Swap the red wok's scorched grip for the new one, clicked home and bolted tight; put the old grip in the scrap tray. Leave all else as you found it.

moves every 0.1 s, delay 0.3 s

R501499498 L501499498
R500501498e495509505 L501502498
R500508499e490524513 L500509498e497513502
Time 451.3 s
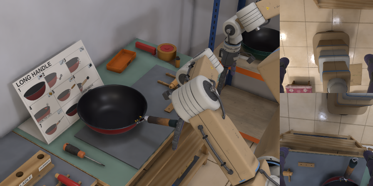C538 R585725550500600500449500414126t500426646i500574647e637646566 L540730487500600500551500586126t500575646i500426647e538650432

R500517499e487537517 L500517499e494523503
R500524499e488538513 L500524499e493529504
R501526498e493531507 L500526499e493529503
R501522498e496524502 L501522498e495526503
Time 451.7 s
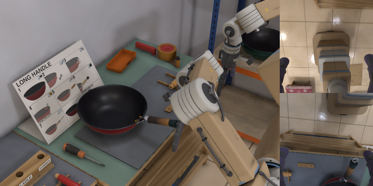C538 R585727550500600500449500414126t500426646i500574647e636650569 L541733487500600500551500586126t500575646i500426647e537652432

R501520498e497522501 L501520498e496526503
R501517498e498520500 L501517498e497525502
R501512498e499517498 L501512498e498522502
Le499513502
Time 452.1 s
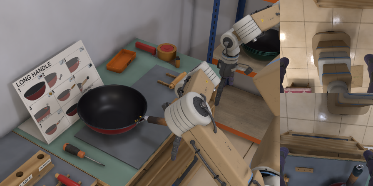C538 R585738550500600500449500414126t500426646i500574647e633664573 L540743487500600500551500586126t500575646i500426647e534663433

hold
hold
hold
hold
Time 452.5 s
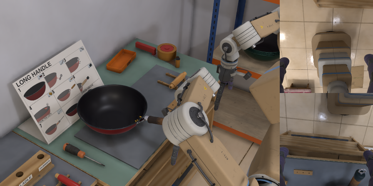C538 R585742550500600500449500414126t500426646i500574647e634670572 L540747487500600500551500586126t500575646i500426647e533671433

R493501498498503501500t500509500i500491500e496500498 Lt500491500i500510500
R486503497495507501500t500512500i500488500e495499497 Lt500488500i500512500
R477505496492511502500t500511500i500489500e492499496 Lt500489500i500511500
R472507495491514503500t500508499i500490499e490501498 Lt500492500i500510500
R469508495490515503500t500506500i500489500e487507502 Lt500494500i500511500
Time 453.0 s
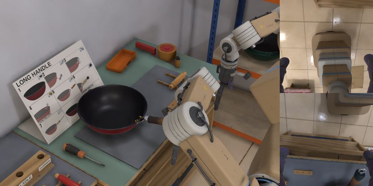C538 R584743550500600499447499415126t500428646i500572647e633670572 L541747487500600500551500586126t500572646i500428647e533672433

R469508495489515503500t500505500i500489500 Lt500495500i500511500
R469508496489515504500t500506500i500488500 Lt500494500i500511500
R468508495489516504500t500507500i500489500 Lt500493500i500511500
R468508495489516504500t500508500i500489500 Lt500492500i500511500
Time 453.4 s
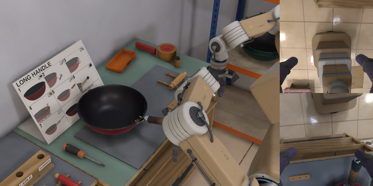C538 R573746549496599487433488427098t500441646i500556647e629670571 L540747487500600500551500586099t500559647i500443647e533671433

R469508495489516504500t500508500i500488500 Lt500492500i500511500
R469509495489516504500t500508500i500489500 Lt500492500i500512500
R469509495489516503500t500508500i500495500 Lt500492500i500512500
R469508494489515503500t500508500i500496500 Lt500492500i500512500
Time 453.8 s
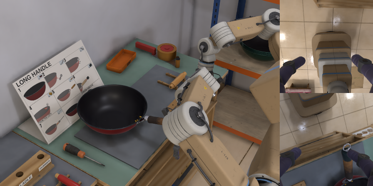C538 R559749547488596473420475446077t500449646i500543647e623678574 L541747487500600500551500586078t500551646i500457647e533671433

R470507494490515504500t500511500 Lt500491500i500506500
R476506495492512504500t500506499i500488497 Lt500488500i500506500
R483504497494509503500t500503500i500499500 Lt500488500
R491501498496505501500t500507499i500490498 Lt500497499i500506498
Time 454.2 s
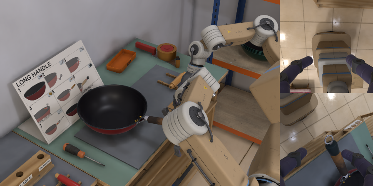C538 R546753545478590462411465470058t500459646i500534647e618686577 L541747487500600500551500586054t500541646i500470647e533671433

Rt500502500i500505501 Lt500489497i500519494
Lt500495499i500506499
R501499498i500506501 Lt500488497i500512496
Lt500501501i500490503
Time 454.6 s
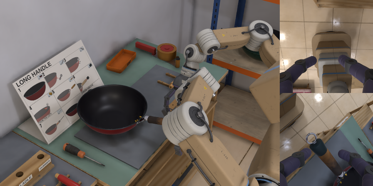C538 R538756544470585457409461485041t500469646i500526646e616691578 L541747487500600500551500586035t500529646i500478646e533671433

hold
R501498498 L501499498t500505502i500489503
R502498497 L501498497
hold
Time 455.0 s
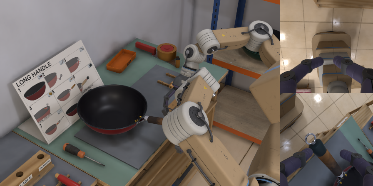C538 R538756544470585457409460485047t500468646i500531646e616691578 L541747487500600500551500586016t500519644i500487644e533671433

R501498498
hold
hold
B499498502
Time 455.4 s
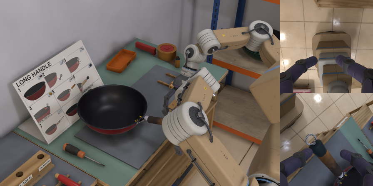C538 R538756544469585457409460485047t500468646i500532646e616691578 L541747486500600500551500586031t500524646i500477646e533671433

B498492510
B496482521
B494473531
R502499500500500501500 B493464542
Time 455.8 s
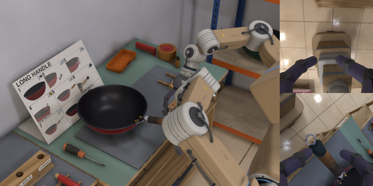C538 R538755543470585457410460484047t500468646i500532646e616691579 L541747486500600500550500587031t500524646i500477646e534671433

B491456550
R501499500 B490449559
B489444565
B489439569
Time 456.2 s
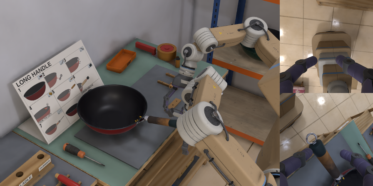C538 R538755544474585455412460476047t500468646i500532647e613691585 L546747487500600500542500591031t500524646i500477646e543671433

B489437571
B489437573
B488436573
B488437572
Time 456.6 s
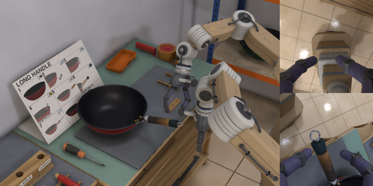C538 R538755546483585450418460460047t500468646i500532647e604691600 L557747492500600500524500597031t500524646i500477646e563671438

B489442567
B491449558
B491455551
B492462543
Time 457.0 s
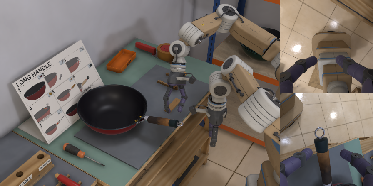C538 R537755548495585448429460442047t500468646i500532647e587691617 L568747500500600500501500600031t500524646i500477646e589671449

B494471533
B496481522
B498491511
hold
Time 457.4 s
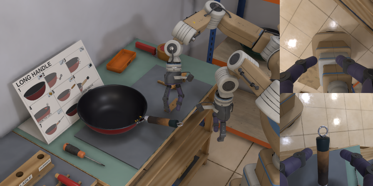C538 R537755548501585447437460434047t500468646i500532647e579691622 L573747504500600500489500599031t500524646i500477646e598671456

hold
hold
hold
L500500502503498502500e500500494
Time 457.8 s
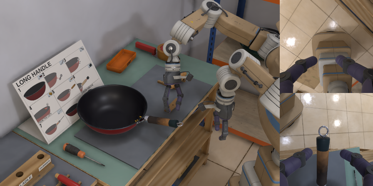C538 R536755548502585448439460432047t500468646i500532647e576691624 L574747505500600500486500599031t500524646i500477646e602671458

L497502503506496504500
L495504504510494506500
L494506505512492508500
L493506507514491509500
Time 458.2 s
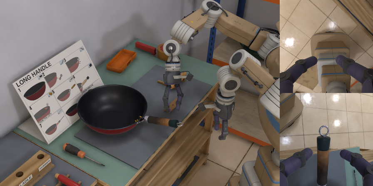C538 R536755548502585447439460432047t500468646i500532647e576691624 L573748506498600504484496599031t500524646i500476646e602671456

L493505508514491509500
L493506508515491509500
L493506508515491509500
L493506509515491509500
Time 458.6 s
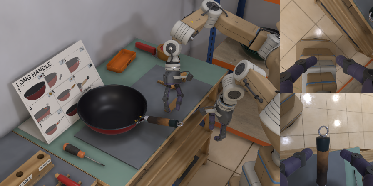C538 R536755548502585447439460432047t500468646i500532647e576691624 L570750509486597518475479594031t500524646i500476646e600675448

L493506509514491509500
L493506508514491509500
L493507508514491509500
L493507508514491509500
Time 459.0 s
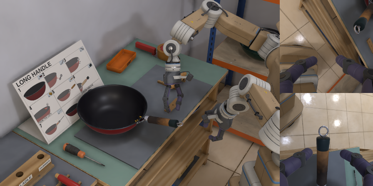C538 R536755548502585447439460432047t500468646i500532647e576691624 L565753514469588536466454582031t500524646i500476646e598684436

L493507509515490509500
L493507509515490509500
L493507509514491509500
L493506509514491509500
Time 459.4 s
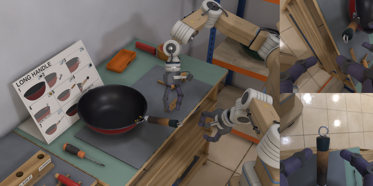C538 R536755548502585447439460432047t500468646i500532647e576691624 L562756517455576546463437568031t500524646i500476646e596690433

L493506510514491509500
L493506510514491510500e494536499
L493507510514491510500
L494506511514492509500
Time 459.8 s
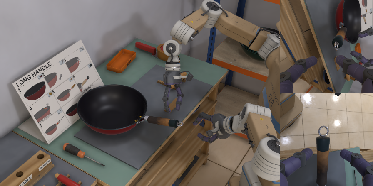C538 R536755548502585447439460432047t500468646i500532647e576691624 L558759522440560553464421549031t500524646i500476646e593701431

L495505510513492508500
L496504509511493507500e510559493
L496502503509494506500e509546499
L496499499505496505500e506525501
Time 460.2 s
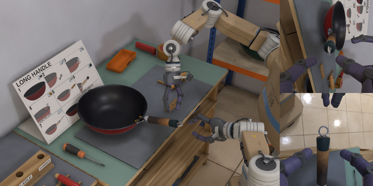C538 R536755548502585447439460432047t500468646i500532647e576691624 L554762526428542555470409529031t500524646i500476646e592717431

hold
hold
hold
hold
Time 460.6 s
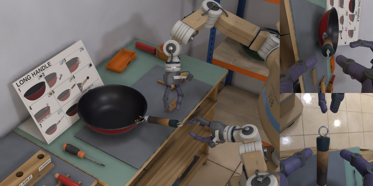C538 R536755548502585447439460432047t500468646i500532647e576691624 L553763527421532552473405518031t500524646i500476646e595736430

L501498500
R502501498 L500500503
R502506497 L496502509500501501500
R503512495 L492505515499501501500
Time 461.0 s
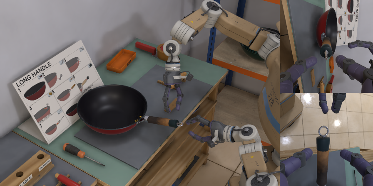C538 R536755548502585447439460432047t500468646i500532647e576691624 L552763527421531553474405518031t500524646i500476646e595736430

R503517494 L489506518499501501500
R503518492 L488507516
R502517491 L488506512
R502515491 L490503508
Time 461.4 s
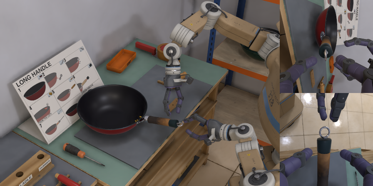C538 R537760546502585448439460432047t500468646i500532647e575694624 L549765533421531553476405519031t500524646i500476646e593737435

R502512492
R502508494
L502499499
hold
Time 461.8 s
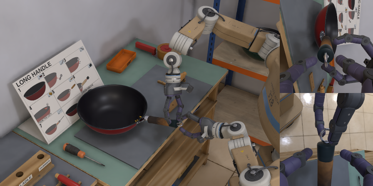C538 R537767543503585448439460432047t500468646i500532647e573697622 L544767537421531553476405519031t500524646i500476646e592738439

hold
R501499500
hold
R501499500
R501499500
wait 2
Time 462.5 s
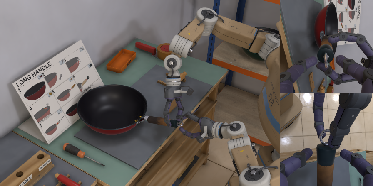C538 R537768542502585447439460432047t500468646i500532647e572699621 L544767537421531553476405519031t500524646i500476646e592738439

hold
Rt500504500i500495500 Lt500495500i500505500
hold
Rt500504500i500495500 Lt500495500i500505500
Rt500504500i500495500 Lt500495500i500505500
Rt500504500i500495500 Lt500495500i500505500
Rt500504500i500495500 Lt500495500i500505500
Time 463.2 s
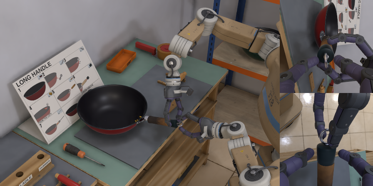C538 R537769542502585447439460432040t500471646i500528646e572699621 L544767537421531553476405519023t500520646i500480647e592738439

Rt500504500i500495500 Lt500495500i500505500
Rt500504500i500499500 Lt500495500i500505500
Rt500504499i500493498 Lt500495500i500505500
Rt500509497i500485495 Lt500495500i500505500
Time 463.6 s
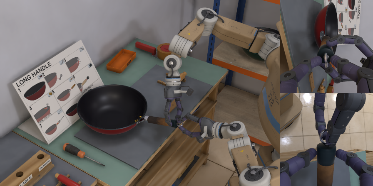C538 R537769542502585447439460432031t500476646i500523647e572699621 L544767537421531554476405519011t500513646i500486647e592738439

Rt500514495i500476491 Lt500495500i500505500
Rt500514495i500478491 Lt500496500i500505500
Rt500515495i500478492 Lt500498499i500504498
Lt500493497i500511495
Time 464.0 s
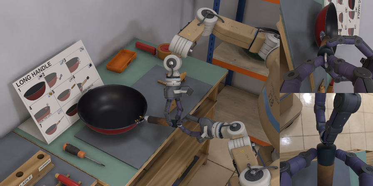C538 R537769542502585447439460432028t500477646i500521646e572699621 L544767537421531554476405519000t500508646i500491647e592738439

Lt500496498i500506497
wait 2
Li500505498
hold
Lt500497499
hold
R502498499
Lt500497498
Li500504498
L501499500501500499500
L501499500513495491500t500498499
L501499499528489482500
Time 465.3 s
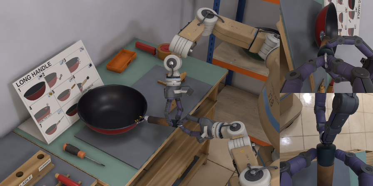C538 R537768542502585447439460432027t500477646i500521646e572699621 L544767537421531554476405519000t500506646i500493646e592738439

L502499499532487479500
L501498499530488480500
L501499499527490482500t500495498i500507497
L501499499527490482500t500491496i500514494
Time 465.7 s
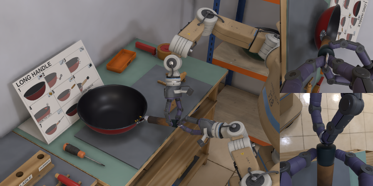C538 R537768542502585447439460432027t500477646i500521646e572699621 L544767537421531553456411486000t500506646i500493646e596746438

L501499500532488479500t500493497i500511496
L501498500536485476500t500491496i500513494
L501499499527489482500t500490496i500516493
Lt500488495i500518491
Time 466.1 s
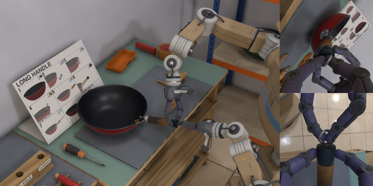C538 R537768542502585447439460432027t500477646i500521646e572699621 L544767537422531554441435452000t500507646i500493647e600754439

Lt500490496i500515493
Lt500493497i500510495
Lt500495498i500508497
Lt500499499i500503499
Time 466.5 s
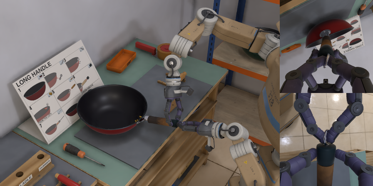C538 R537768542502585447439460432027t500477646i500521646e572699621 L544767537421531554438466429000t500505646i500494646e605762441

Lt500506500i500495500
Lt500517500i500483500
Lt500528500i500472500
Lt500530500i500469500
Lt500521500
hold
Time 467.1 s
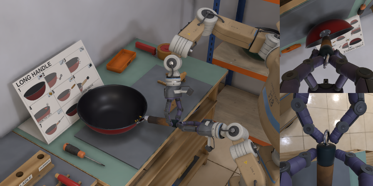C538 R537768542502585447439460432027t500477646i500521646e572699621 L544767537421531554438465429015t500517646i500485647e605762441

hold
hold
hold
hold
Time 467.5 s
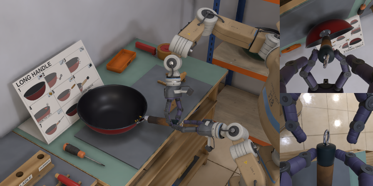C538 R537768542502585447439460432027t500477646i500521646e572699621 L544767537421531554438465429067t500542646i500459646e605762441

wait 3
L500498499
L499497498500501499500
L498497497500502499500
L499498496500503499500
L499498496500503499500
L498498496500502499500
L498497497500502499500
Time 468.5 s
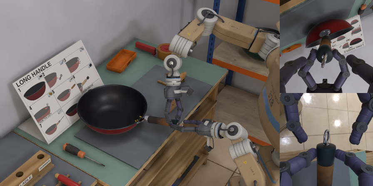C538 R537768542502585447439460432027t500477646i500521646e572699621 L543766536422531555437466430068t500543646i500458646e605762440

L498497497500502499500
Rt500516494 L498497497501502499500
L498498496500502498500
L498498496500503499500
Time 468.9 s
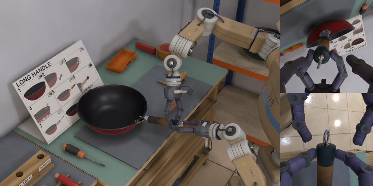C538 R537768542502585447439460432027t500477646i500521646e572699621 L542766535425533557434467432068t500543646i500458646e605761438

L498498496500503499500
L498497497500502499500
L498497497500502499500
L498497497500502499500
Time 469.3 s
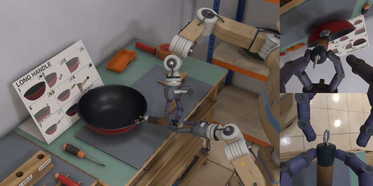C538 R537768542502585447439460432027t500478646i500521646e572699621 L541766534427534560432468434068t500543646i500458646e605759436

L498497496500502499500
hold
hold
hold
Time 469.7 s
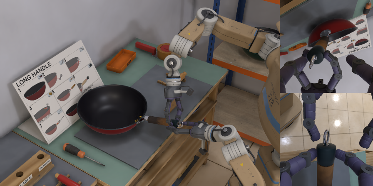C538 R537768542502585447439460432027t500478646i500521646e572699621 L540765533430535562429469437068t500543646i500458646e604757434

hold
hold
L501498501
hold
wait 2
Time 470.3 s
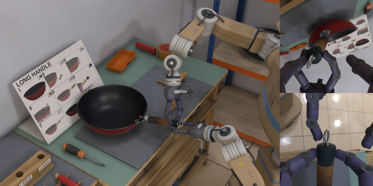C538 R537768542502585448439460432027t500478646i500521646e572699621 L539765532430535563428470437068t500543646i500458646e603757434

L499493499
L497488499
L495487497
L494489495
L494494491i500502500
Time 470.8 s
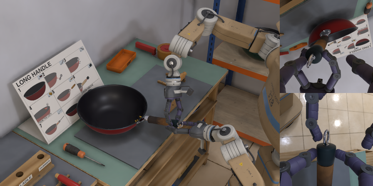C538 R537768542502585448439460432027t500478646i500521646e572699621 L539763532430535563428470437068t500543646i500458646e602755435

L494497489
L495502489i500503500
L498506491
L501510493
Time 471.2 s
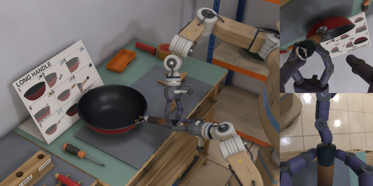C538 R537768542502585447439460432027t500478645i500521646e572699621 L536760530430535563428470437070t500543646i500456646e602753433

L504511496i500502500
L507510502
L509508506
L509504509i500497501
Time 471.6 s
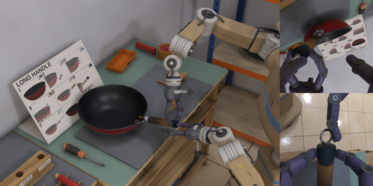C538 R537769542502585448439460432027t500478646i500521646e572699621 L535763527430535563428470437066t500543646i500460646e604755431

R501499500 L508499510
L506494510i500496501
L504490509i500497500
L501487506i500497500
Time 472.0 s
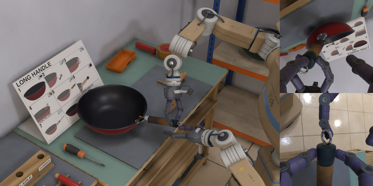C538 R537768542502585448439460432027t500478646i500521646e572699621 L537766528430535563428470437065t500543646i500461646e605757432

L499486502
L496488497
L494490494i500501499
L493494491
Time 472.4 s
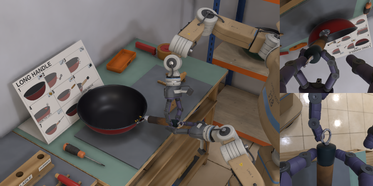C538 R537768542502585447439460432027t500478645i500521646e572699621 L539763532430535563428469437069t500543646i500457647e603756435

L495499489i500503499
L496503489
L498507491i500504500
L502510494
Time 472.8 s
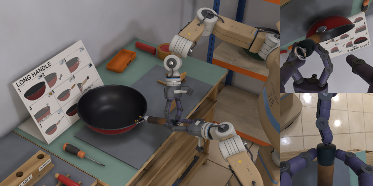C538 R537768542502585447439460432027t500478645i500521646e572699621 L536760530430535563428470437071t500543646i500455647e602754434

L505512497
L508510502
L509507506
L509502509i500498500
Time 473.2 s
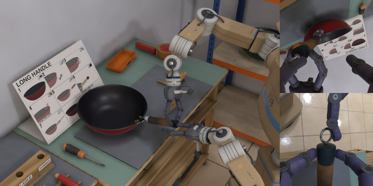C538 R537769542502585448439460432027t500478646i500521646e572699621 L535763527430535563428470437067t500543646i500459646e604755431

L508498511i500497500
L506494510i500496500
L504490508
L501487505i500497500
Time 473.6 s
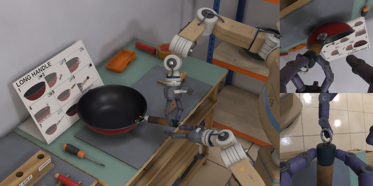C538 R537768542502585448439460432027t500478645i500521646e572699621 L538766528430535563428470437065t500543646i500461646e605758432

L498486502
L495488497
L493491493
L493495490
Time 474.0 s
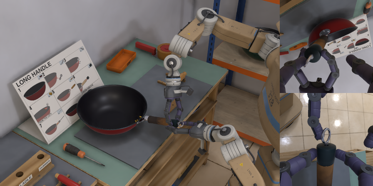C538 R537768542502585447439460432027t500478645i500521646e572699621 L539763532430535563428469437069t500543646i500457646e603757435

L495499489i500502501
L497504489i500503501
L499508491
L502510494i500504500
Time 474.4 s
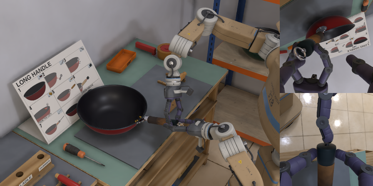C538 R537768542502585447439460432027t500478645i500521646e572699621 L536760530430535563428470437071t500543646i500455646e602754434

L505511498i500503500
L507510503
L509508507i500499500
L509502510i500498500
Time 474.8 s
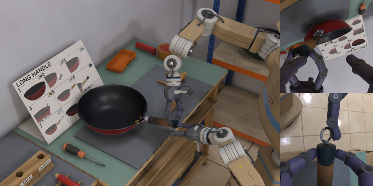C538 R537769542502585448439460432027t500478646i500521646e572699621 L535763526430535563428470437067t500543646i500459647e604755431

L508497511i500497500
L506492509i500496500
L504489508i500496499
L500487505i500496499
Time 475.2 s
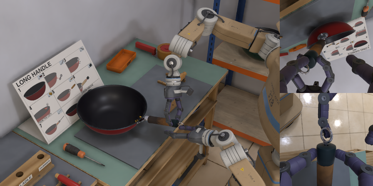C538 R537768542502585448439460432027t500478645i500521646e572699621 L538766529430535563428470437065t500543646i500461647e606758432

L497486501
L495488495
L494492492i500501500
L493496490i500502500
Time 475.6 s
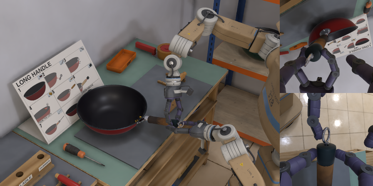C538 R537768542502585447439460432027t500478645i500521646e572699621 L539763532430535563428469437069t500543646i500457646e603757435

L494500489i500503500
L497505489i500504501
L500508492i500505501
L503510495
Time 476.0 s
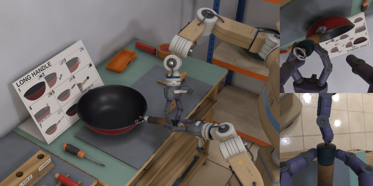C538 R537768542502585447439460432027t500478645i500521646e572699621 L536760529430535563428470437072t500543646i500454646e602754433

L505511499i500502500
L508510504
L509506507
L509501510i500497500
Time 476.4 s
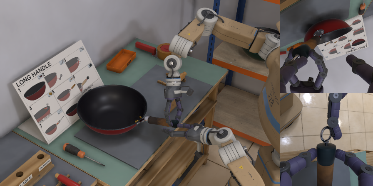C538 R537769542502585448439460432027t500478646i500521646e572699621 L536763526430535563428470437066t500543646i500460647e604756431

L508496511
L505491510i500496500e492495506
L503488507i500496500
L500487504
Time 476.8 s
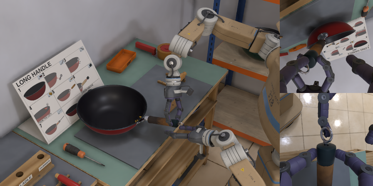C538 R537768542502585448439460432027t500478645i500521646e572699621 L539766529431535563428470437065t500543646i500461647e605759433

L497488499i500499500
L494490495
L493492492i500501500
L494497490
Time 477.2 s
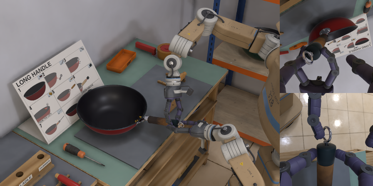C538 R537768542502585447439460432027t500478645i500521646e572699621 L539762532430535563428470437069t500543646i500457647e602756434

L496500489
L501499491
L506497493
L511495493
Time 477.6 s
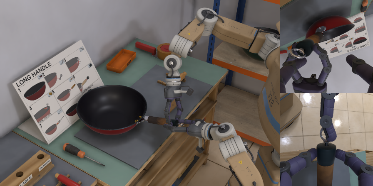C538 R537768542502585447439460432027t500478645i500521646e572699621 L536760529430535563428470437068t500543646i500458647e602754433

L514494491
R503498499 L517493489
R505497497 L518492488
R507496496 L517492489
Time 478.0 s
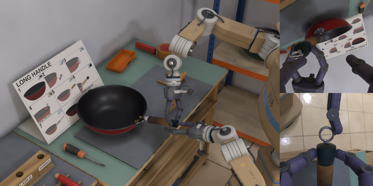C538 R537768542502585447439460432027t500478645i500521646e572699621 L538759526430535563428470437068t500543646i500458647e603754430

R508496495 L515493491
R507496496 L511495493
R507496496 L508496495
hold
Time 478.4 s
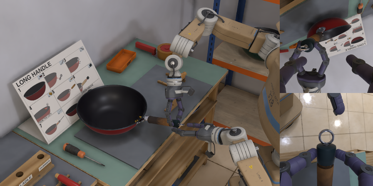C538 R539768541502585448439460432027t500478645i500521646e573699621 L545756521430535563428470437068t500543646i500458647e606752424

R503498499
hold
hold
L498501495499504502500t500494500i500506500
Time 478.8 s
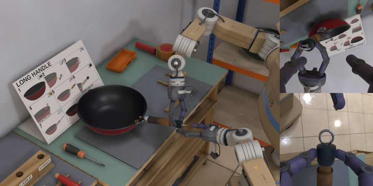C538 R541767540502585448439460432026t500478645i500521646e573698621 L548756519430535563428470437068t500543646i500458647e606751422

L494505488499509504500t500488500i500512500
L490509481498513506500t500488500i500512500
R502498499 L487511477498515508500i500508500
R508496496500500501500 L487511478497517510500t500495499i500507499
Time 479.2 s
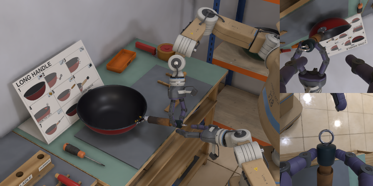C538 R541767540502585447439460432026t500478645i500521646e573698621 L546757517433534566426467442058t500537646i500463647e609752419

R515493492501500502500 L489509481497517511500t500496500i500505500
R521490489502500503500 L492508486498516512500t500494499i500508499
R525488486502499503500e501488491 L494506491498515512500t500499500i500501500
R530487483503499505500e502483489 L497506497497515513500
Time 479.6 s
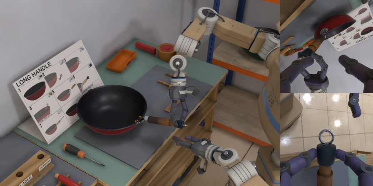C538 R544766538501585448439459432026t500478645i500521646e573698622 L541762509446530579419455462039t500528646i500473646e615751412

R533485480505499507500 L498505500497515513500
R534484479505500507500 L499504500497514513500
R535484478505500508500 L498504500497514514500
R535484478506500508500 L498504501496515514500
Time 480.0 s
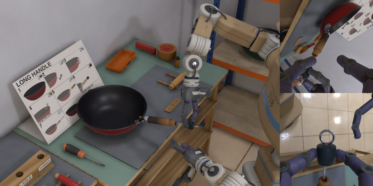C538 R553762533496587451442458430026t500478645i500521646e574693619 L539764507458524587422441479036t500527646i500474646e615750412

R535485480506500508500 L498504501496515513500
R531488493506500505500 L499503500497514513500
R528492508507499501500 L498503501497514514500
R517497526508499498500 L498504503496514513500
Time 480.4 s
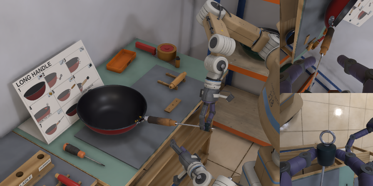C538 R568755523485590459447458426026t500478645i500521646e576681604 L539767507474522594434425499036t500527646i500474646e609746416

R506501538508500496500e505495520 L498504503496515513500
R491504546507500496500 L498504502496515513500
R480505548507500497500 L498504502496514513500
R474506550508500497500 L498504502497514513500
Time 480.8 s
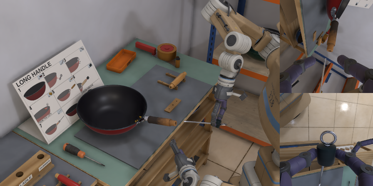C538 R575754531485594469447466422026t500478645i500521646e579676605 L538769507490522597451414515036t500527646i500474646e601740422

R473507550508501497500 L499503501497513513500
R472508549508501498500 L500501500497511511500
R472509548507501498500e504506520 L500500501497508508500
R472511547507500498500e504505517
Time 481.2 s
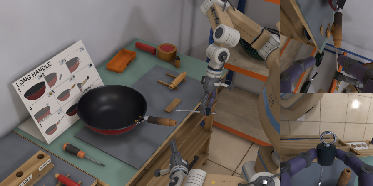C538 R566757551490597478446476419026t500478645i500521646e580680619 L537771508505526596472408526036t500527646i500474646e593732432

R472512548506500498500e506502515 L502499500500502502500
R472514546506500499500e503504510
R470516545505501499500e500508508 L502498500500500500500
R470518544505501499500e496512505 L502498500
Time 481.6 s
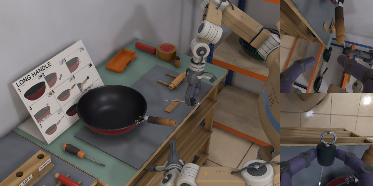C538 R555761569493599486445485418026t500478645i500521646e582682626 L536772508510529595481407530036t500527646i500474646e591729437

R470520544504500499500e494513503
R471519543504500499500e492515500
R470520544504500499500
R472520542504500499500
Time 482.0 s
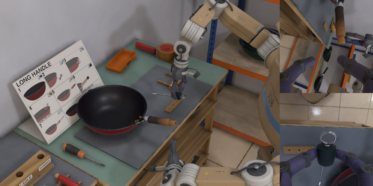C538 R541770590497600493444492417026t500478645i500521646e582686632 L536772508510529595482406530036t500527646i500474646e591729437

R473519539504500499500
R479519531
R485519521503500500500
R492519512
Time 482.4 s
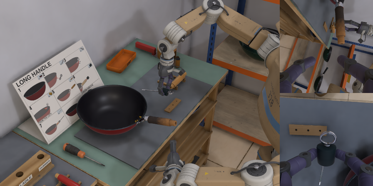C538 R529779608500600497444498417026t500478645i500521646e578692630 L536772508510529595482406530036t500527646i500474646e591729437

R495518506
R498519503e494520499
R500519501
R501520500
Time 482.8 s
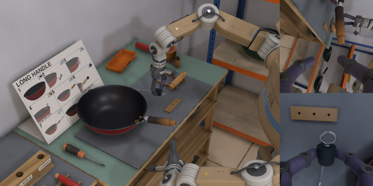C538 R525786615501600499444500417026t500478645i500521646e575697628 L536772508510529595482406530036t500527646i500474646e591729437

R501519499
R501518499e495518497
R502515499
R502508499
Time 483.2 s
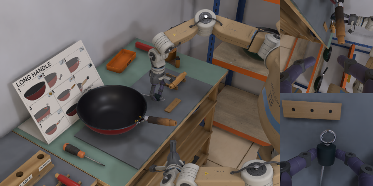C538 R524796615501600500444500417026t500478645i500521646e574705628 L536772508510529595482406530036t500527646i500474646e591729437

R502502499
hold
hold
hold
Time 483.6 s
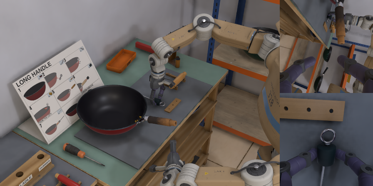C538 R524801615500600500444500417026t500478645i500521646e573709628 L537772508510529595482406530036t500527646i500474646e591729437

hold
L503499500
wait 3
Rt500508498i500489497
Rt500501500i500499500
Rt500498500i500502500
Rt500496500i500504500
Rt500493500i500508500
Rt500492500i500508500
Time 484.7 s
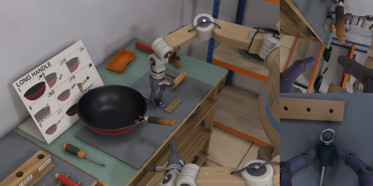C538 R524801615500600500444500417029t500476646i500522647e573709628 L537772508510529595482406530036t500527646i500474646e591729437

Rt500496500i500505500
hold
hold
hold
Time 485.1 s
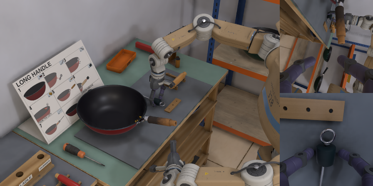C538 R524801615500600500444500417045t500469646i500530647e573709628 L537772508510529595482406530036t500527646i500474646e591729437

R502494500
R502487500
R502477499
R502469499
R504464493499500500500
R508462484498500499500
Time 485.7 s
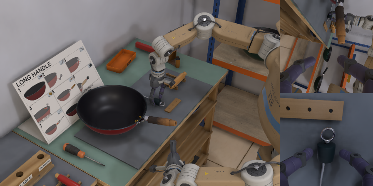C538 R524798615500600500444500417044t500469646i500530647e573708628 L537772508510529595482406530036t500527646i500474646e591729437

R514466473496500498500e503480495
R518473463494499498500e503482495
R521479456493499497500e502487495
R522482453493499497500e500489492
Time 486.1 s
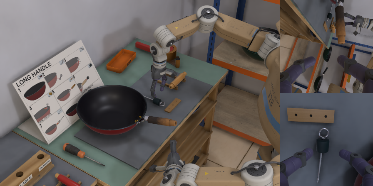C538 R526782609500600497444497417044t500469646i500530647e576698629 L537772508510529595482406530036t500527646i500474646e591729437

R522482452493499497500e500489491
R523482451492499496500e499491490
R523482453492499496500
R523482452492499497500
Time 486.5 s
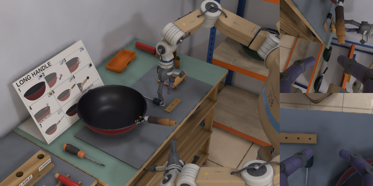C538 R533775593503599489445492417044t500469646i500530647e577693629 L537772508510529595482406530036t500527646i500474646e591729437

R523482452492499497500
R522482452492499497500
R521482453492499497500
R521483454492499497500
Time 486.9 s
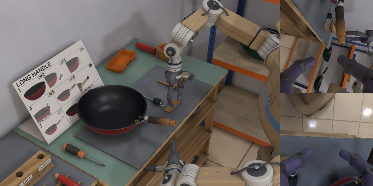C538 R543767571508597477446485417044t500469646i500530647e577690625 L537772508510529595482406530036t500527646i500474646e591730437

R520485458493499497500e496498486
R517487465494499498500
R513488472495499498500
R510491480496499499500
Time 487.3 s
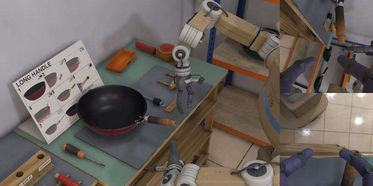C538 R552761552512594468446479418044t500469646i500530647e575690620 L537772508510529595482406530036t500527646i500474646e591730437

R507494488497500499500
R504497495
hold
hold
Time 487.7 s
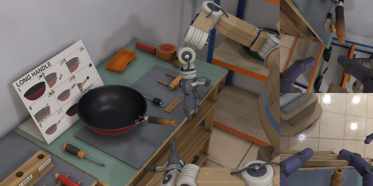C538 R555757543514592464447476419044t500469646i500530647e574689617 L537772508510529595482406530036t500527646i500474646e591730437

hold
hold
hold
R501500501
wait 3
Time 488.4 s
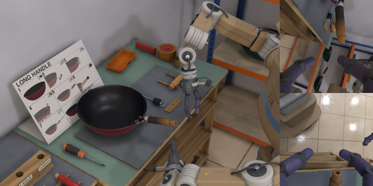C538 R556757542514592463446475419044t500469646i500530647e574689617 L537772508510529595482406530036t500527646i500474646e591730437

B502499500
B508497498
B516495494
B523492491
B530490489
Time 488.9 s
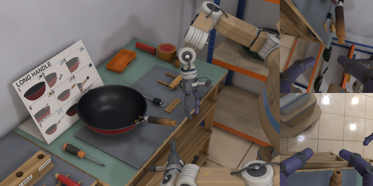C538 R555757543514592463446475419044t500469646i500530647e574690617 L536772508510529595482406530036t500527646i500474646e590730437

L502498501 B536488488
B538488487
R502498500 B539487486
B537488486
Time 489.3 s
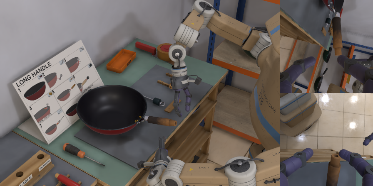C538 R545757547513592462444476421044t500469646i500530647e567690620 L525772513513529595482406531036t500527646i500474646e579730441

B533489488
B527491490
B519494493
B511497496
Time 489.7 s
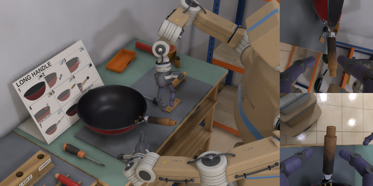C538 R528757556512592462441475423044t500469646i500530647e551689628 L506772522517529594484406531036t500527646i500474646e555729448

hold
hold
hold
hold
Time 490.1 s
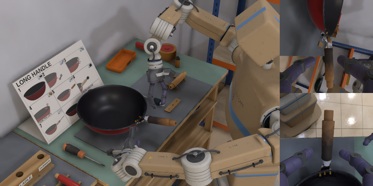C538 R523757558511592461440475424044t500469646i500530647e548689631 L501772525518529594484406532036t500527646i500474646e549729449

hold
hold
hold
R502505497 L504500507
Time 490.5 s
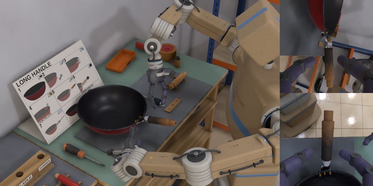C538 R523757558511592462440475424044t500469646i500530647e547690631 L501772525518529594484406532036t500527646i500474646e549730450

R503513493 L505503516
R504519490 L507507526
R504522488 L508508533
R504521489 L510510540
R504518491 L511511543
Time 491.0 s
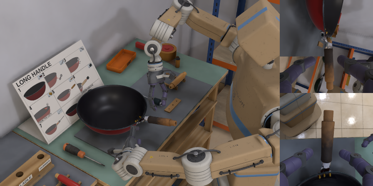C538 R523760557511592462440476424044t500469646i500530647e546691630 L502773528518529594484406532036t500527646i500474646e549730451

R504515493 L510510539
R503513494 L508508533
R502508496 L506506526
L506505522
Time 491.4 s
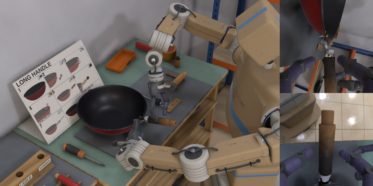C538 R524769552511592462440476424044t500469646i500530647e544696627 L505777544519529594484406532036t500527646i500474646e548735459

L505504518
L505503515
L504501508
hold
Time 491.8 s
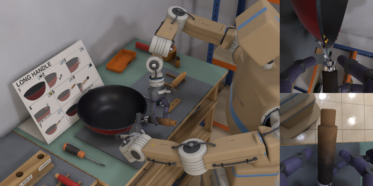C538 R525773551511592462440476424044t500469646i500530647e543699626 L507781557518529594484406532036t500527646i500474646e549738470

hold
hold
hold
hold
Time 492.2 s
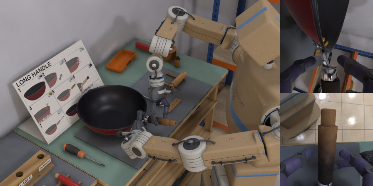C538 R525773551511592462440475424044t500469646i500530647e543699626 L508782560518529594484406532036t500527646i500474646e549738471

L502498499
R501498499
hold
L502498499
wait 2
Rt500504500i500495500 Lt500496500i500504500
hold
Rt500504500i500495500 Lt500496500i500504500
Rt500504500i500495500 Lt500496500i500504500
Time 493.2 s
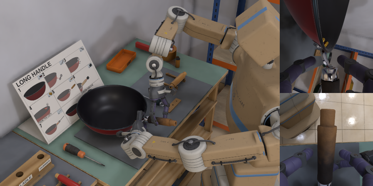C538 R524773551511592462440475424043t500470646i500529647e543699626 L508782560518529594484406532035t500526646i500474646e549738471

Rt500504500i500495500 Lt500496500i500504500
Rt500504500i500495500 Lt500496500i500504500
Rt500504500i500495500 Lt500496500i500504500
Rt500501500i500498499 Lt500496500i500504500
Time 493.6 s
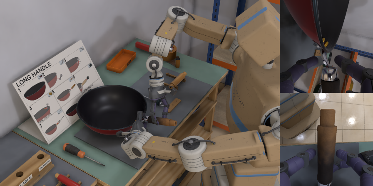C538 R524773551511592462440475424033t500475646i500524647e543699626 L508782560518529594484406532026t500521646i500479646e549738471

Rt500511496i500482493 Lt500496500i500504500
Rt500522491i500468484 Lt500496500i500504500
Rt500529486i500459476 Lt500496500i500504500
Ri500460477 Lt500496500i500504500
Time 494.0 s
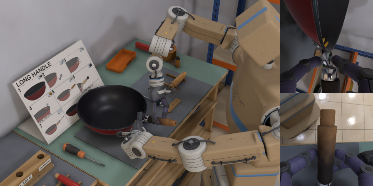C538 R524773551511592462440475424027t500477646i500521646e543699626 L508782560518529594484406532015t500516646i500484646e549738471

Ri500460477 Lt500501500i500504500
Lt500501500i500504500
Li500504500
Li500501500
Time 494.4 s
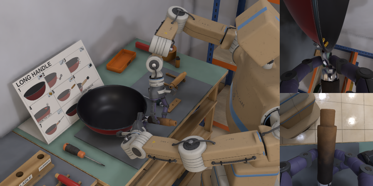C538 R524773551511592462440475424024t500479645i500519646e543699626 L508782560518529594484406532008t500512646i500488646e549738471

Lt500489496i500515493
Lt500479489i500529482
Lt500473484i500538473
L502497499500500500500
Lt500477486i500537474
hold
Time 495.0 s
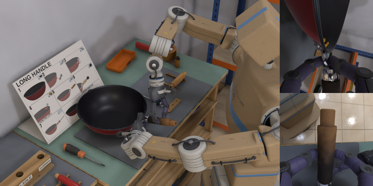C538 R524773551511592461440475424023t500479645i500519646e543699626 L508782560518529594484407532000t500508644i500492645e549738471

hold
R503498498
R505498497
R506497497
R507497496
R506497496
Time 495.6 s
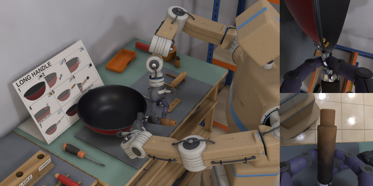C538 R525773551511592462440475424023t500479645i500519646e543699626 L508782560518529594483407532000t500508644i500493645e549738472

R506497496
R507498496
R507498496
R507498495
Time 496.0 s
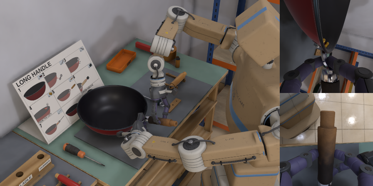C538 R525772550510592462439475424022t500480645i500519646e543699625 L508782560519529594483407532000t500507643i500492645e549738471

R508497494
R509497494
R511497494
R508497495
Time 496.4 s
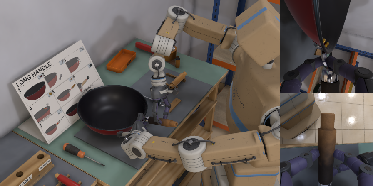C538 R526772549510592462439475424021t500481644i500518646e543698625 L508783560519529594483407532000t500507643i500492645e549738471

R508496495
R509495495
R508495495
R506497497
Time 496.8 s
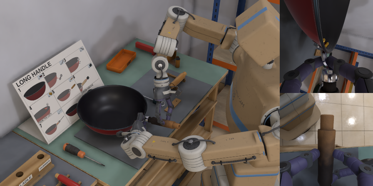C538 R529771547511592462440475424020t500481644i500518645e542698625 L508782560518529594484407532000t500507643i500492645e549738472

R503498498
hold
hold
R506498507e503496506 Lt500483491i500530482
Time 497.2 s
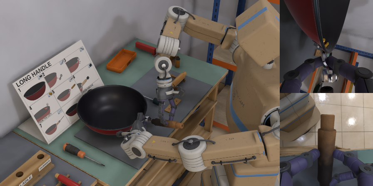C538 R532770546511592462440475424020t500481644i500518645e542698624 L508782560518529594484407532000t500507643i500492645e549738472

R511496514e505496515 Lt500494497i500511495
R516495523 Lt500501500i500499500
R519495531501499500500 Lt500503500i500497500
R517497540505496501500 Lt500505500i500496500
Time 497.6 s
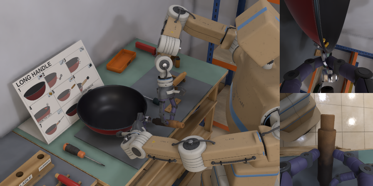C538 R534770548511592462440475424020t500481644i500518645e544697627 L507782560518529594484407532000t500508644i500492645e549738471

R514499547509494503500 L502498498t500517501i500484500
R510502552513492504500 L501496492t500521502i500482500
R507504554516490504500e512485512 L500494485t500513501i500487500
R504504553517489504500e512480506 L498492477t500503501i500496501
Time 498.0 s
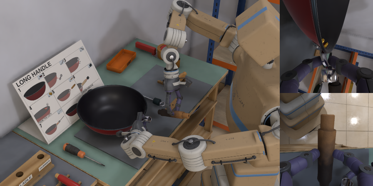C538 R540769564510594467444478420020t500481644i500518645e549695639 L507782560518529594484407532013t500515644i500485646e549738472

R502504554516489504500e515477506 L496490472500498500500
R500504554515490503500e515479506 L495488472500493501500
R498504555514490503500e515481505 L495487474500488502500i500501500
R494504554513491502500e512488507 L495486478500485502500
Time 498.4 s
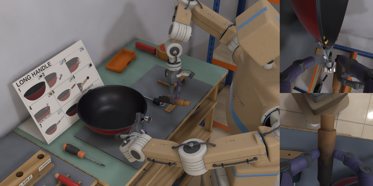C538 R542771587507599489457493410020t500481644i500518645e555688644 L506780552517529594484407532037t500527646i500473647e548737464

R491504555512491502500e510496510 L494486481499483502500
R487504555511492501500 L494487483499482503500e517514466
R485503555510492500500 L494486483500482503500
R483503552509492499500 L494487483500482503500
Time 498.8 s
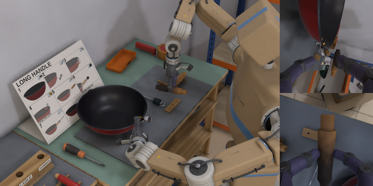C538 R539774610504600507469508405020t500481644i500518645e561683649 L502775543497530595480406529036t500527646i500474647e553739445

R482503550508492499500 L493487484500482503500
R483503545507493499500 L493487484500482503500
R486501538506495500500 L494488486500483503500
R490500529506496500500 L496490488500486502500
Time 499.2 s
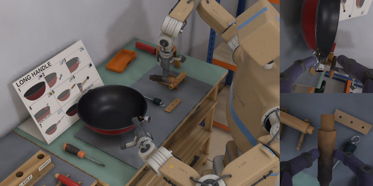C538 R532776632505598518480519404020t500481644i500518645e564686654 L499770536471530591477406524036t500527646i500474647e560744433

R493500520e498498497 L498493491500490501500
R496499510503498501500e498498497 L499495495500495501500
L500497498
hold
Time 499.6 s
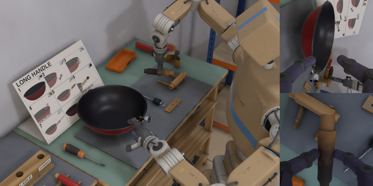C538 R528777644505597524486525404020t500481644i500518645e565688656 L496766531454530584475405520036t500527646i500474647e563745429

hold
hold
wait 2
L500499500
hold
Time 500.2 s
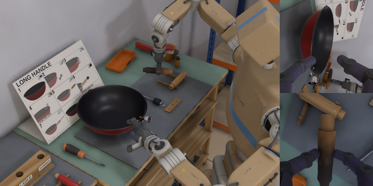C538 R527777646503597526487526404020t500481644i500518645e565687655 L495766530451530582475405520036t500527646i500474647e564745428

hold
hold
B498498503
B492492513
B483484528
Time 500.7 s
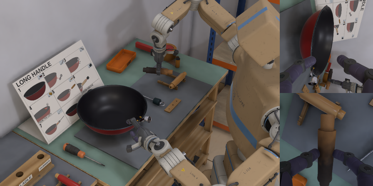C538 R527777646503597526487526404020t500481644i500518645e565687655 L495766531452530582475405520036t500527646i500474647e564745428

B474476543
B467468556
B461462565
B456457573
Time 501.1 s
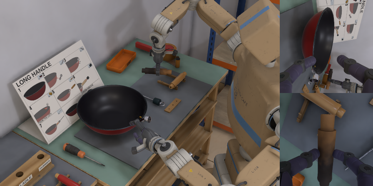C538 R525777645501596526494526404020t500481644i500518645e562687657 L502766527446530579474405518036t500527646i500474647e578745431

B456457574
B455456575
B457458572
R501499500 B461462565
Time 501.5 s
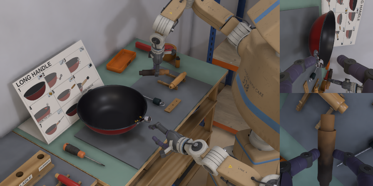C538 R522777642496597526513526404020t500481644i500518645e555687661 L522766522431530566471405512036t500527646i500474647e616745442

B467468555
B475476541
B483484527
hold
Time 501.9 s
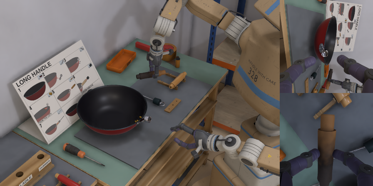C538 R519777639492597525529526408020t500481644i500518645e549687663 L540766521421530553469405507036t500527646i500474647e642745456

hold
hold
hold
hold
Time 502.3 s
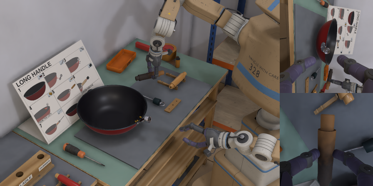C538 R518777638490597524535526410020t500481644i500518645e546687663 L546766521417530548469405505036t500527646i500474647e656745466

hold
hold
hold
R498499506500498501500
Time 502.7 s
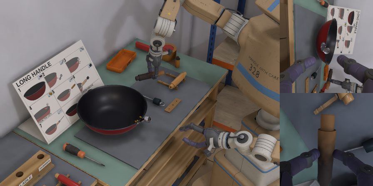C538 R518777638490597524535526410020t500481644i500518645e546687664 L546766521418530548469405505036t500527646i500474647e656745465

R493500514500496501500
R488501523499493501500
R484501530499491502500
R479502538499488503500
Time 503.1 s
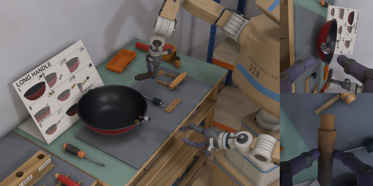C538 R516777640489596524538526411020t500481644i500518645e546688666 L546766521418530548469405505036t500527646i500474647e656745465

R475502543499486503500
R473502545499486503500
R472503547499485503500
R472503547499485504500
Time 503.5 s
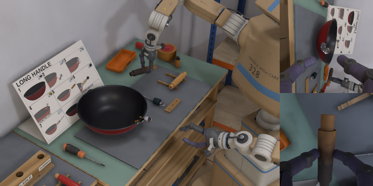C538 R509779652484597520549525416020t500481644i500518645e549691676 L546766521418530548469405505036t500527646i500474647e656745465

R473502546500485504500e511525523
R473502547500485504500e509525518
R473503547500486504500e505522511
R472503548499486504500e501515504
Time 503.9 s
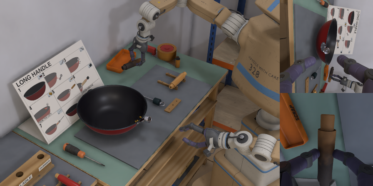C538 R495781674477596513566525430020t500481644i500518645e556702691 L546766521418530548469405505036t500527646i500474647e656745465

R474502546499486504500e494509496
R477501539500487504500e490505490
R481500533500490503500e484504483
R486499523500493503500
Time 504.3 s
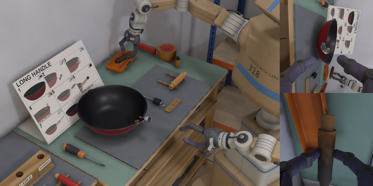C538 R484783693472596505578526444020t500481644i500518645e556709694 L546766521418530548469405505036t500527646i500474647e656745465

R490499515501495502500
R495498508501497502500
hold
R501498500
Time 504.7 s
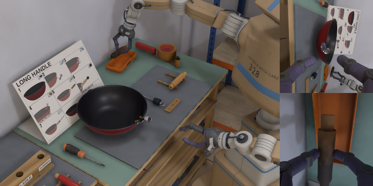C538 R477784703469595501583528452020t500481644i500518645e552710689 L546766521418530548469405505036t500527646i500474647e656745465

hold
hold
hold
hold
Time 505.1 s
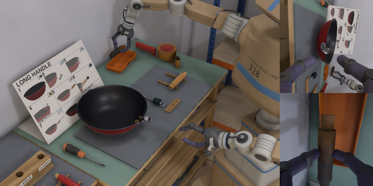C538 R476784705468595501584529454020t500481644i500518645e550710687 L546766521418530548469405505036t500527646i500474647e656745465

R503497499
R504496498
hold
hold
hold
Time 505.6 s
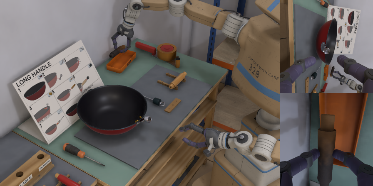C538 R476784704468595501584529454020t500481644i500518645e550710687 L546766521418530548469405505036t500527646i500474647e656745465

R503504504
R505510509
R506515513500501500500
R506517513
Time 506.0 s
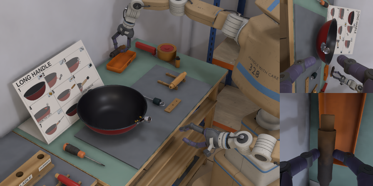C538 R476784704468595501584529454020t500481644i500518645e551711687 L546766521418530548469405505036t500527646i500474647e656745465

R504516510
R503515505
R503513501
R503511500
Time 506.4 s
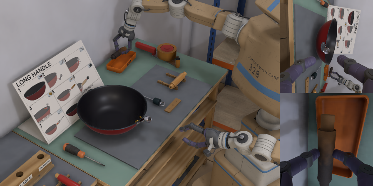C538 R478790709468595501584529453020t500481644i500518645e551714688 L546766521418530548469405505036t500527646i500474647e656745465

R503506500
hold
hold
Rt500525489i500461477
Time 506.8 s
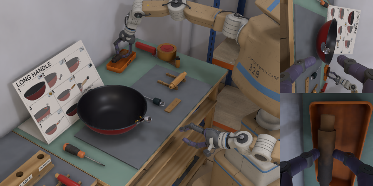C538 R478797711468595502583529453020t500481644i500518645e551717688 L546766521418530548469405505036t500527646i500474647e656745465

hold
hold
R502498499t500513495i500479491
Rt500500499i500500501
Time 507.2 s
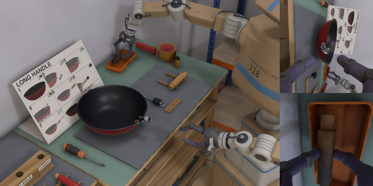C538 R478798710468595501583529453020t500481644i500517645e551717688 L546766521418530548469405505036t500527646i500474647e656745465

Rt500498499i500502500
Rt500497500i500504500
Ri500505499
Rt500497501i500506500
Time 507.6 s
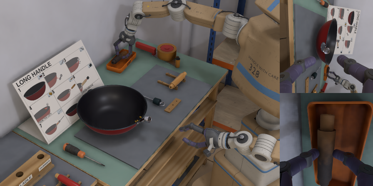C538 R478798710468595501583529453023t500479645i500519646e551717688 L546766521418530548469405505036t500527646i500474647e656745465

Rt500497501
Ri500503501
Rt500498501
hold
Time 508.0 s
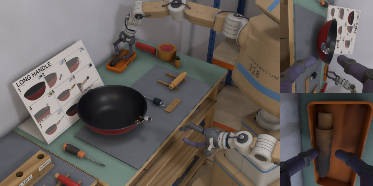C538 R478798710468595501583529453032t500475645i500524646e551717688 L546766521418530548469405505036t500527646i500474647e656745465

R502494499
R503486499
R504478499500501500500
R506473499
R508472495500500499500
R510473489500498498500
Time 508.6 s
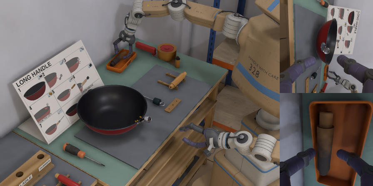C538 R478795710468595501583529453035t500474646i500526647e551715689 L546766521418530548469405505036t500527646i500474647e656745465

R515479477501496496500
R521487464501494494500
R526492456501492492500
R527495452501492491500
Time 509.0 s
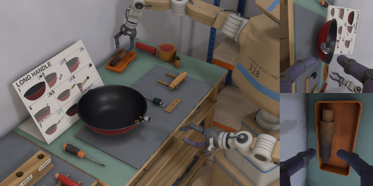C538 R480785708469595501584528453035t500474646i500526647e553711691 L546766521418530548469405505036t500527646i500474647e656745465

R527496450500491490500
R528496449500491490500
R528496450500491490500
R528496451500492490500
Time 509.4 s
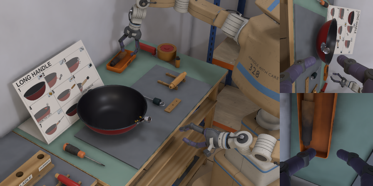C538 R490782690479598501591520464035t500474646i500526647e557710695 L546766521418530548469405505036t500527646i500474647e656745465

R526497456500493491500
R523497461500494492500
R519498470500495493500
R515498477500496495500
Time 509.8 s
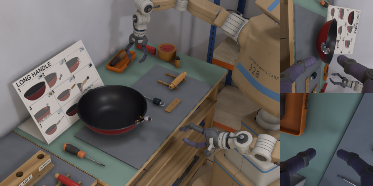C538 R501780670491600500597509476035t500474646i500526647e554704690 L546766521418530548469405505036t500527646i500474647e656745465

R510499485499497497500
R505498493499499498500
hold
hold
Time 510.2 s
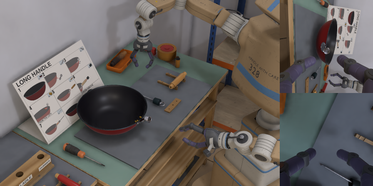C538 R507780658498600501598502482035t500474646i500526647e552701686 L546766521418530548469405505036t500527646i500474647e656745465

hold
hold
hold
R501499500
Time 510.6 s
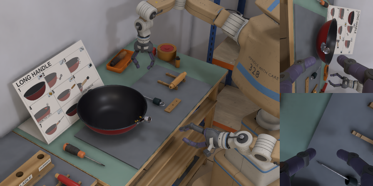C538 R508780657500600500598500483035t500474646i500526647e551701686 L546766521418530548469405505036t500527646i500474647e656745465

hold
hold
R501498500
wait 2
B502507493
B506518480
B510531465
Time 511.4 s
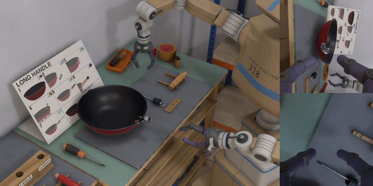C538 R508780657500600500598500483035t500474646i500526647e551701686 L546766521418530548469405505036t500527646i500474647e656745465

L502499497 B515543452
B519552442
B521557436
B522561432
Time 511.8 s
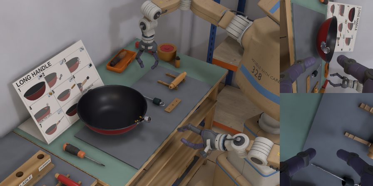C538 R515780658500600500597500476035t500474646i500526647e558701684 L544766520421530554469405507036t500527646i500474647e651745458

B522560433
B522558435
B519551443
B515542454
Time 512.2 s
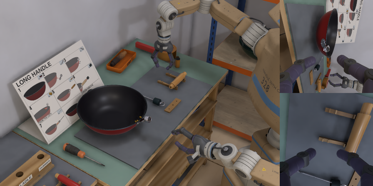C538 R537780657500600500590500456035t500474646i500526647e587701672 L536766516434530569472405513036t500527646i500474647e627745432

B509529468
B505516482
hold
hold
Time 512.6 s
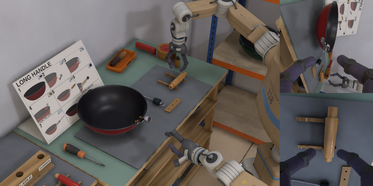C538 R551780654500600500583500444035t500474646i500526647e602701663 L531766514444529577474405517036t500527646i500474647e609745419

hold
hold
R501499498t500499500i500501500
R502505499t500497500i500503500
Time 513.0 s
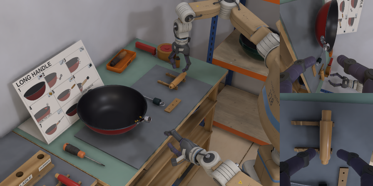C538 R552780654500600500582500443035t500474646i500526647e603701662 L531766515445530578474405518036t500527646i500474647e608745418

R502513501
R502520502
R502523502t500499500
R502522501
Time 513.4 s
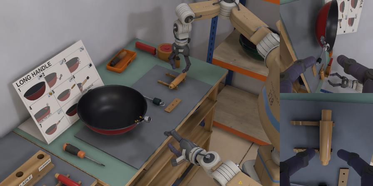C538 R552783654500600500583500444040t500472646i500528647e603702662 L531766514445530578474405518036t500527646i500474647e608745418

R502519501
R502516500
R501513499
R501508499
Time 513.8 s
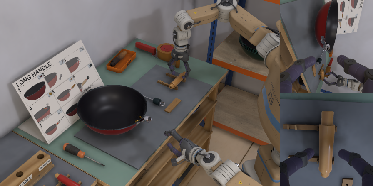C538 R552792655500600500583500444041t500471646i500529647e602705662 L531766514445530578474405518036t500527646i500474647e608745418

hold
hold
hold
Rt500505500i500495500
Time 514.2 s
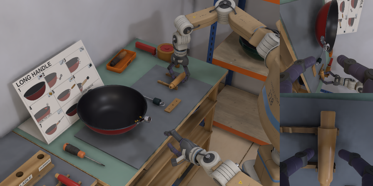C538 R552797655500600500583500444041t500471646i500529647e602708662 L531766514445530578474405518036t500527646i500474647e608745418

R501498499
Rt500505500i500495500
Rt500505500i500495500
Rt500505500i500495500
Rt500505500i500495500
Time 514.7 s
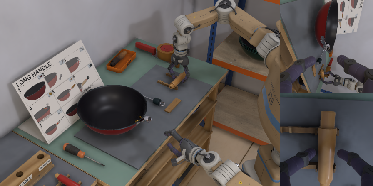C538 R552797655500600500583500444033t500475646i500525647e602708662 L531766514445530578474405518036t500527646i500474647e608745418

Rt500504499i500494498
Rt500511495i500482493
Rt500519492i500471487
Rt500521490i500469485
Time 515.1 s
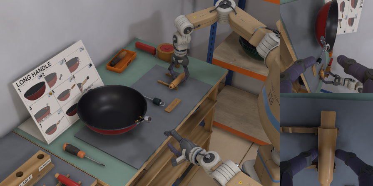C538 R552797655500600500583500444027t500478646i500522647e602708662 L531766514445530578474405518036t500527646i500474647e608745418

Rt500521491
hold
hold
R501490499
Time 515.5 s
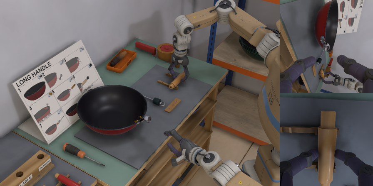C538 R552797655500600500583500444024t500480645i500520646e602708662 L531766514445530578474405518036t500527646i500474647e608745418

R501481499
R501473497
R501469494500502500500
R500471483499506499500
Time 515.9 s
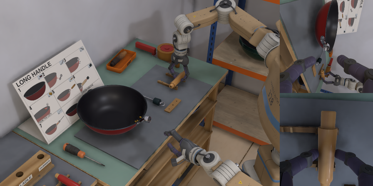C538 R552795655500600500583500444024t500480645i500520646e602707662 L531766514445530578474405518036t500527646i500474647e608745418

R499477470498510498500e488485489
R497483457498514498500
R496488450498517498500
R497491446497519498500e480486481
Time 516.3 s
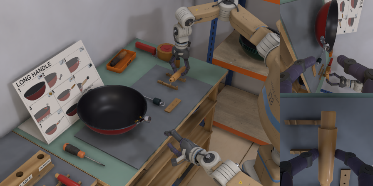C538 R552783649501600499578499437024t500480645i500520646e602702661 L531766514445530578474405518036t500527646i500474647e608745418

R497491446496520498500
R497490446496520498500
R496491445496519498500
R496492448496518498500
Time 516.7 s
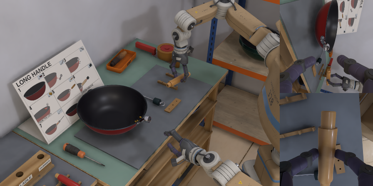C538 R550780631502600496562496422024t500480645i500520646e596698656 L531766514445530578474405518036t500527646i500474647e608745418

R496492450495518497500e481494476
R496492452495519497500e483489474
R496492454495519496500e484491474
R495492457495518496500
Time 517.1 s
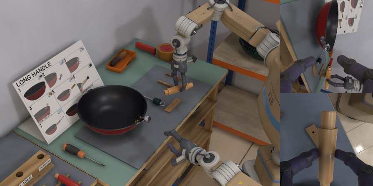C538 R548776606503599490535489407024t500480645i500520646e587694646 L531766514445530578474405518036t500527646i500474647e608745418

R495493460495518496500
R495493461494518495500
R495494462494518495500
R494494464494517495500
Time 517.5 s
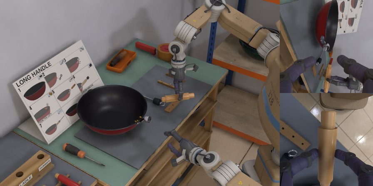C538 R545774588506598483509482402024t500480645i500520646e581692636 L531766514445530578474405518036t500527646i500474647e608745418

R494494466494517495500
R494494466494517495500
R495494467494518495500
R495495468493517495500
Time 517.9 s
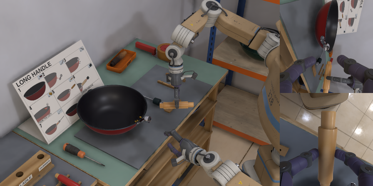C538 R543772572508596474482475405024t500480645i500520646e576694629 L531766514445530578474405518036t500527646i500474647e608745418

R495495467493517495500
R494494467494517494500
R494495468494517494500
R491497471495514496500
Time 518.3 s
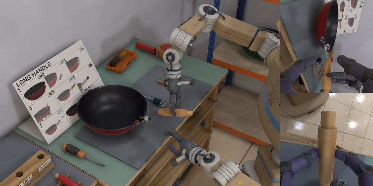C538 R540770560507593465460470413024t500480645i500520646e574697625 L531766514445530578474405518036t500527646i500474647e608745418

R487498476496510498500
R485499482
R487500489
R493500495
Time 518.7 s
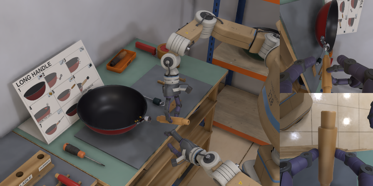C538 R535769546506590456439468427024t500480645i500520646e570701616 L531766514445530578474405518036t500527646i500474647e608745418

hold
R501498501
hold
hold
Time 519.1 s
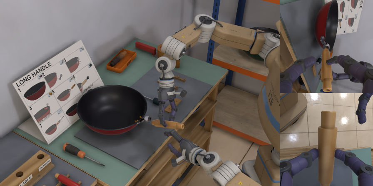C538 R532770543505589455438468428024t500480645i500520646e569701612 L531766514445530578474405517036t500527646i500474647e608745418

R501499504501501500500
R500500509501502501500 L502499501
R498501511 L504499508
R497501510 L508500516
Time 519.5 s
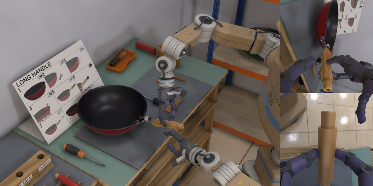C538 R531769543505589455438468428024t500480645i500520646e569701612 L531766514445530578474405517036t500527646i500474647e608745418

R496501508 L512500525500501500500
R496502506 L514501531
R496501505 L515502534500501500500
R496501504 L514502534500501500500
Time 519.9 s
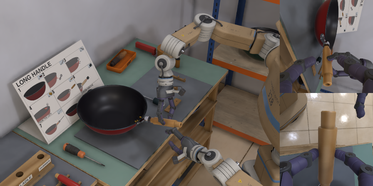C538 R530770547503590456437468429024t500480645i500520646e570701614 L533766520445530578474405518036t500527646i500474647e607747421

R496501504 L509502531
R496501504 L503503526
R496500503 L500503521
R497500502 L498503515
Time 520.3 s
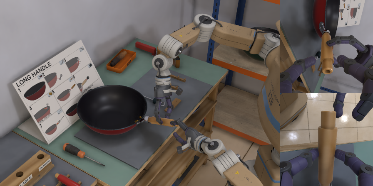C538 R527772549504590456437468429024t500480645i500520646e569702613 L538768533446530579474405518036t500527646i500474647e603750429

R498500502 L499501508
hold
R501499501
hold
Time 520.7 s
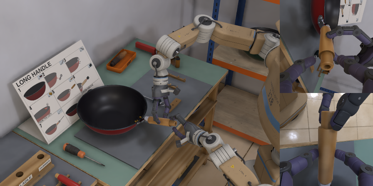C538 R525772550504590456437468429024t500480645i500520646e569702612 L537769540446530579474405518036t500527646i500474647e601752434

hold
Lt500495500i500506500
hold
Lt500495500
Lt500495500i500506500
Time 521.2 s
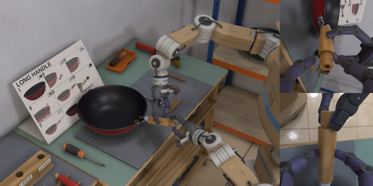C538 R525772550504590456437468429024t500480645i500520646e569702612 L537769540446530579474405518036t500526646i500474647e601752435

Lt500495500i500506500
L501499501t500495500i500506500
Lt500495500i500506500
Lt500497499i500506498
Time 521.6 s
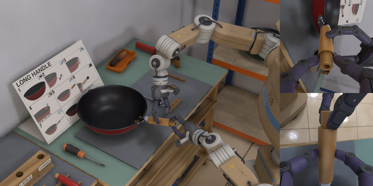C538 R525772550504590456437468429024t500480645i500520646e569702612 L537769540446530579474405518022t500519646i500481647e601752435

Lt500491496i500515493
Lt500485493i500523488
Lt500484493i500524488
Lt500484493i500525488
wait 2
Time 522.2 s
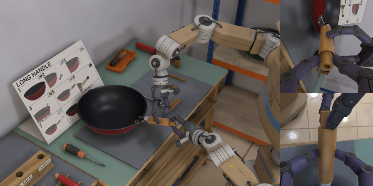C538 R525772550504590456437468429024t500480645i500520646e569702612 L537770540446530579474405518016t500516646i500484647e601752435

Rt500510496i500483494
Rt500499500i500499500
Rt500498500i500502500
Rt500497500i500504500
Rt500497500i500504500
Rt500497500
Ri500503500
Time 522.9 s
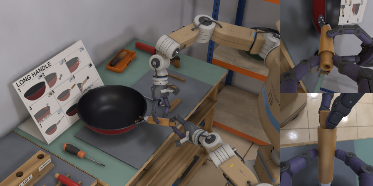C538 R525772550503590456437468429029t500477645i500523646e569702612 L537770541446530579474405518016t500516646i500484647e601752435

Rt500498500
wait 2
R501497501
R500493504
R499489507
R498486509
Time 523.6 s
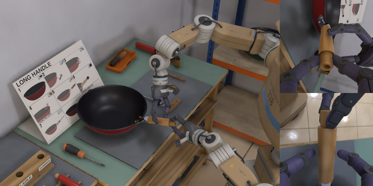C538 R525772550503590456437468429037t500473646i500527646e569702612 L537769541446530579474405518016t500516646i500484647e601752435

R497486509
R498489508
R499492505
R501495502
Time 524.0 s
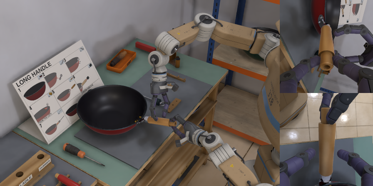C538 R524768554503590456437467429037t500473646i500527646e570699613 L537769541446530579474405518016t500516646i500484647e601752435

hold
hold
hold
hold
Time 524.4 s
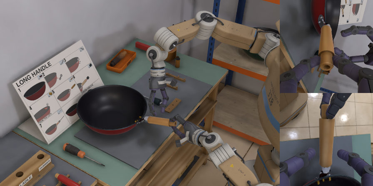C538 R523766555503590456437467429037t500473646i500527646e570698612 L537769541446530579474405518016t500516646i500484647e601752435

hold
R503500500
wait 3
R497501502503500501500t500504500i500495500
R492503504505501503500
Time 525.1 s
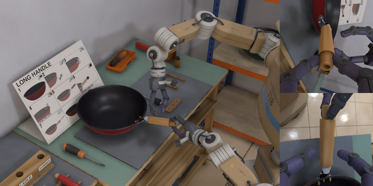C538 R523766555503590456437468429037t500473646i500527646e570698613 L537769541446530579474405518016t500516646i500484647e601752435

R490503505506501504500 L501498499
R489503506506502505500t500504500i500495500
R489503506506502505500i500495500
R489503505506501504500t500504500i500495500
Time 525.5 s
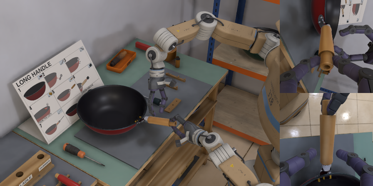C538 R520767557501592460438469428030t500477646i500523646e570698609 L537769540446530579474405518016t500516646i500484647e601752435

R489503505506501504500t500504500i500495500
R489504505506502505500i500495500
R489504506506502505500t500504500i500495500
R489504506506501504500t500504500i500495500
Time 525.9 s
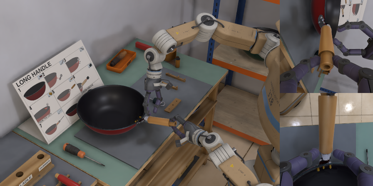C538 R515769559496594467438471427022t500480645i500518646e569697605 L537769540446530579474405518016t500516646i500484647e601752435

R490505505506501504500i500495500
R492506503505501504500t500504500i500495500
R497508502504501503500t500504501i500495500
R502509500i500495500
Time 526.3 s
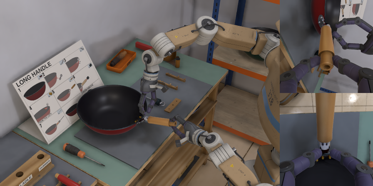C538 R509771562489596476438474426010t500486646i500512647e569698598 L537769540446530579474405518016t500516646i500484647e601752435

R504509499t500504500i500495500
R505509499t500506500
Rt500503499i500497499
Rt500507497i500490495
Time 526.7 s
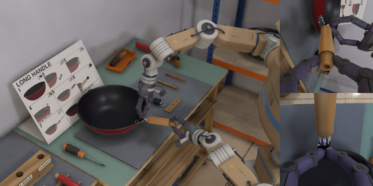C538 R507775562486597480438476425000t500490646i500507647e569700597 L537769540446530579474405518016t500516646i500484647e601752435

R503499499t500504498i500493497
hold
hold
R504499499 L500499501
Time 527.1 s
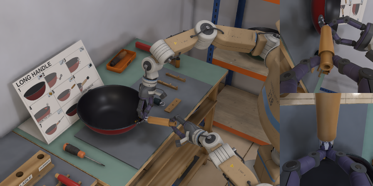C538 R508777562486597480438476425000t500493646i500505647e568701598 L537769540446530579474405518016t500516646i500484647e601752435

R506498497t500503499 L499499502
R508497496i500494498 L497500502
R509497496t500505497i500492496 L495500503
R510497495t500510495i500484492 L495500503
R510497494t500513493i500479489 L494500504
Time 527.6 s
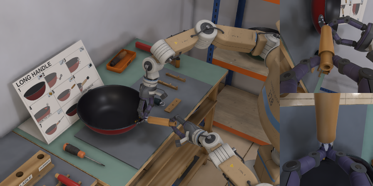C538 R508777562485597480438476425000t500493646i500505647e568701599 L537770541446530579474405518016t500516646i500484647e601752435

R510496493t500510495i500483491
R510497493t500508497i500484492 L493500503
Rt500508496i500482491
R509497493t500509496i500481490 L494500502
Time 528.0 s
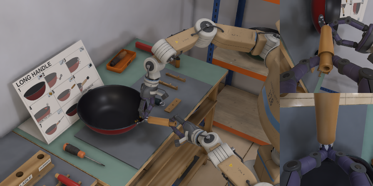C538 R509777562485597481438476426000t500495645i500505647e568700600 L536770541447530579473405518016t500515645i500483646e600752436

R507498495t500509495i500479489 L496499501
R504499497 L498498500
R502500499 L501497499
R500501500 L503497498
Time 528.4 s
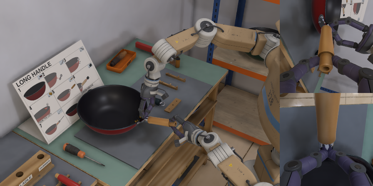C538 R509777562485597481438476426000t500496645i500506648e568700600 L536770541447531579473405519016t500515645i500483646e600752436

R500501501t500510495i500480489 L504497498
R500500502t500507497i500484492 L505497497
R501499501t500508496i500483491
Rt500509496
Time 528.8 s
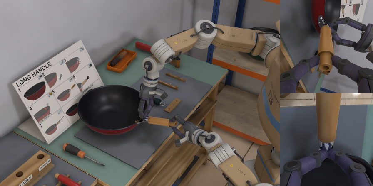C538 R508777562486597480438476425000t500496645i500505647e568701599 L537770541446530579474405518016t500515645i500483647e601752435

Ri500482490
Rt500510495i500480489
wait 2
R501491502t500509496i500482490 Lt500489496i500522491
R499484504t500501497i500491493e502492492 Lt500496498i500509497
R499478509501500500500t500486500i500510498 Lt500501500i500499500
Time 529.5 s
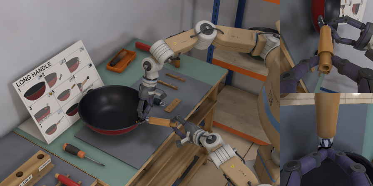C538 R508778562486597480438476425000t500495645i500506648e568701598 L538769540446530579474405518016t500515645i500482647e601752434

R502477517503499498500t500474501i500524500 L503497499t500503500i500497500
R509482530507497496500t500475502i500526501 L507496495t500505500i500495500
R515488542510495494500t500485501 L513494491t500508500i500494499
R520495550511495493500t500495500i500508500 L518491484501503500500t500507501i500495499
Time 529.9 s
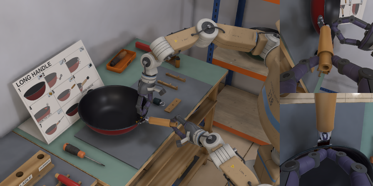C538 R507771565486597481438477425004t500488644i500508645e569697596 L538769540446530579474405518018t500516645i500481647e601752434

R521500551510496493500 L519489479502506499500t500505501i500497500
R521507550508497495500 L512489474503511498500i500499500
R521514549506497496500t500501500 L504489471504515497500
R520521547i500499499 L500490470504518497500i500501500
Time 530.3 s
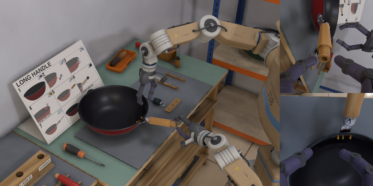C538 R511767580494599491441489420046t500468646i500531647e570693598 L542767536447529580474405518031t500523645i500475647e603751429

R518525543 L499490470505519497500
R516523536e505509533 L499490469505519496500
R513519529e505506523 L498490470505519496500
R510513522e503506515 L498490469505519496500
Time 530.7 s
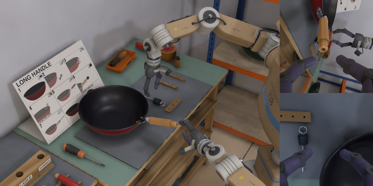C538 R519774602500600499444499417045t500468646i500530647e573693618 L545763524467526591475405518034t500525646i500475647e607744418

R507509516e501508510 L498489470505519496500
R505504508e499507504 L499490471505519496500
L499490473505518497500
L499491479504514498500
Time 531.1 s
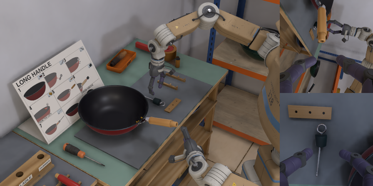C538 R523781613500600500444500417045t500469646i500530646e575695626 L545759513489521597474405518033t500525646i500475647e605738418

L500492483503510498500
L501494490501506499500
hold
hold
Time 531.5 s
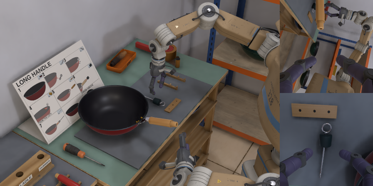C538 R524783615500600500444500417045t500469646i500530646e575696628 L544756503513514598474405517033t500525646i500475647e597728426

hold
hold
hold
L503499500
hold
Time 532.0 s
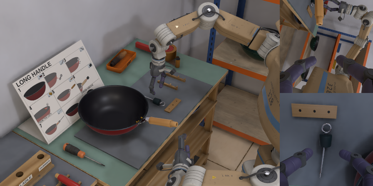C538 R524783615500600500444500417045t500469646i500530646e575696628 L544755500519513597474405518033t500525646i500475647e594726429

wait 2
R502506500
R502515500
R502523501501499500500
R502525501e494521498
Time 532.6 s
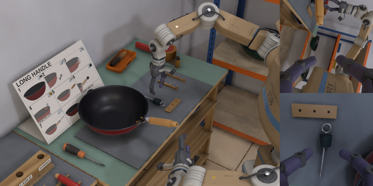C538 R524783615500600500444500417045t500469646i500530646e575696628 L544755500519513597474405518033t500525646i500475647e594726429

R503524500e495520499
R503521500e496519500
R502517500e496518498
R501515500
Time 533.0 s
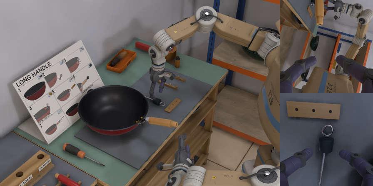C538 R524793615500600501445501416045t500469646i500530646e574704629 L544755500519513597474405518033t500525646i500475647e594726429

R501508500
L503499500
R502498499
hold
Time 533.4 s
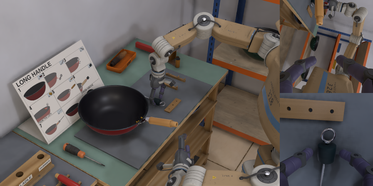C538 R524800616500600501445501417045t500469646i500530646e573708629 L544755500519513597474405518033t500525646i500475647e594726429

Rt500504500i500496500
hold
Rt500504500
Rt500504500i500496500
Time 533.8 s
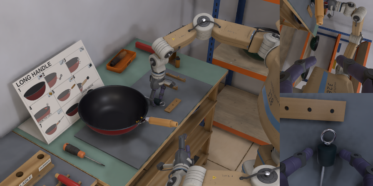C538 R524801616500600501445500417045t500469646i500530646e573709629 L545755500519513597474405518033t500525646i500475647e595726429

Rt500504500
Rt500504500i500496500
Rt500504500i500496500
Rt500504500
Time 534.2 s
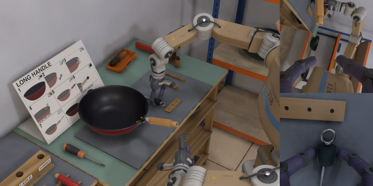C538 R524801616500600501445500417034t500474646i500525646e573709629 L545755500519513597474405518033t500525646i500475647e594726429

Rt500503499i500496499
Rt500508497i500487496
Rt500514495i500478492
Rt500515494i500477491
Rt500516494i500477491
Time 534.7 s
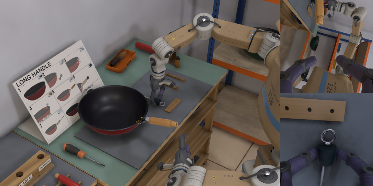C538 R524801616500600501445500416028t500478646i500523646e573709629 L545755500519513597474405518033t500525646i500475647e594726429

Ri500477491
hold
hold
hold
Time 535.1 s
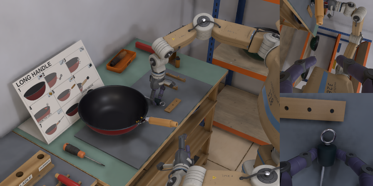C538 R524801616500600501445500416026t500479645i500521646e573709629 L545755500519513597474405518033t500525646i500475647e594726429

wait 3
R502489499 L502498500497498483500
R502480499 L502498500494496466500
R502470500 L502498501492494458500
R502464499 L502499501491494457500
R506461494499500500500 L503499500492495458500e491497520
R510462487 L503498500492495459500
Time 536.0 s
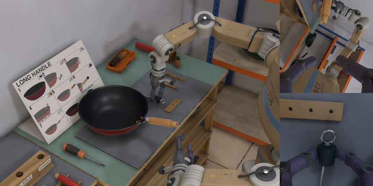C538 R524794615500600500445500417026t500479645i500521646e574705630 L544755500519513597439424522033t500525646i500475647e593725431

R517466476498500501500e507476500 L503498500492495459500
R524470465498500501500e509475501 L503498500491494458500
R529475459497500501500e509477500 L503498500492494458500
R531477456497500501500e507483499 L503498500492495458500
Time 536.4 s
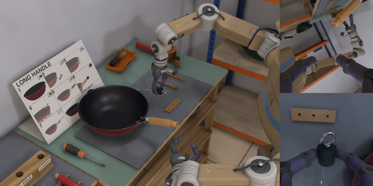C538 R527779610499600499445498416026t500479645i500521646e577696632 L544755500519513597405475522033t500525646i500475647e590724438

R531478456497501501500e505483494 L503499501492495459500
R531478455496501502500e505482491 L503499501492495458500
R531478454496500502500e503484489 L503498500492494457500
R531479454496500501500e501487487 L503498500492494458500e499501505
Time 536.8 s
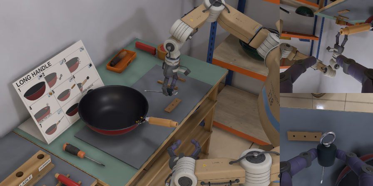C538 R538771595496600496445494417026t500479645i500521646e580689633 L544755500519513597405529514033t500525646i500475647e589723442

R531481454496500501500e499488484 L502499500492495459500
R531483453495500502500 L503499500492495458500e501502501
R530485452495500502500 L503498500492495458500e501501498
R530486452494501502500 L503498500492494458500
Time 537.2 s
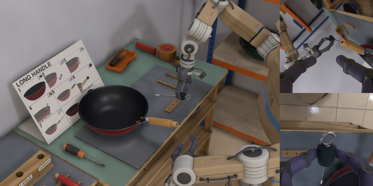C538 R551761574492599490445488418026t500479645i500521646e583680628 L544755500519513597445583499033t500525646i500475647e588723447

R531488450494501503500 L503499500491494457500e500501501
R530491452494500503500 L502499500492494461500
R530491451494500503500 L502498500495496474500
R529491451493500503500
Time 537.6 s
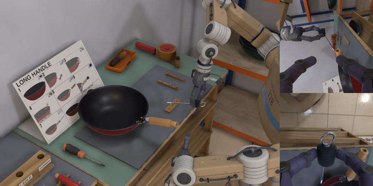C538 R563756554488598484445480419026t500479645i500521646e582676618 L544755500519513597503599486033t500525646i500475647e588723446

R528492454493500503500
R524493457494500503500
R512495463494500504500 L503499501500500500500
R500497471493500504500
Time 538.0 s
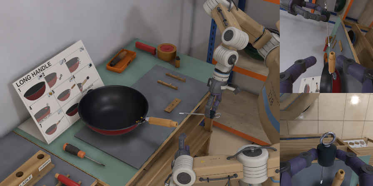C538 R575753534483595476446470422026t500479645i500521646e581673603 L544755500519513597526595482033t500525646i500475647e588723447

R492498479493500504500
R490499487495500503500
R494500493497500502500
hold
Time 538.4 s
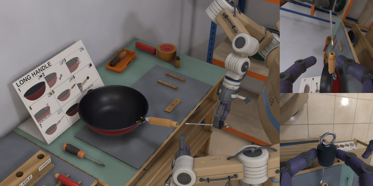C538 R576752521479593469447462424026t500479645i500521646e582673595 L545755500519513597526595482033t500525646i500475647e588723447

hold
hold
L502498501
hold
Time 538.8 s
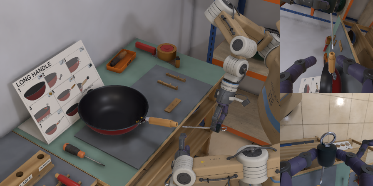C538 R574752518477591466448458426026t500479645i500521646e581674593 L544755500519513597526595482033t500525646i500475647e588723447

R500499502
hold
hold
hold
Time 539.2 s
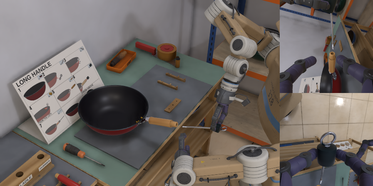C538 R574752519476591465448458426026t500479645i500521646e581674594 L544755500519513597526595482033t500525646i500475647e588723447

R499499503
R496500506
R495501508
R495501508
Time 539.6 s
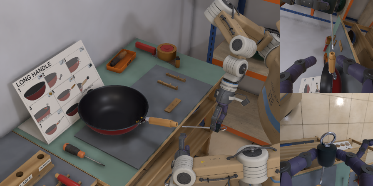C538 R573752519476591465448458426026t500479645i500521646e581674594 L544755500519513597526595482033t500525646i500475647e588723447

R495501507
R494501506
R493501506
R493502507
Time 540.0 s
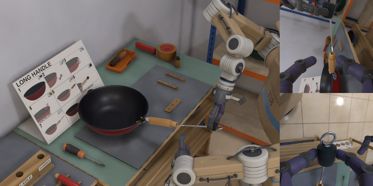C538 R571753522476591465448458426026t500479645i500521646e579675597 L544755500519513597526595482033t500525646i500475647e588723447

R493502507
R493502506
hold
hold
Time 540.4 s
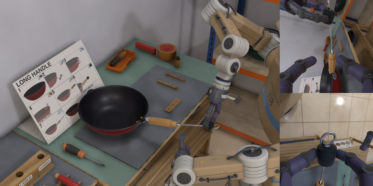C538 R567754524477591465448458426026t500479645i500521646e578677600 L544755500519513597526595482033t500525646i500475647e588723447

hold
hold
hold
R495502503498500498500
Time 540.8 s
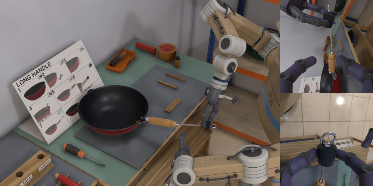C538 R566755525476591465448458426026t500479645i500521646e578678601 L544755500519513597526595482033t500525646i500475647e588723447

R488506505496500496500
R482510508494500494500
R480511509493500493500
R482510509494501493500 L504499502500497501500e501502496
R486507508496501495500e497513515 L506500504499495500500e503503489
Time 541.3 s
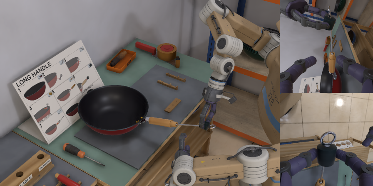C538 R564756526479591463447458427026t500479645i500521646e576680604 L544755500519513597526595482033t500525646i500475647e588723447

R488505508497500496500 L508500504499495500500e507510476
R489504507497500496500 L514502509499498499500e514523466
R490504507497500497500 L515500509498497500500e522539461
R491503507497500497500 L508496502497492503500e527545464
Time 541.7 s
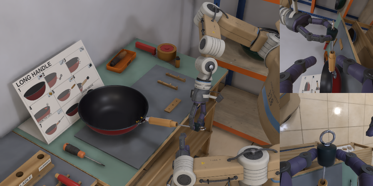C538 R556761529488589456442458431026t500479645i500521646e574689614 L545756501514514598527595483033t500525646i500475647e589725442

R492503507498500497500 L504495497497489504500e525541477
R491503508498500497500 L505497500497489503500
R488505510498500497500 L508500504496486503500
R485506512498500498500 L512501507496483504500e536538481
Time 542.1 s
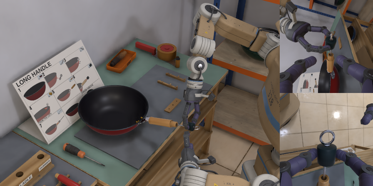C538 R551763532492588453440458432026t500479645i500521646e573692617 L548756503508516598527595482033t500525646i500475647e596738430

R485505511499500499500 L515500509496481504500e537530481
R486504510 L517499510496481503500e533525487
R488503509 L516499510496481504500
R490504508 L515501511496482504500
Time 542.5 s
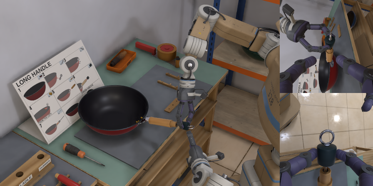C538 R546766536496587450438459433026t500479645i500521646e573696621 L550757504485523596526595481033t500525646i500475647e613757421

R491503508 L515501511496482504500
R492502507 L515501511495482504500
R496501504 L514501511495482504500
R499499502 L513500510496482503500
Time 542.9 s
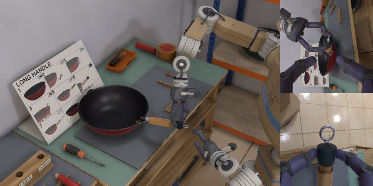C538 R540768539496587450438459433026t500479645i500521646e572697621 L556758508458528586526595482033t500525646i500475647e623765420

L511500508496485503500
L508500506497489502500
L505500503498494501500
hold
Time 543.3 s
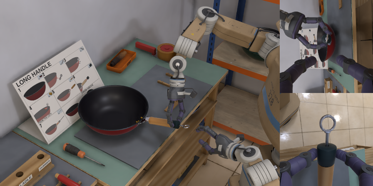C538 R538769541496586450438459433026t500479645i500521646e572698622 L560758512439530573526595482033t500525646i500475647e626769423

hold
hold
hold
hold
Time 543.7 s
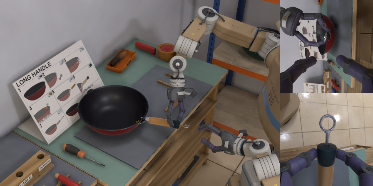C538 R538769541496587450438459433026t500479645i500521646e572697622 L562759513431531566526595482033t500525646i500475647e626772427

L500498500
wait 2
L501499501
hold
L501499501t500499500i500502500
L499500506498499502500i500501500
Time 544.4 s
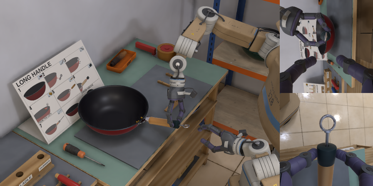C538 R538769541496587450438459433026t500479645i500521646e572697622 L561759513431531566526595482033t500525646i500475647e625771427

L496502513496498504500
L493504521494497505500
L490506526492496507500
L490506528491496508500e522528553
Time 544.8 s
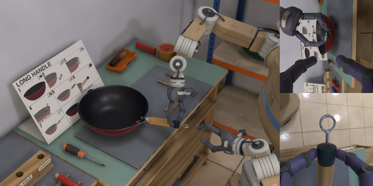C538 R538769541496587450438459433026t500479645i500521646e572697622 L561759514431531565525595481032t500524646i500476647e625772428

L490506527491496507500e528525552
L490506521493496505500
L489507516496497504500
L488506511498498502500
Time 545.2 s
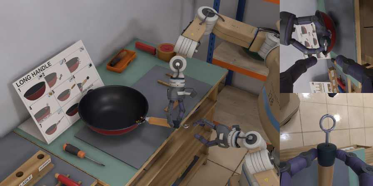C538 R538769541496587450438459433026t500479645i500521646e572697622 L556762525425531558517594471031t500524646i500476647e631783451

L488504507
L492501504500499501500
hold
L501499500
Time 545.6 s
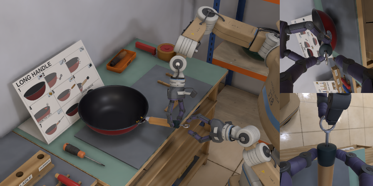C538 R538769541496586450438459433026t500479645i500521646e572697621 L551765532422532554515593466031t500524646i500476647e633785459

hold
hold
Lt500495500i500505500
hold
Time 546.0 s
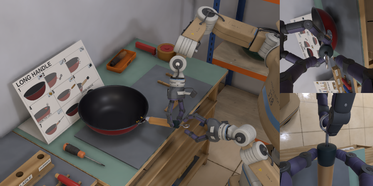C538 R538769541496586450438459433026t500479645i500521646e572697622 L550766533422531554514593466031t500524646i500476647e633785459

Lt500495500i500505500
Lt500495500i500505500
Lt500495500i500505500
Lt500495500i500505500
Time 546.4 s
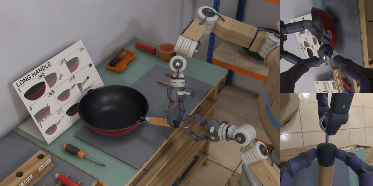C538 R538769541496586450438459433026t500479645i500521646e572697622 L549766533422531554514593466022t500519646i500480647e633785459

Lt500495500i500505500
Lt500495500i500505500
Lt500495500i500505500
Lt500495500i500505500
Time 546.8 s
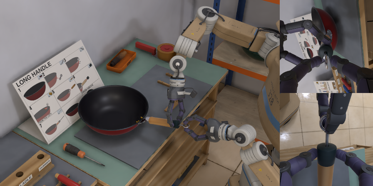C538 R538769541496586450438459433026t500479645i500521646e572697622 L549766533422531554514593466012t500514646i500485647e633785459

Lt500495500i500505500
Lt500496500i500506500
Lt500497499i500505498
Lt500494497i500510495
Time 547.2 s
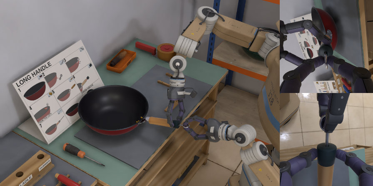C538 R538769541496586450438459433026t500479645i500521646e572697622 L549766533422531554514593466000t500507646i500491647e633785459

Li500508496
Lt500495498i500508497
hold
L500499500499500501500
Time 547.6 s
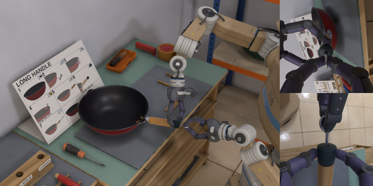C538 R538769541496586450438459433026t500479645i500521646e572697622 L550766533422531554514593466000t500505646i500495646e633785459

L499499501496502503500
L497500503493503505500
L495501504490504507500
L494501504488504508500
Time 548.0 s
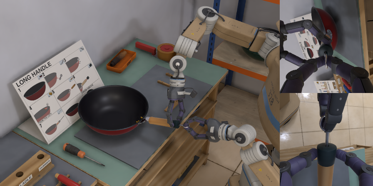C538 R538769541496586450438459433026t500479645i500521646e572697622 L549766533422531554512593464000t500505646i500495646e632785459

L496501504490504507500
L498500502493503505500t500493497i500510495
L500499501496502503500t500492496i500511494
Lt500491496i500513494
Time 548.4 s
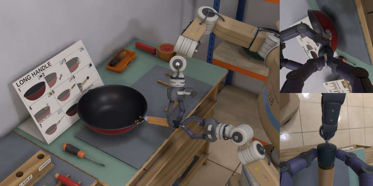C538 R538769541496586450438459433026t500479645i500521646e572697622 L547767534422531553501587450000t500505646i500494647e628783457

Lt500490495i500514493
Lt500489495i500516492
Lt500490495i500515493
R499499500 L500500501t500497499i500505498
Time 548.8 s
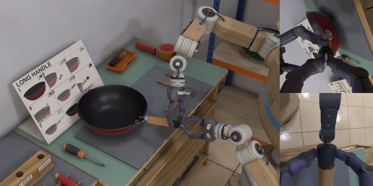C538 R538768541496586450438459433026t500479645i500521646e572697622 L546767535422531554498585447000t500505646i500494647e627782456

R497500502 L497501503500500501500i500504498
R497501502t500515495i500476490 L497501504490504508500t500498498
L499499503473510520500t500492495i500513493
L500499500460515528500t500496498i500507497
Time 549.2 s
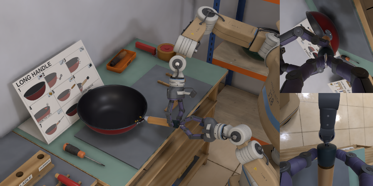C538 R538769542496586450438459433026t500479645i500521646e572698621 L546767535422531554498585447000t500506646i500493647e627782456

L500500500457517529500
L501500500456517529500
L501499501456517530500
L501499501456517530500t500494498i500508497
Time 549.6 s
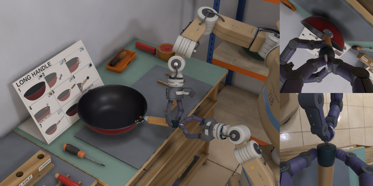C538 R537769542496586450438459433026t500478646i500521646e572698621 L545767536421530553467552421000t500505645i500495645e621778450

L501499500456517530500t500493497i500510496
L501499500457517529500t500492496i500511495
L501499500456517529500t500491496i500513494
L502499500456517529500t500490495i500515493
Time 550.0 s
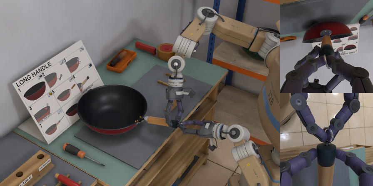C538 R537769542496586450438459433026t500478646i500521646e572698621 L545767536421530553440479423000t500505646i500494646e610767442

L502499500456517530500t500489495i500516492
L502499501456517530500t500488494i500517491
L501499501457517529500t500487494i500518491
L501499500456517529500t500486493i500519490e483461504
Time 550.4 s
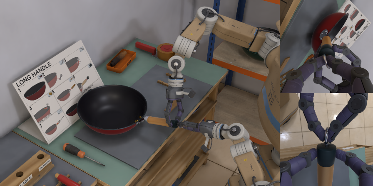C538 R537769542496586450438459433026t500478646i500521646e572698622 L545767536421530553453414479000t500506646i500494646e599750438

L502500500457517529500i500520489
L501500500467513523500t500485492i500522488
L501499500484506511500
Lt500487493i500519490
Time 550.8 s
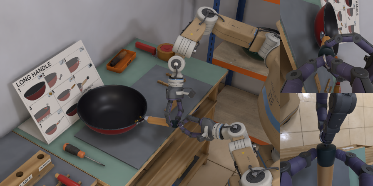C538 R537769542496587450438459433026t500478646i500521645e572698622 L545767536421530554495410544000t500505646i500494646e592735439

Lt500485493i500521489
Lt500490495i500515493
Lt500493497i500511495
hold
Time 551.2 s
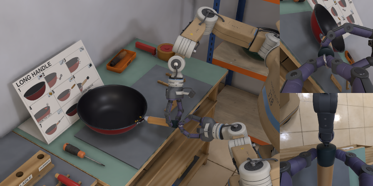C538 R537769542496586450438459433026t500478646i500521645e572698622 L545767536421530553506417556000t500505646i500494647e591731440

R502498499
hold
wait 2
Lt500498498i500505497
Lt500515501i500487501
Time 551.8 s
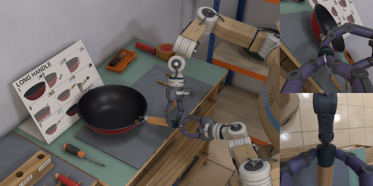C538 R537769542496586450438459433026t500478646i500521645e572698622 L545767536421530553506417556000t500505646i500495646e591731440

Lt500527501i500468501
Lt500530501i500464501
Lt500524499
Li500487499
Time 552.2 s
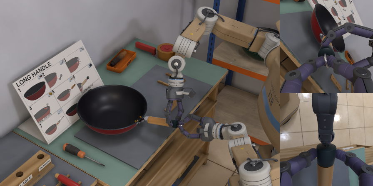C538 R537769542496586450438459433026t500478646i500521645e572698622 L545767536421530553506417556006t500512646i500490646e591731440

hold
hold
Rt500516494i500478491 Lt500501500
hold
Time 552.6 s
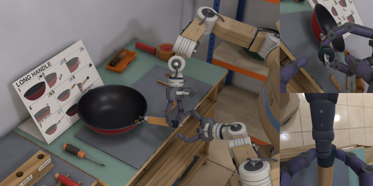C538 R537769542496586450438459433026t500478646i500521645e572698622 L545767536421530553506417556067t500542646i500458647e591731440

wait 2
L501498499503499497500
L500497498508497492500
L498496497512495489500
L497496496513494488500
L498496496513494488500
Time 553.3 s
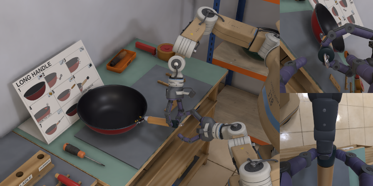C538 R537769542496586450438459433026t500478646i500521645e572698622 L544767536422532554501414552068t500542646i500458647e591732439

L498496496514494488500
L498495497514494488500
L497496497513495488500
L497495497513495488500
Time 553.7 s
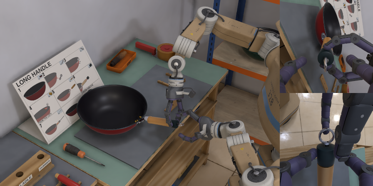C538 R537769542496586450438459433026t500478646i500521645e572698622 L543766535423535553481408534068t500542646i500458647e593737436

L498495497513494488500
L498496497513494488500
L498496497513494488500
L498496497513495488500
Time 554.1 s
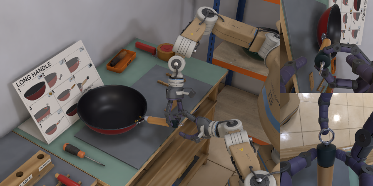C538 R537769542496586450438459433026t500478646i500521645e572698622 L542765534425538554463408513068t500542646i500458647e595740435

L498495497514495488500
L497495497513494488500
L497495497513494488500
L499496498510496491500
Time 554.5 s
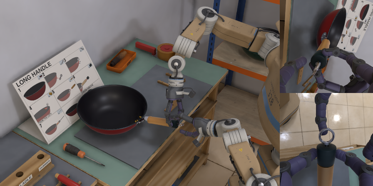C538 R537769542496586450438459433026t500478646i500521645e572698622 L540764533427540556449414496068t500542646i500458647e596742435

hold
L501498499
L501499500500500500500
hold
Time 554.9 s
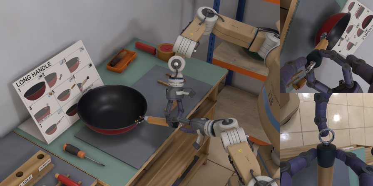C538 R537769542496586450438459433026t500478646i500521645e572698622 L539762532429541557439424478068t500542646i500458647e597743435

R501499500 L499497497503499498500
R500500500 L494494493507498496500
L492492491509497494500
R500499500 L493490493510497493500
L496490497510497493500
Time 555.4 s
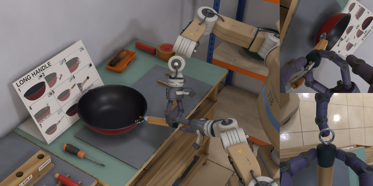C538 R537769542496586450438459433026t500478646i500521645e572698622 L539762531429541558437426476068t500542646i500458647e597744434

L499491501510496493500
L502494505510496493500
L505496507511496493500i500501500
L507501508511496493500
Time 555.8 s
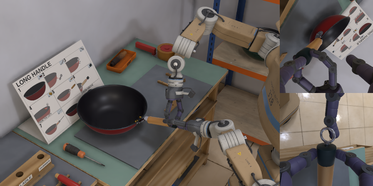C538 R537769542496587450438459433026t500478646i500521645e572698621 L536759529431540560431439461069t500542646i500457647e598744433

R501499499 L508506507510496493500
L508511504510496493500i500497500
L507514500510496494500i500496500
L505515496510496494500
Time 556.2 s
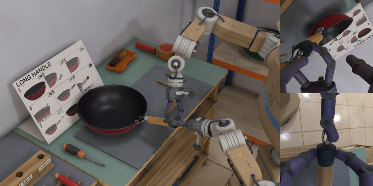C538 R537769542496587450438459433026t500478646i500521645e572698622 L537759531431538562428451450065t500542646i500461646e598746434

L502515492511496493500i500497500
L499512489510496493500e513511491
L496509488510496494500e511507491
L495505488510496494500
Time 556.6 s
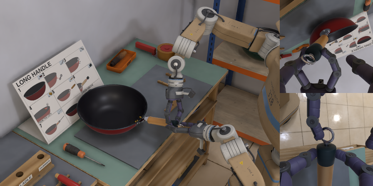C538 R537769542496586450438459433026t500478646i500521645e572698621 L539764531431535563427466440068t500542646i500458646e603754433

L494501489510496493500
L494497491510496493500i500503500
L495493495510496493500
L499492500511496493500i500504500
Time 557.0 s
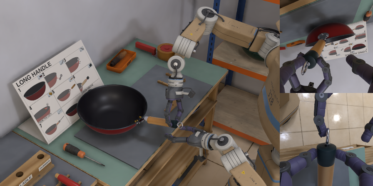C538 R537769542496586450438459433026t500478646i500521645e572698621 L537768527431533565428483432071t500542646i500455646e608758430

L501492504511496494500
L504494507511496493500i500502501
L507497509510496493500
L509502510510496493500i500498501
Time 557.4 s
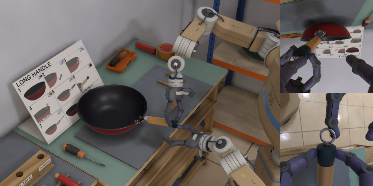C538 R537769542496587450438459433026t500478646i500521645e572698622 L535766525431531565432501427067t500542646i500459646e609759429

L510506510510496493500i500496500
L510511507510496493500
L509514504510496493500i500496500
L508516500510496493500i500497500
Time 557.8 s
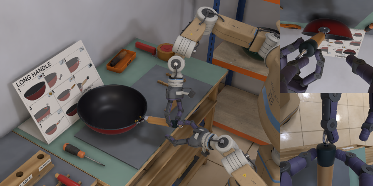C538 R537769542496587450438459433026t500478646i500521645e572698622 L538767529430528566438521425065t500542646i500461647e612764433

L505515496510496494500i500497500
L502513493510496494500
L499510491510496493500i500501499
L497505491510496493500
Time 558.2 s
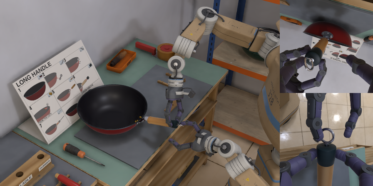C538 R537769542496586450438459433026t500478646i500521645e572698621 L541773530429525566445538426070t500542646i500456647e618770434

Rt500517494i500478493 L496501491510496493500i500503499
L496497494510496493500i500504500
L497493497510496493500
Ri500476491 L499491502510496494500i500503500
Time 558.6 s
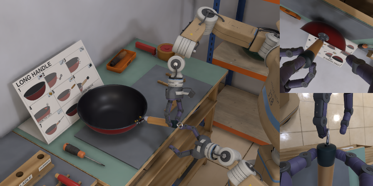C538 R537769542496586450438459433026t500478646i500521645e572698621 L540776527428523565452552429071t500542646i500455646e621773434

L502490507511496493500
L505492511511495493500
L508495513510495493500i500497501
L511500514510496493500i500496501
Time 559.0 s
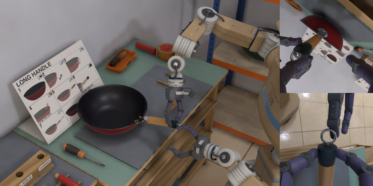C538 R537769542496587450438459433026t500479645i500522646e572698622 L539774526426521564463568436064t500542646i500462646e623774436

L512504513510496493500i500495501
L512508511510496493500
L511511507510496493500
L509513503510496493500
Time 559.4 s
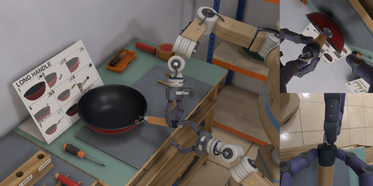C538 R537769542496587450438459433026t500479645i500522646e572698622 L542774531424519562475580445067t500542646i500459647e626779442

L507513500510496494500
L503511496510496494500i500502499
L500507493510496493500
L498503493510496493500i500503499
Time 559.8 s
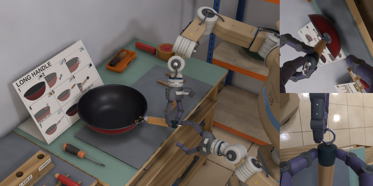C538 R537769542496586450438459433026t500479645i500522646e572698621 L545779533423518561486589457071t500542646i500455647e633783446

L497499494510496493500
L497494496510496493500i500502500
L497490499511496493500e497500505
L499488504511496493500
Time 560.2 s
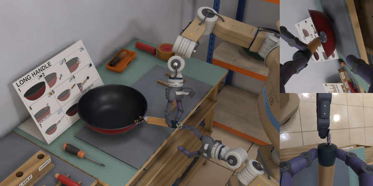C538 R537769542496586450438459433026t500479645i500522646e572698621 L545781531421517559496595468068t500542646i500457646e635784447

L501487508510496493500
L505489511510496493500i500497501
L508491514510496493500i500496501
L510495515510496493500
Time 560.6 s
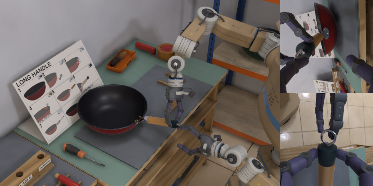C538 R537769542496587450438459433026t500479645i500522646e572698621 L544777532420517557509598484065t500542646i500461646e636785450

L511500515510496493500i500497500
L510501511507497495500
L506501505503499498500
hold
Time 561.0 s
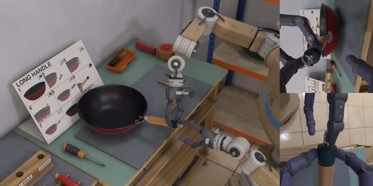C538 R537769542496587450438459433026t500479645i500522646e572698622 L546775537418517555519598498068t500542646i500458647e638787457

Li500502500
hold
Li500503500
L501497499t500493500i500500499
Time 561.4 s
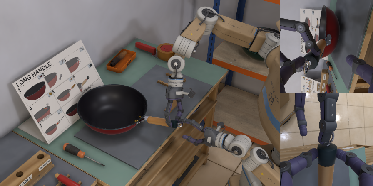C538 R537769542496586450438459433026t500479645i500522646e572698621 L548776539418517555522598503071t500542646i500455647e641787461

L499493498499500498500t500488500i500499500
L496488497498501496500t500488500i500499500
L494484496496501494500t500489500
L493482495496501494500t500498500i500509500
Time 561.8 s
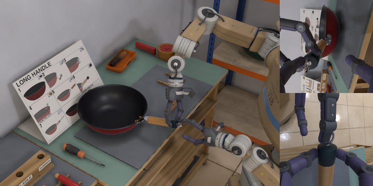C538 R537769542496586450438459433026t500479645i500522646e572698621 L548776539418517555522597503067t500539646i500455646e641787461

L494483496496501494500t500496500i500506500
L496486497497501495500i500512500
L499492498t500497500i500512500
Li500512500
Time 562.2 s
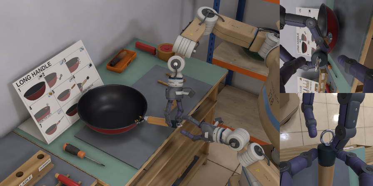C538 R537769542496586450438459433026t500479645i500522646e572698621 L545770537420526554530595498053t500528646i500458647e634785461

Lt500497499i500503499
Lt500491498i500510498
Rt500515495i500475490 Lt500500501i500504500
Lt500497500i500508499
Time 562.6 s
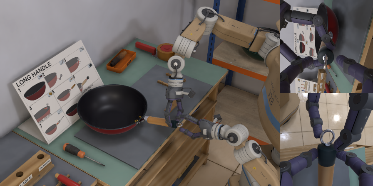C538 R537769542496586450438459433026t500479645i500522646e572698621 L544768537422530554533594495038t500525646i500471647e630784462

Lt500505501i500500501
L501499499
hold
hold
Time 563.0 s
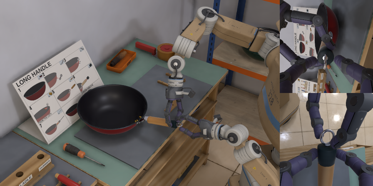C538 R537769542496586450438459433026t500479646i500522646e572698621 L544768537422530554533594495028t500521646i500477646e630784462

Lt500499500i500501500
Lt500495500i500505500
hold
Lt500495500i500505500
Lt500495500i500505500
Lt500495500i500505500
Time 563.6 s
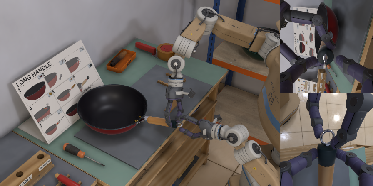C538 R537769542496586450438459433026t500479646i500522646e572698621 L544768536422530555533594495030t500523646i500477647e630784462

Lt500495500i500505500
Lt500495500i500505500
Lt500495500i500505500
Lt500495500i500505500
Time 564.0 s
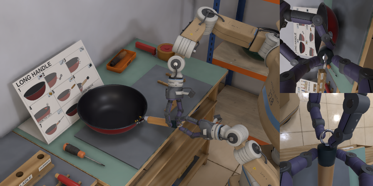C538 R537769542496586450438459433026t500479646i500522646e572698621 L544768536422530554533594495015t500516646i500484647e630784462

Lt500495500i500505500
Lt500495500i500505500
Lt500496500i500505500
Lt500499499i500502499
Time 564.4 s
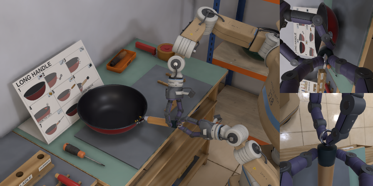C538 R537769542496586450438459433026t500479646i500522646e572698621 L544768536422530555533594495004t500510646i500489647e630784462

Lt500494497i500509496
Lt500495498i500508497
Li500506498
Lt500497499
L502499500490504507500
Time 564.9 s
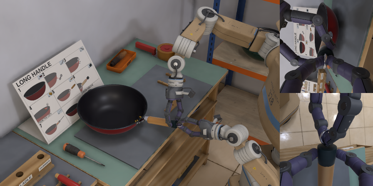C538 R537769542496586450438459433026t500479646i500522646e572698621 L544768536422530555533594495000t500506645i500493646e630784462

L502499500474510518500
L501498499464514525500
L501499499461515527500i500505498
L501499500460515528500
L501499500460515528500t500494497i500509496
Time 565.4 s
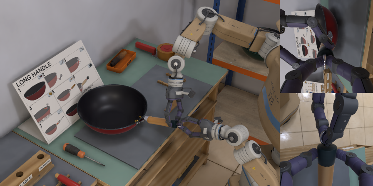C538 R537769542496586450438459433026t500479646i500522646e572698621 L544768537422530554521595478000t500506646i500493647e627782458

L501499500461515527500t500491496i500514494e474476479
L502499500461515527500t500490496i500515493
L502499500460516527500t500489495i500516492
L502499501460516527500i500517491
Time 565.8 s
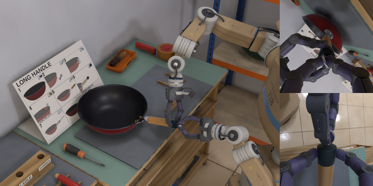C538 R537769542496586450438459433026t500479646i500521646e572698621 L544768536421530554472560425000t500506646i500493647e614772445

L501499500471511520500t500488494i500518491
L501499500486505510500t500490495i500516492
Lt500491496i500514494
Lt500490495i500516492
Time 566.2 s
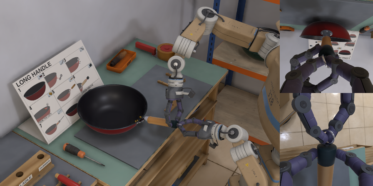C538 R537769542496587450438459433026t500479646i500521646e572698621 L544768536422530554442498418000t500505646i500494646e606763440

Lt500488494i500519490
L501499500493503505500t500486492i500521488
L501499500482507512500t500485492i500522488
L501499500481507513500
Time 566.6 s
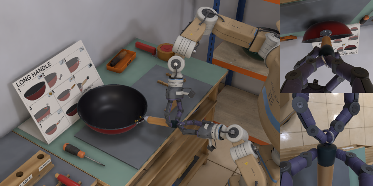C538 R537769542496586450438459433026t500479646i500521646e572698621 L544768536421530554441489420000t500505646i500493647e606762440

hold
L502500500497501502500
hold
hold
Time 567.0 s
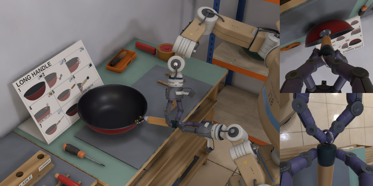C538 R537769542496587450438459433026t500479646i500521646e572698621 L544768536422530555438467429000t500505645i500494646e603758439

hold
L501499500498500501500
L501499500494502504500
L501499500490503507500
L501499500492502506500
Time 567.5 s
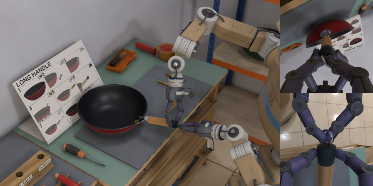C538 R537769542496586450438459433026t500478646i500521646e572698621 L544768536422530555438466430000t500505646i500494646e603758438

L501499500
hold
hold
L501499500495501503500
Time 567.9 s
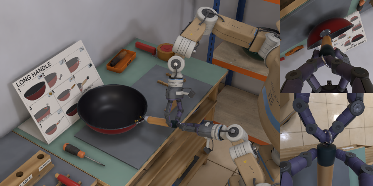C538 R537769542496586450438459433026t500478646i500521646e572698621 L544768536422530555438456435000t500505646i500495646e602756438

L501499500492502505500
L501499500493502504500
hold
L501499500498500501500
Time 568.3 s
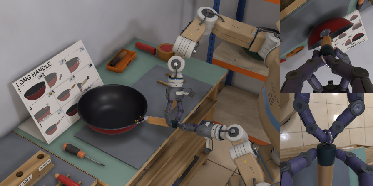C538 R537769542496586450438459433026t500478646i500521646e572698621 L544768536422530555438452438000t500505646i500494646e602756438

hold
hold
L502499500495501503500
L502499500492503506500
L501499500493502505500
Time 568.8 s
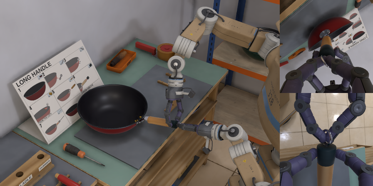C538 R537769542496586450438459433026t500478646i500521646e572698622 L544768536422530555438449440000t500505645i500494646e601755438

hold
L501499500498500501500
hold
Rt500512496i500483494 Lt500489495i500516492
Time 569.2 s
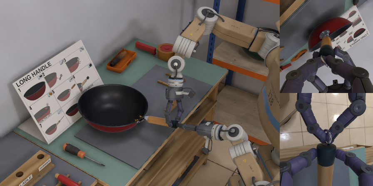C538 R537769542496587450438459433026t500478646i500521646e572698622 L544768536422530555440442445000t500505645i500495646e600753438

Rt500504499i500494499 L501499500502499498500t500496499i500506498
Rt500499500i500501500 L502499500506497496500t500501500i500499500
Rt500497500i500503500 L502499501508496495500t500504500i500497500
Rt500496500i500505500 L501498501508496494500t500506500i500495500
Rt500491499i500511500 L501498500508496494500t500518500i500481500
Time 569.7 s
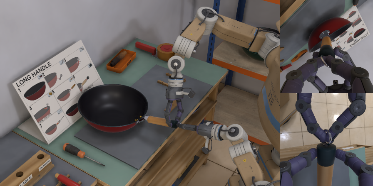C538 R537769542496586450438459433028t500477647i500521647e572698622 L544768536422530555439446443000t500505646i500495646e601754438

R501498500t500491499i500508500 L501499499509497494500t500522499i500476500e502503500
R502492504t500495500 L501499499509497494500t500517499i500476499
R502485508i500502500 L502499498509496494500t500505500i500492500
R503477513t500501500 L508496496t500498501i500501501
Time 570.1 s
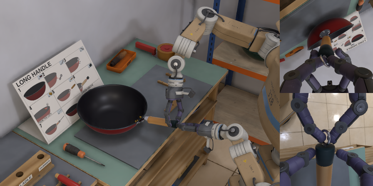C538 R537769542496586450438459433038t500472646i500526647e572698621 L544768537422530554438457434007t500513646i500489646e602757439

R503471516 L513494491503500498500i500505501
R503467517 L516492482503502498500
R502469516e510483508 L516491475505504496500
R502474513e508485504 L510490470508507493500
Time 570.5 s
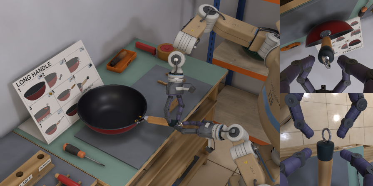C538 R537764545496586450438458433048t500467646i500532646e574695624 L545767536422530554438470427040t500527646i500471646e604758438

R502482509e505490502 L502492469511510491500
R501490505 L499495468512511489500
L499495468511511489500
L499495474509509491500
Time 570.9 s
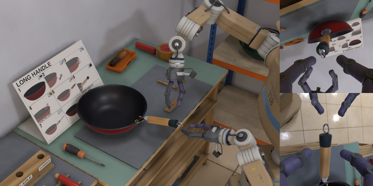C538 R538751552496586450438458433048t500467646i500532647e579688629 L551764525428530562432481430034t500526646i500475647e610752421

L499496480507507493500
L500497489504504496500
hold
hold
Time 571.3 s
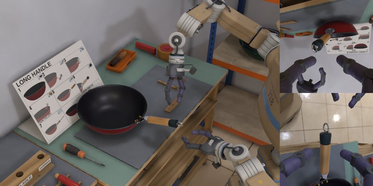C538 R538750553496586450438459433048t500467646i500532647e579688630 L550762514441529575421501438034t500526646i500475647e616745409

hold
hold
hold
L500499501
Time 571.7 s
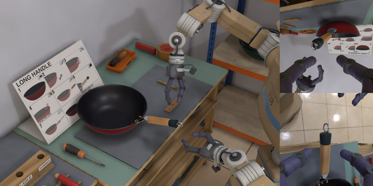C538 R538750553496587450438459433048t500467646i500532647e579688629 L550762512444529577420505440034t500526646i500475647e617744409

hold
hold
L501498501
hold
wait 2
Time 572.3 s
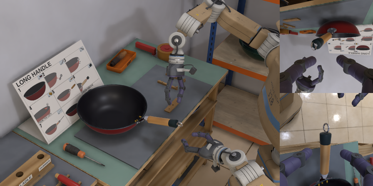C538 R538750553496587450438459433048t500467646i500532647e579688629 L550762513444529577420504440034t500526646i500475647e617744409

hold
hold
hold
hold
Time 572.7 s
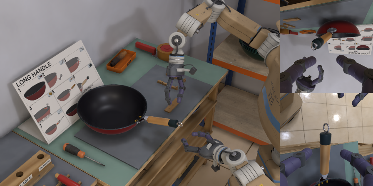C538 R538750553496586450438459433048t500467646i500532647e579688629 L550762513444529577420504440034t500526646i500475647e617744409

hold
hold
hold
hold
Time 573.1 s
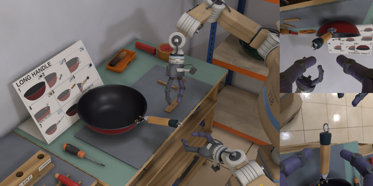C538 R538750553496586450438459433048t500467646i500532647e579688629 L550762513444529577420504440034t500526646i500475647e617744409

done
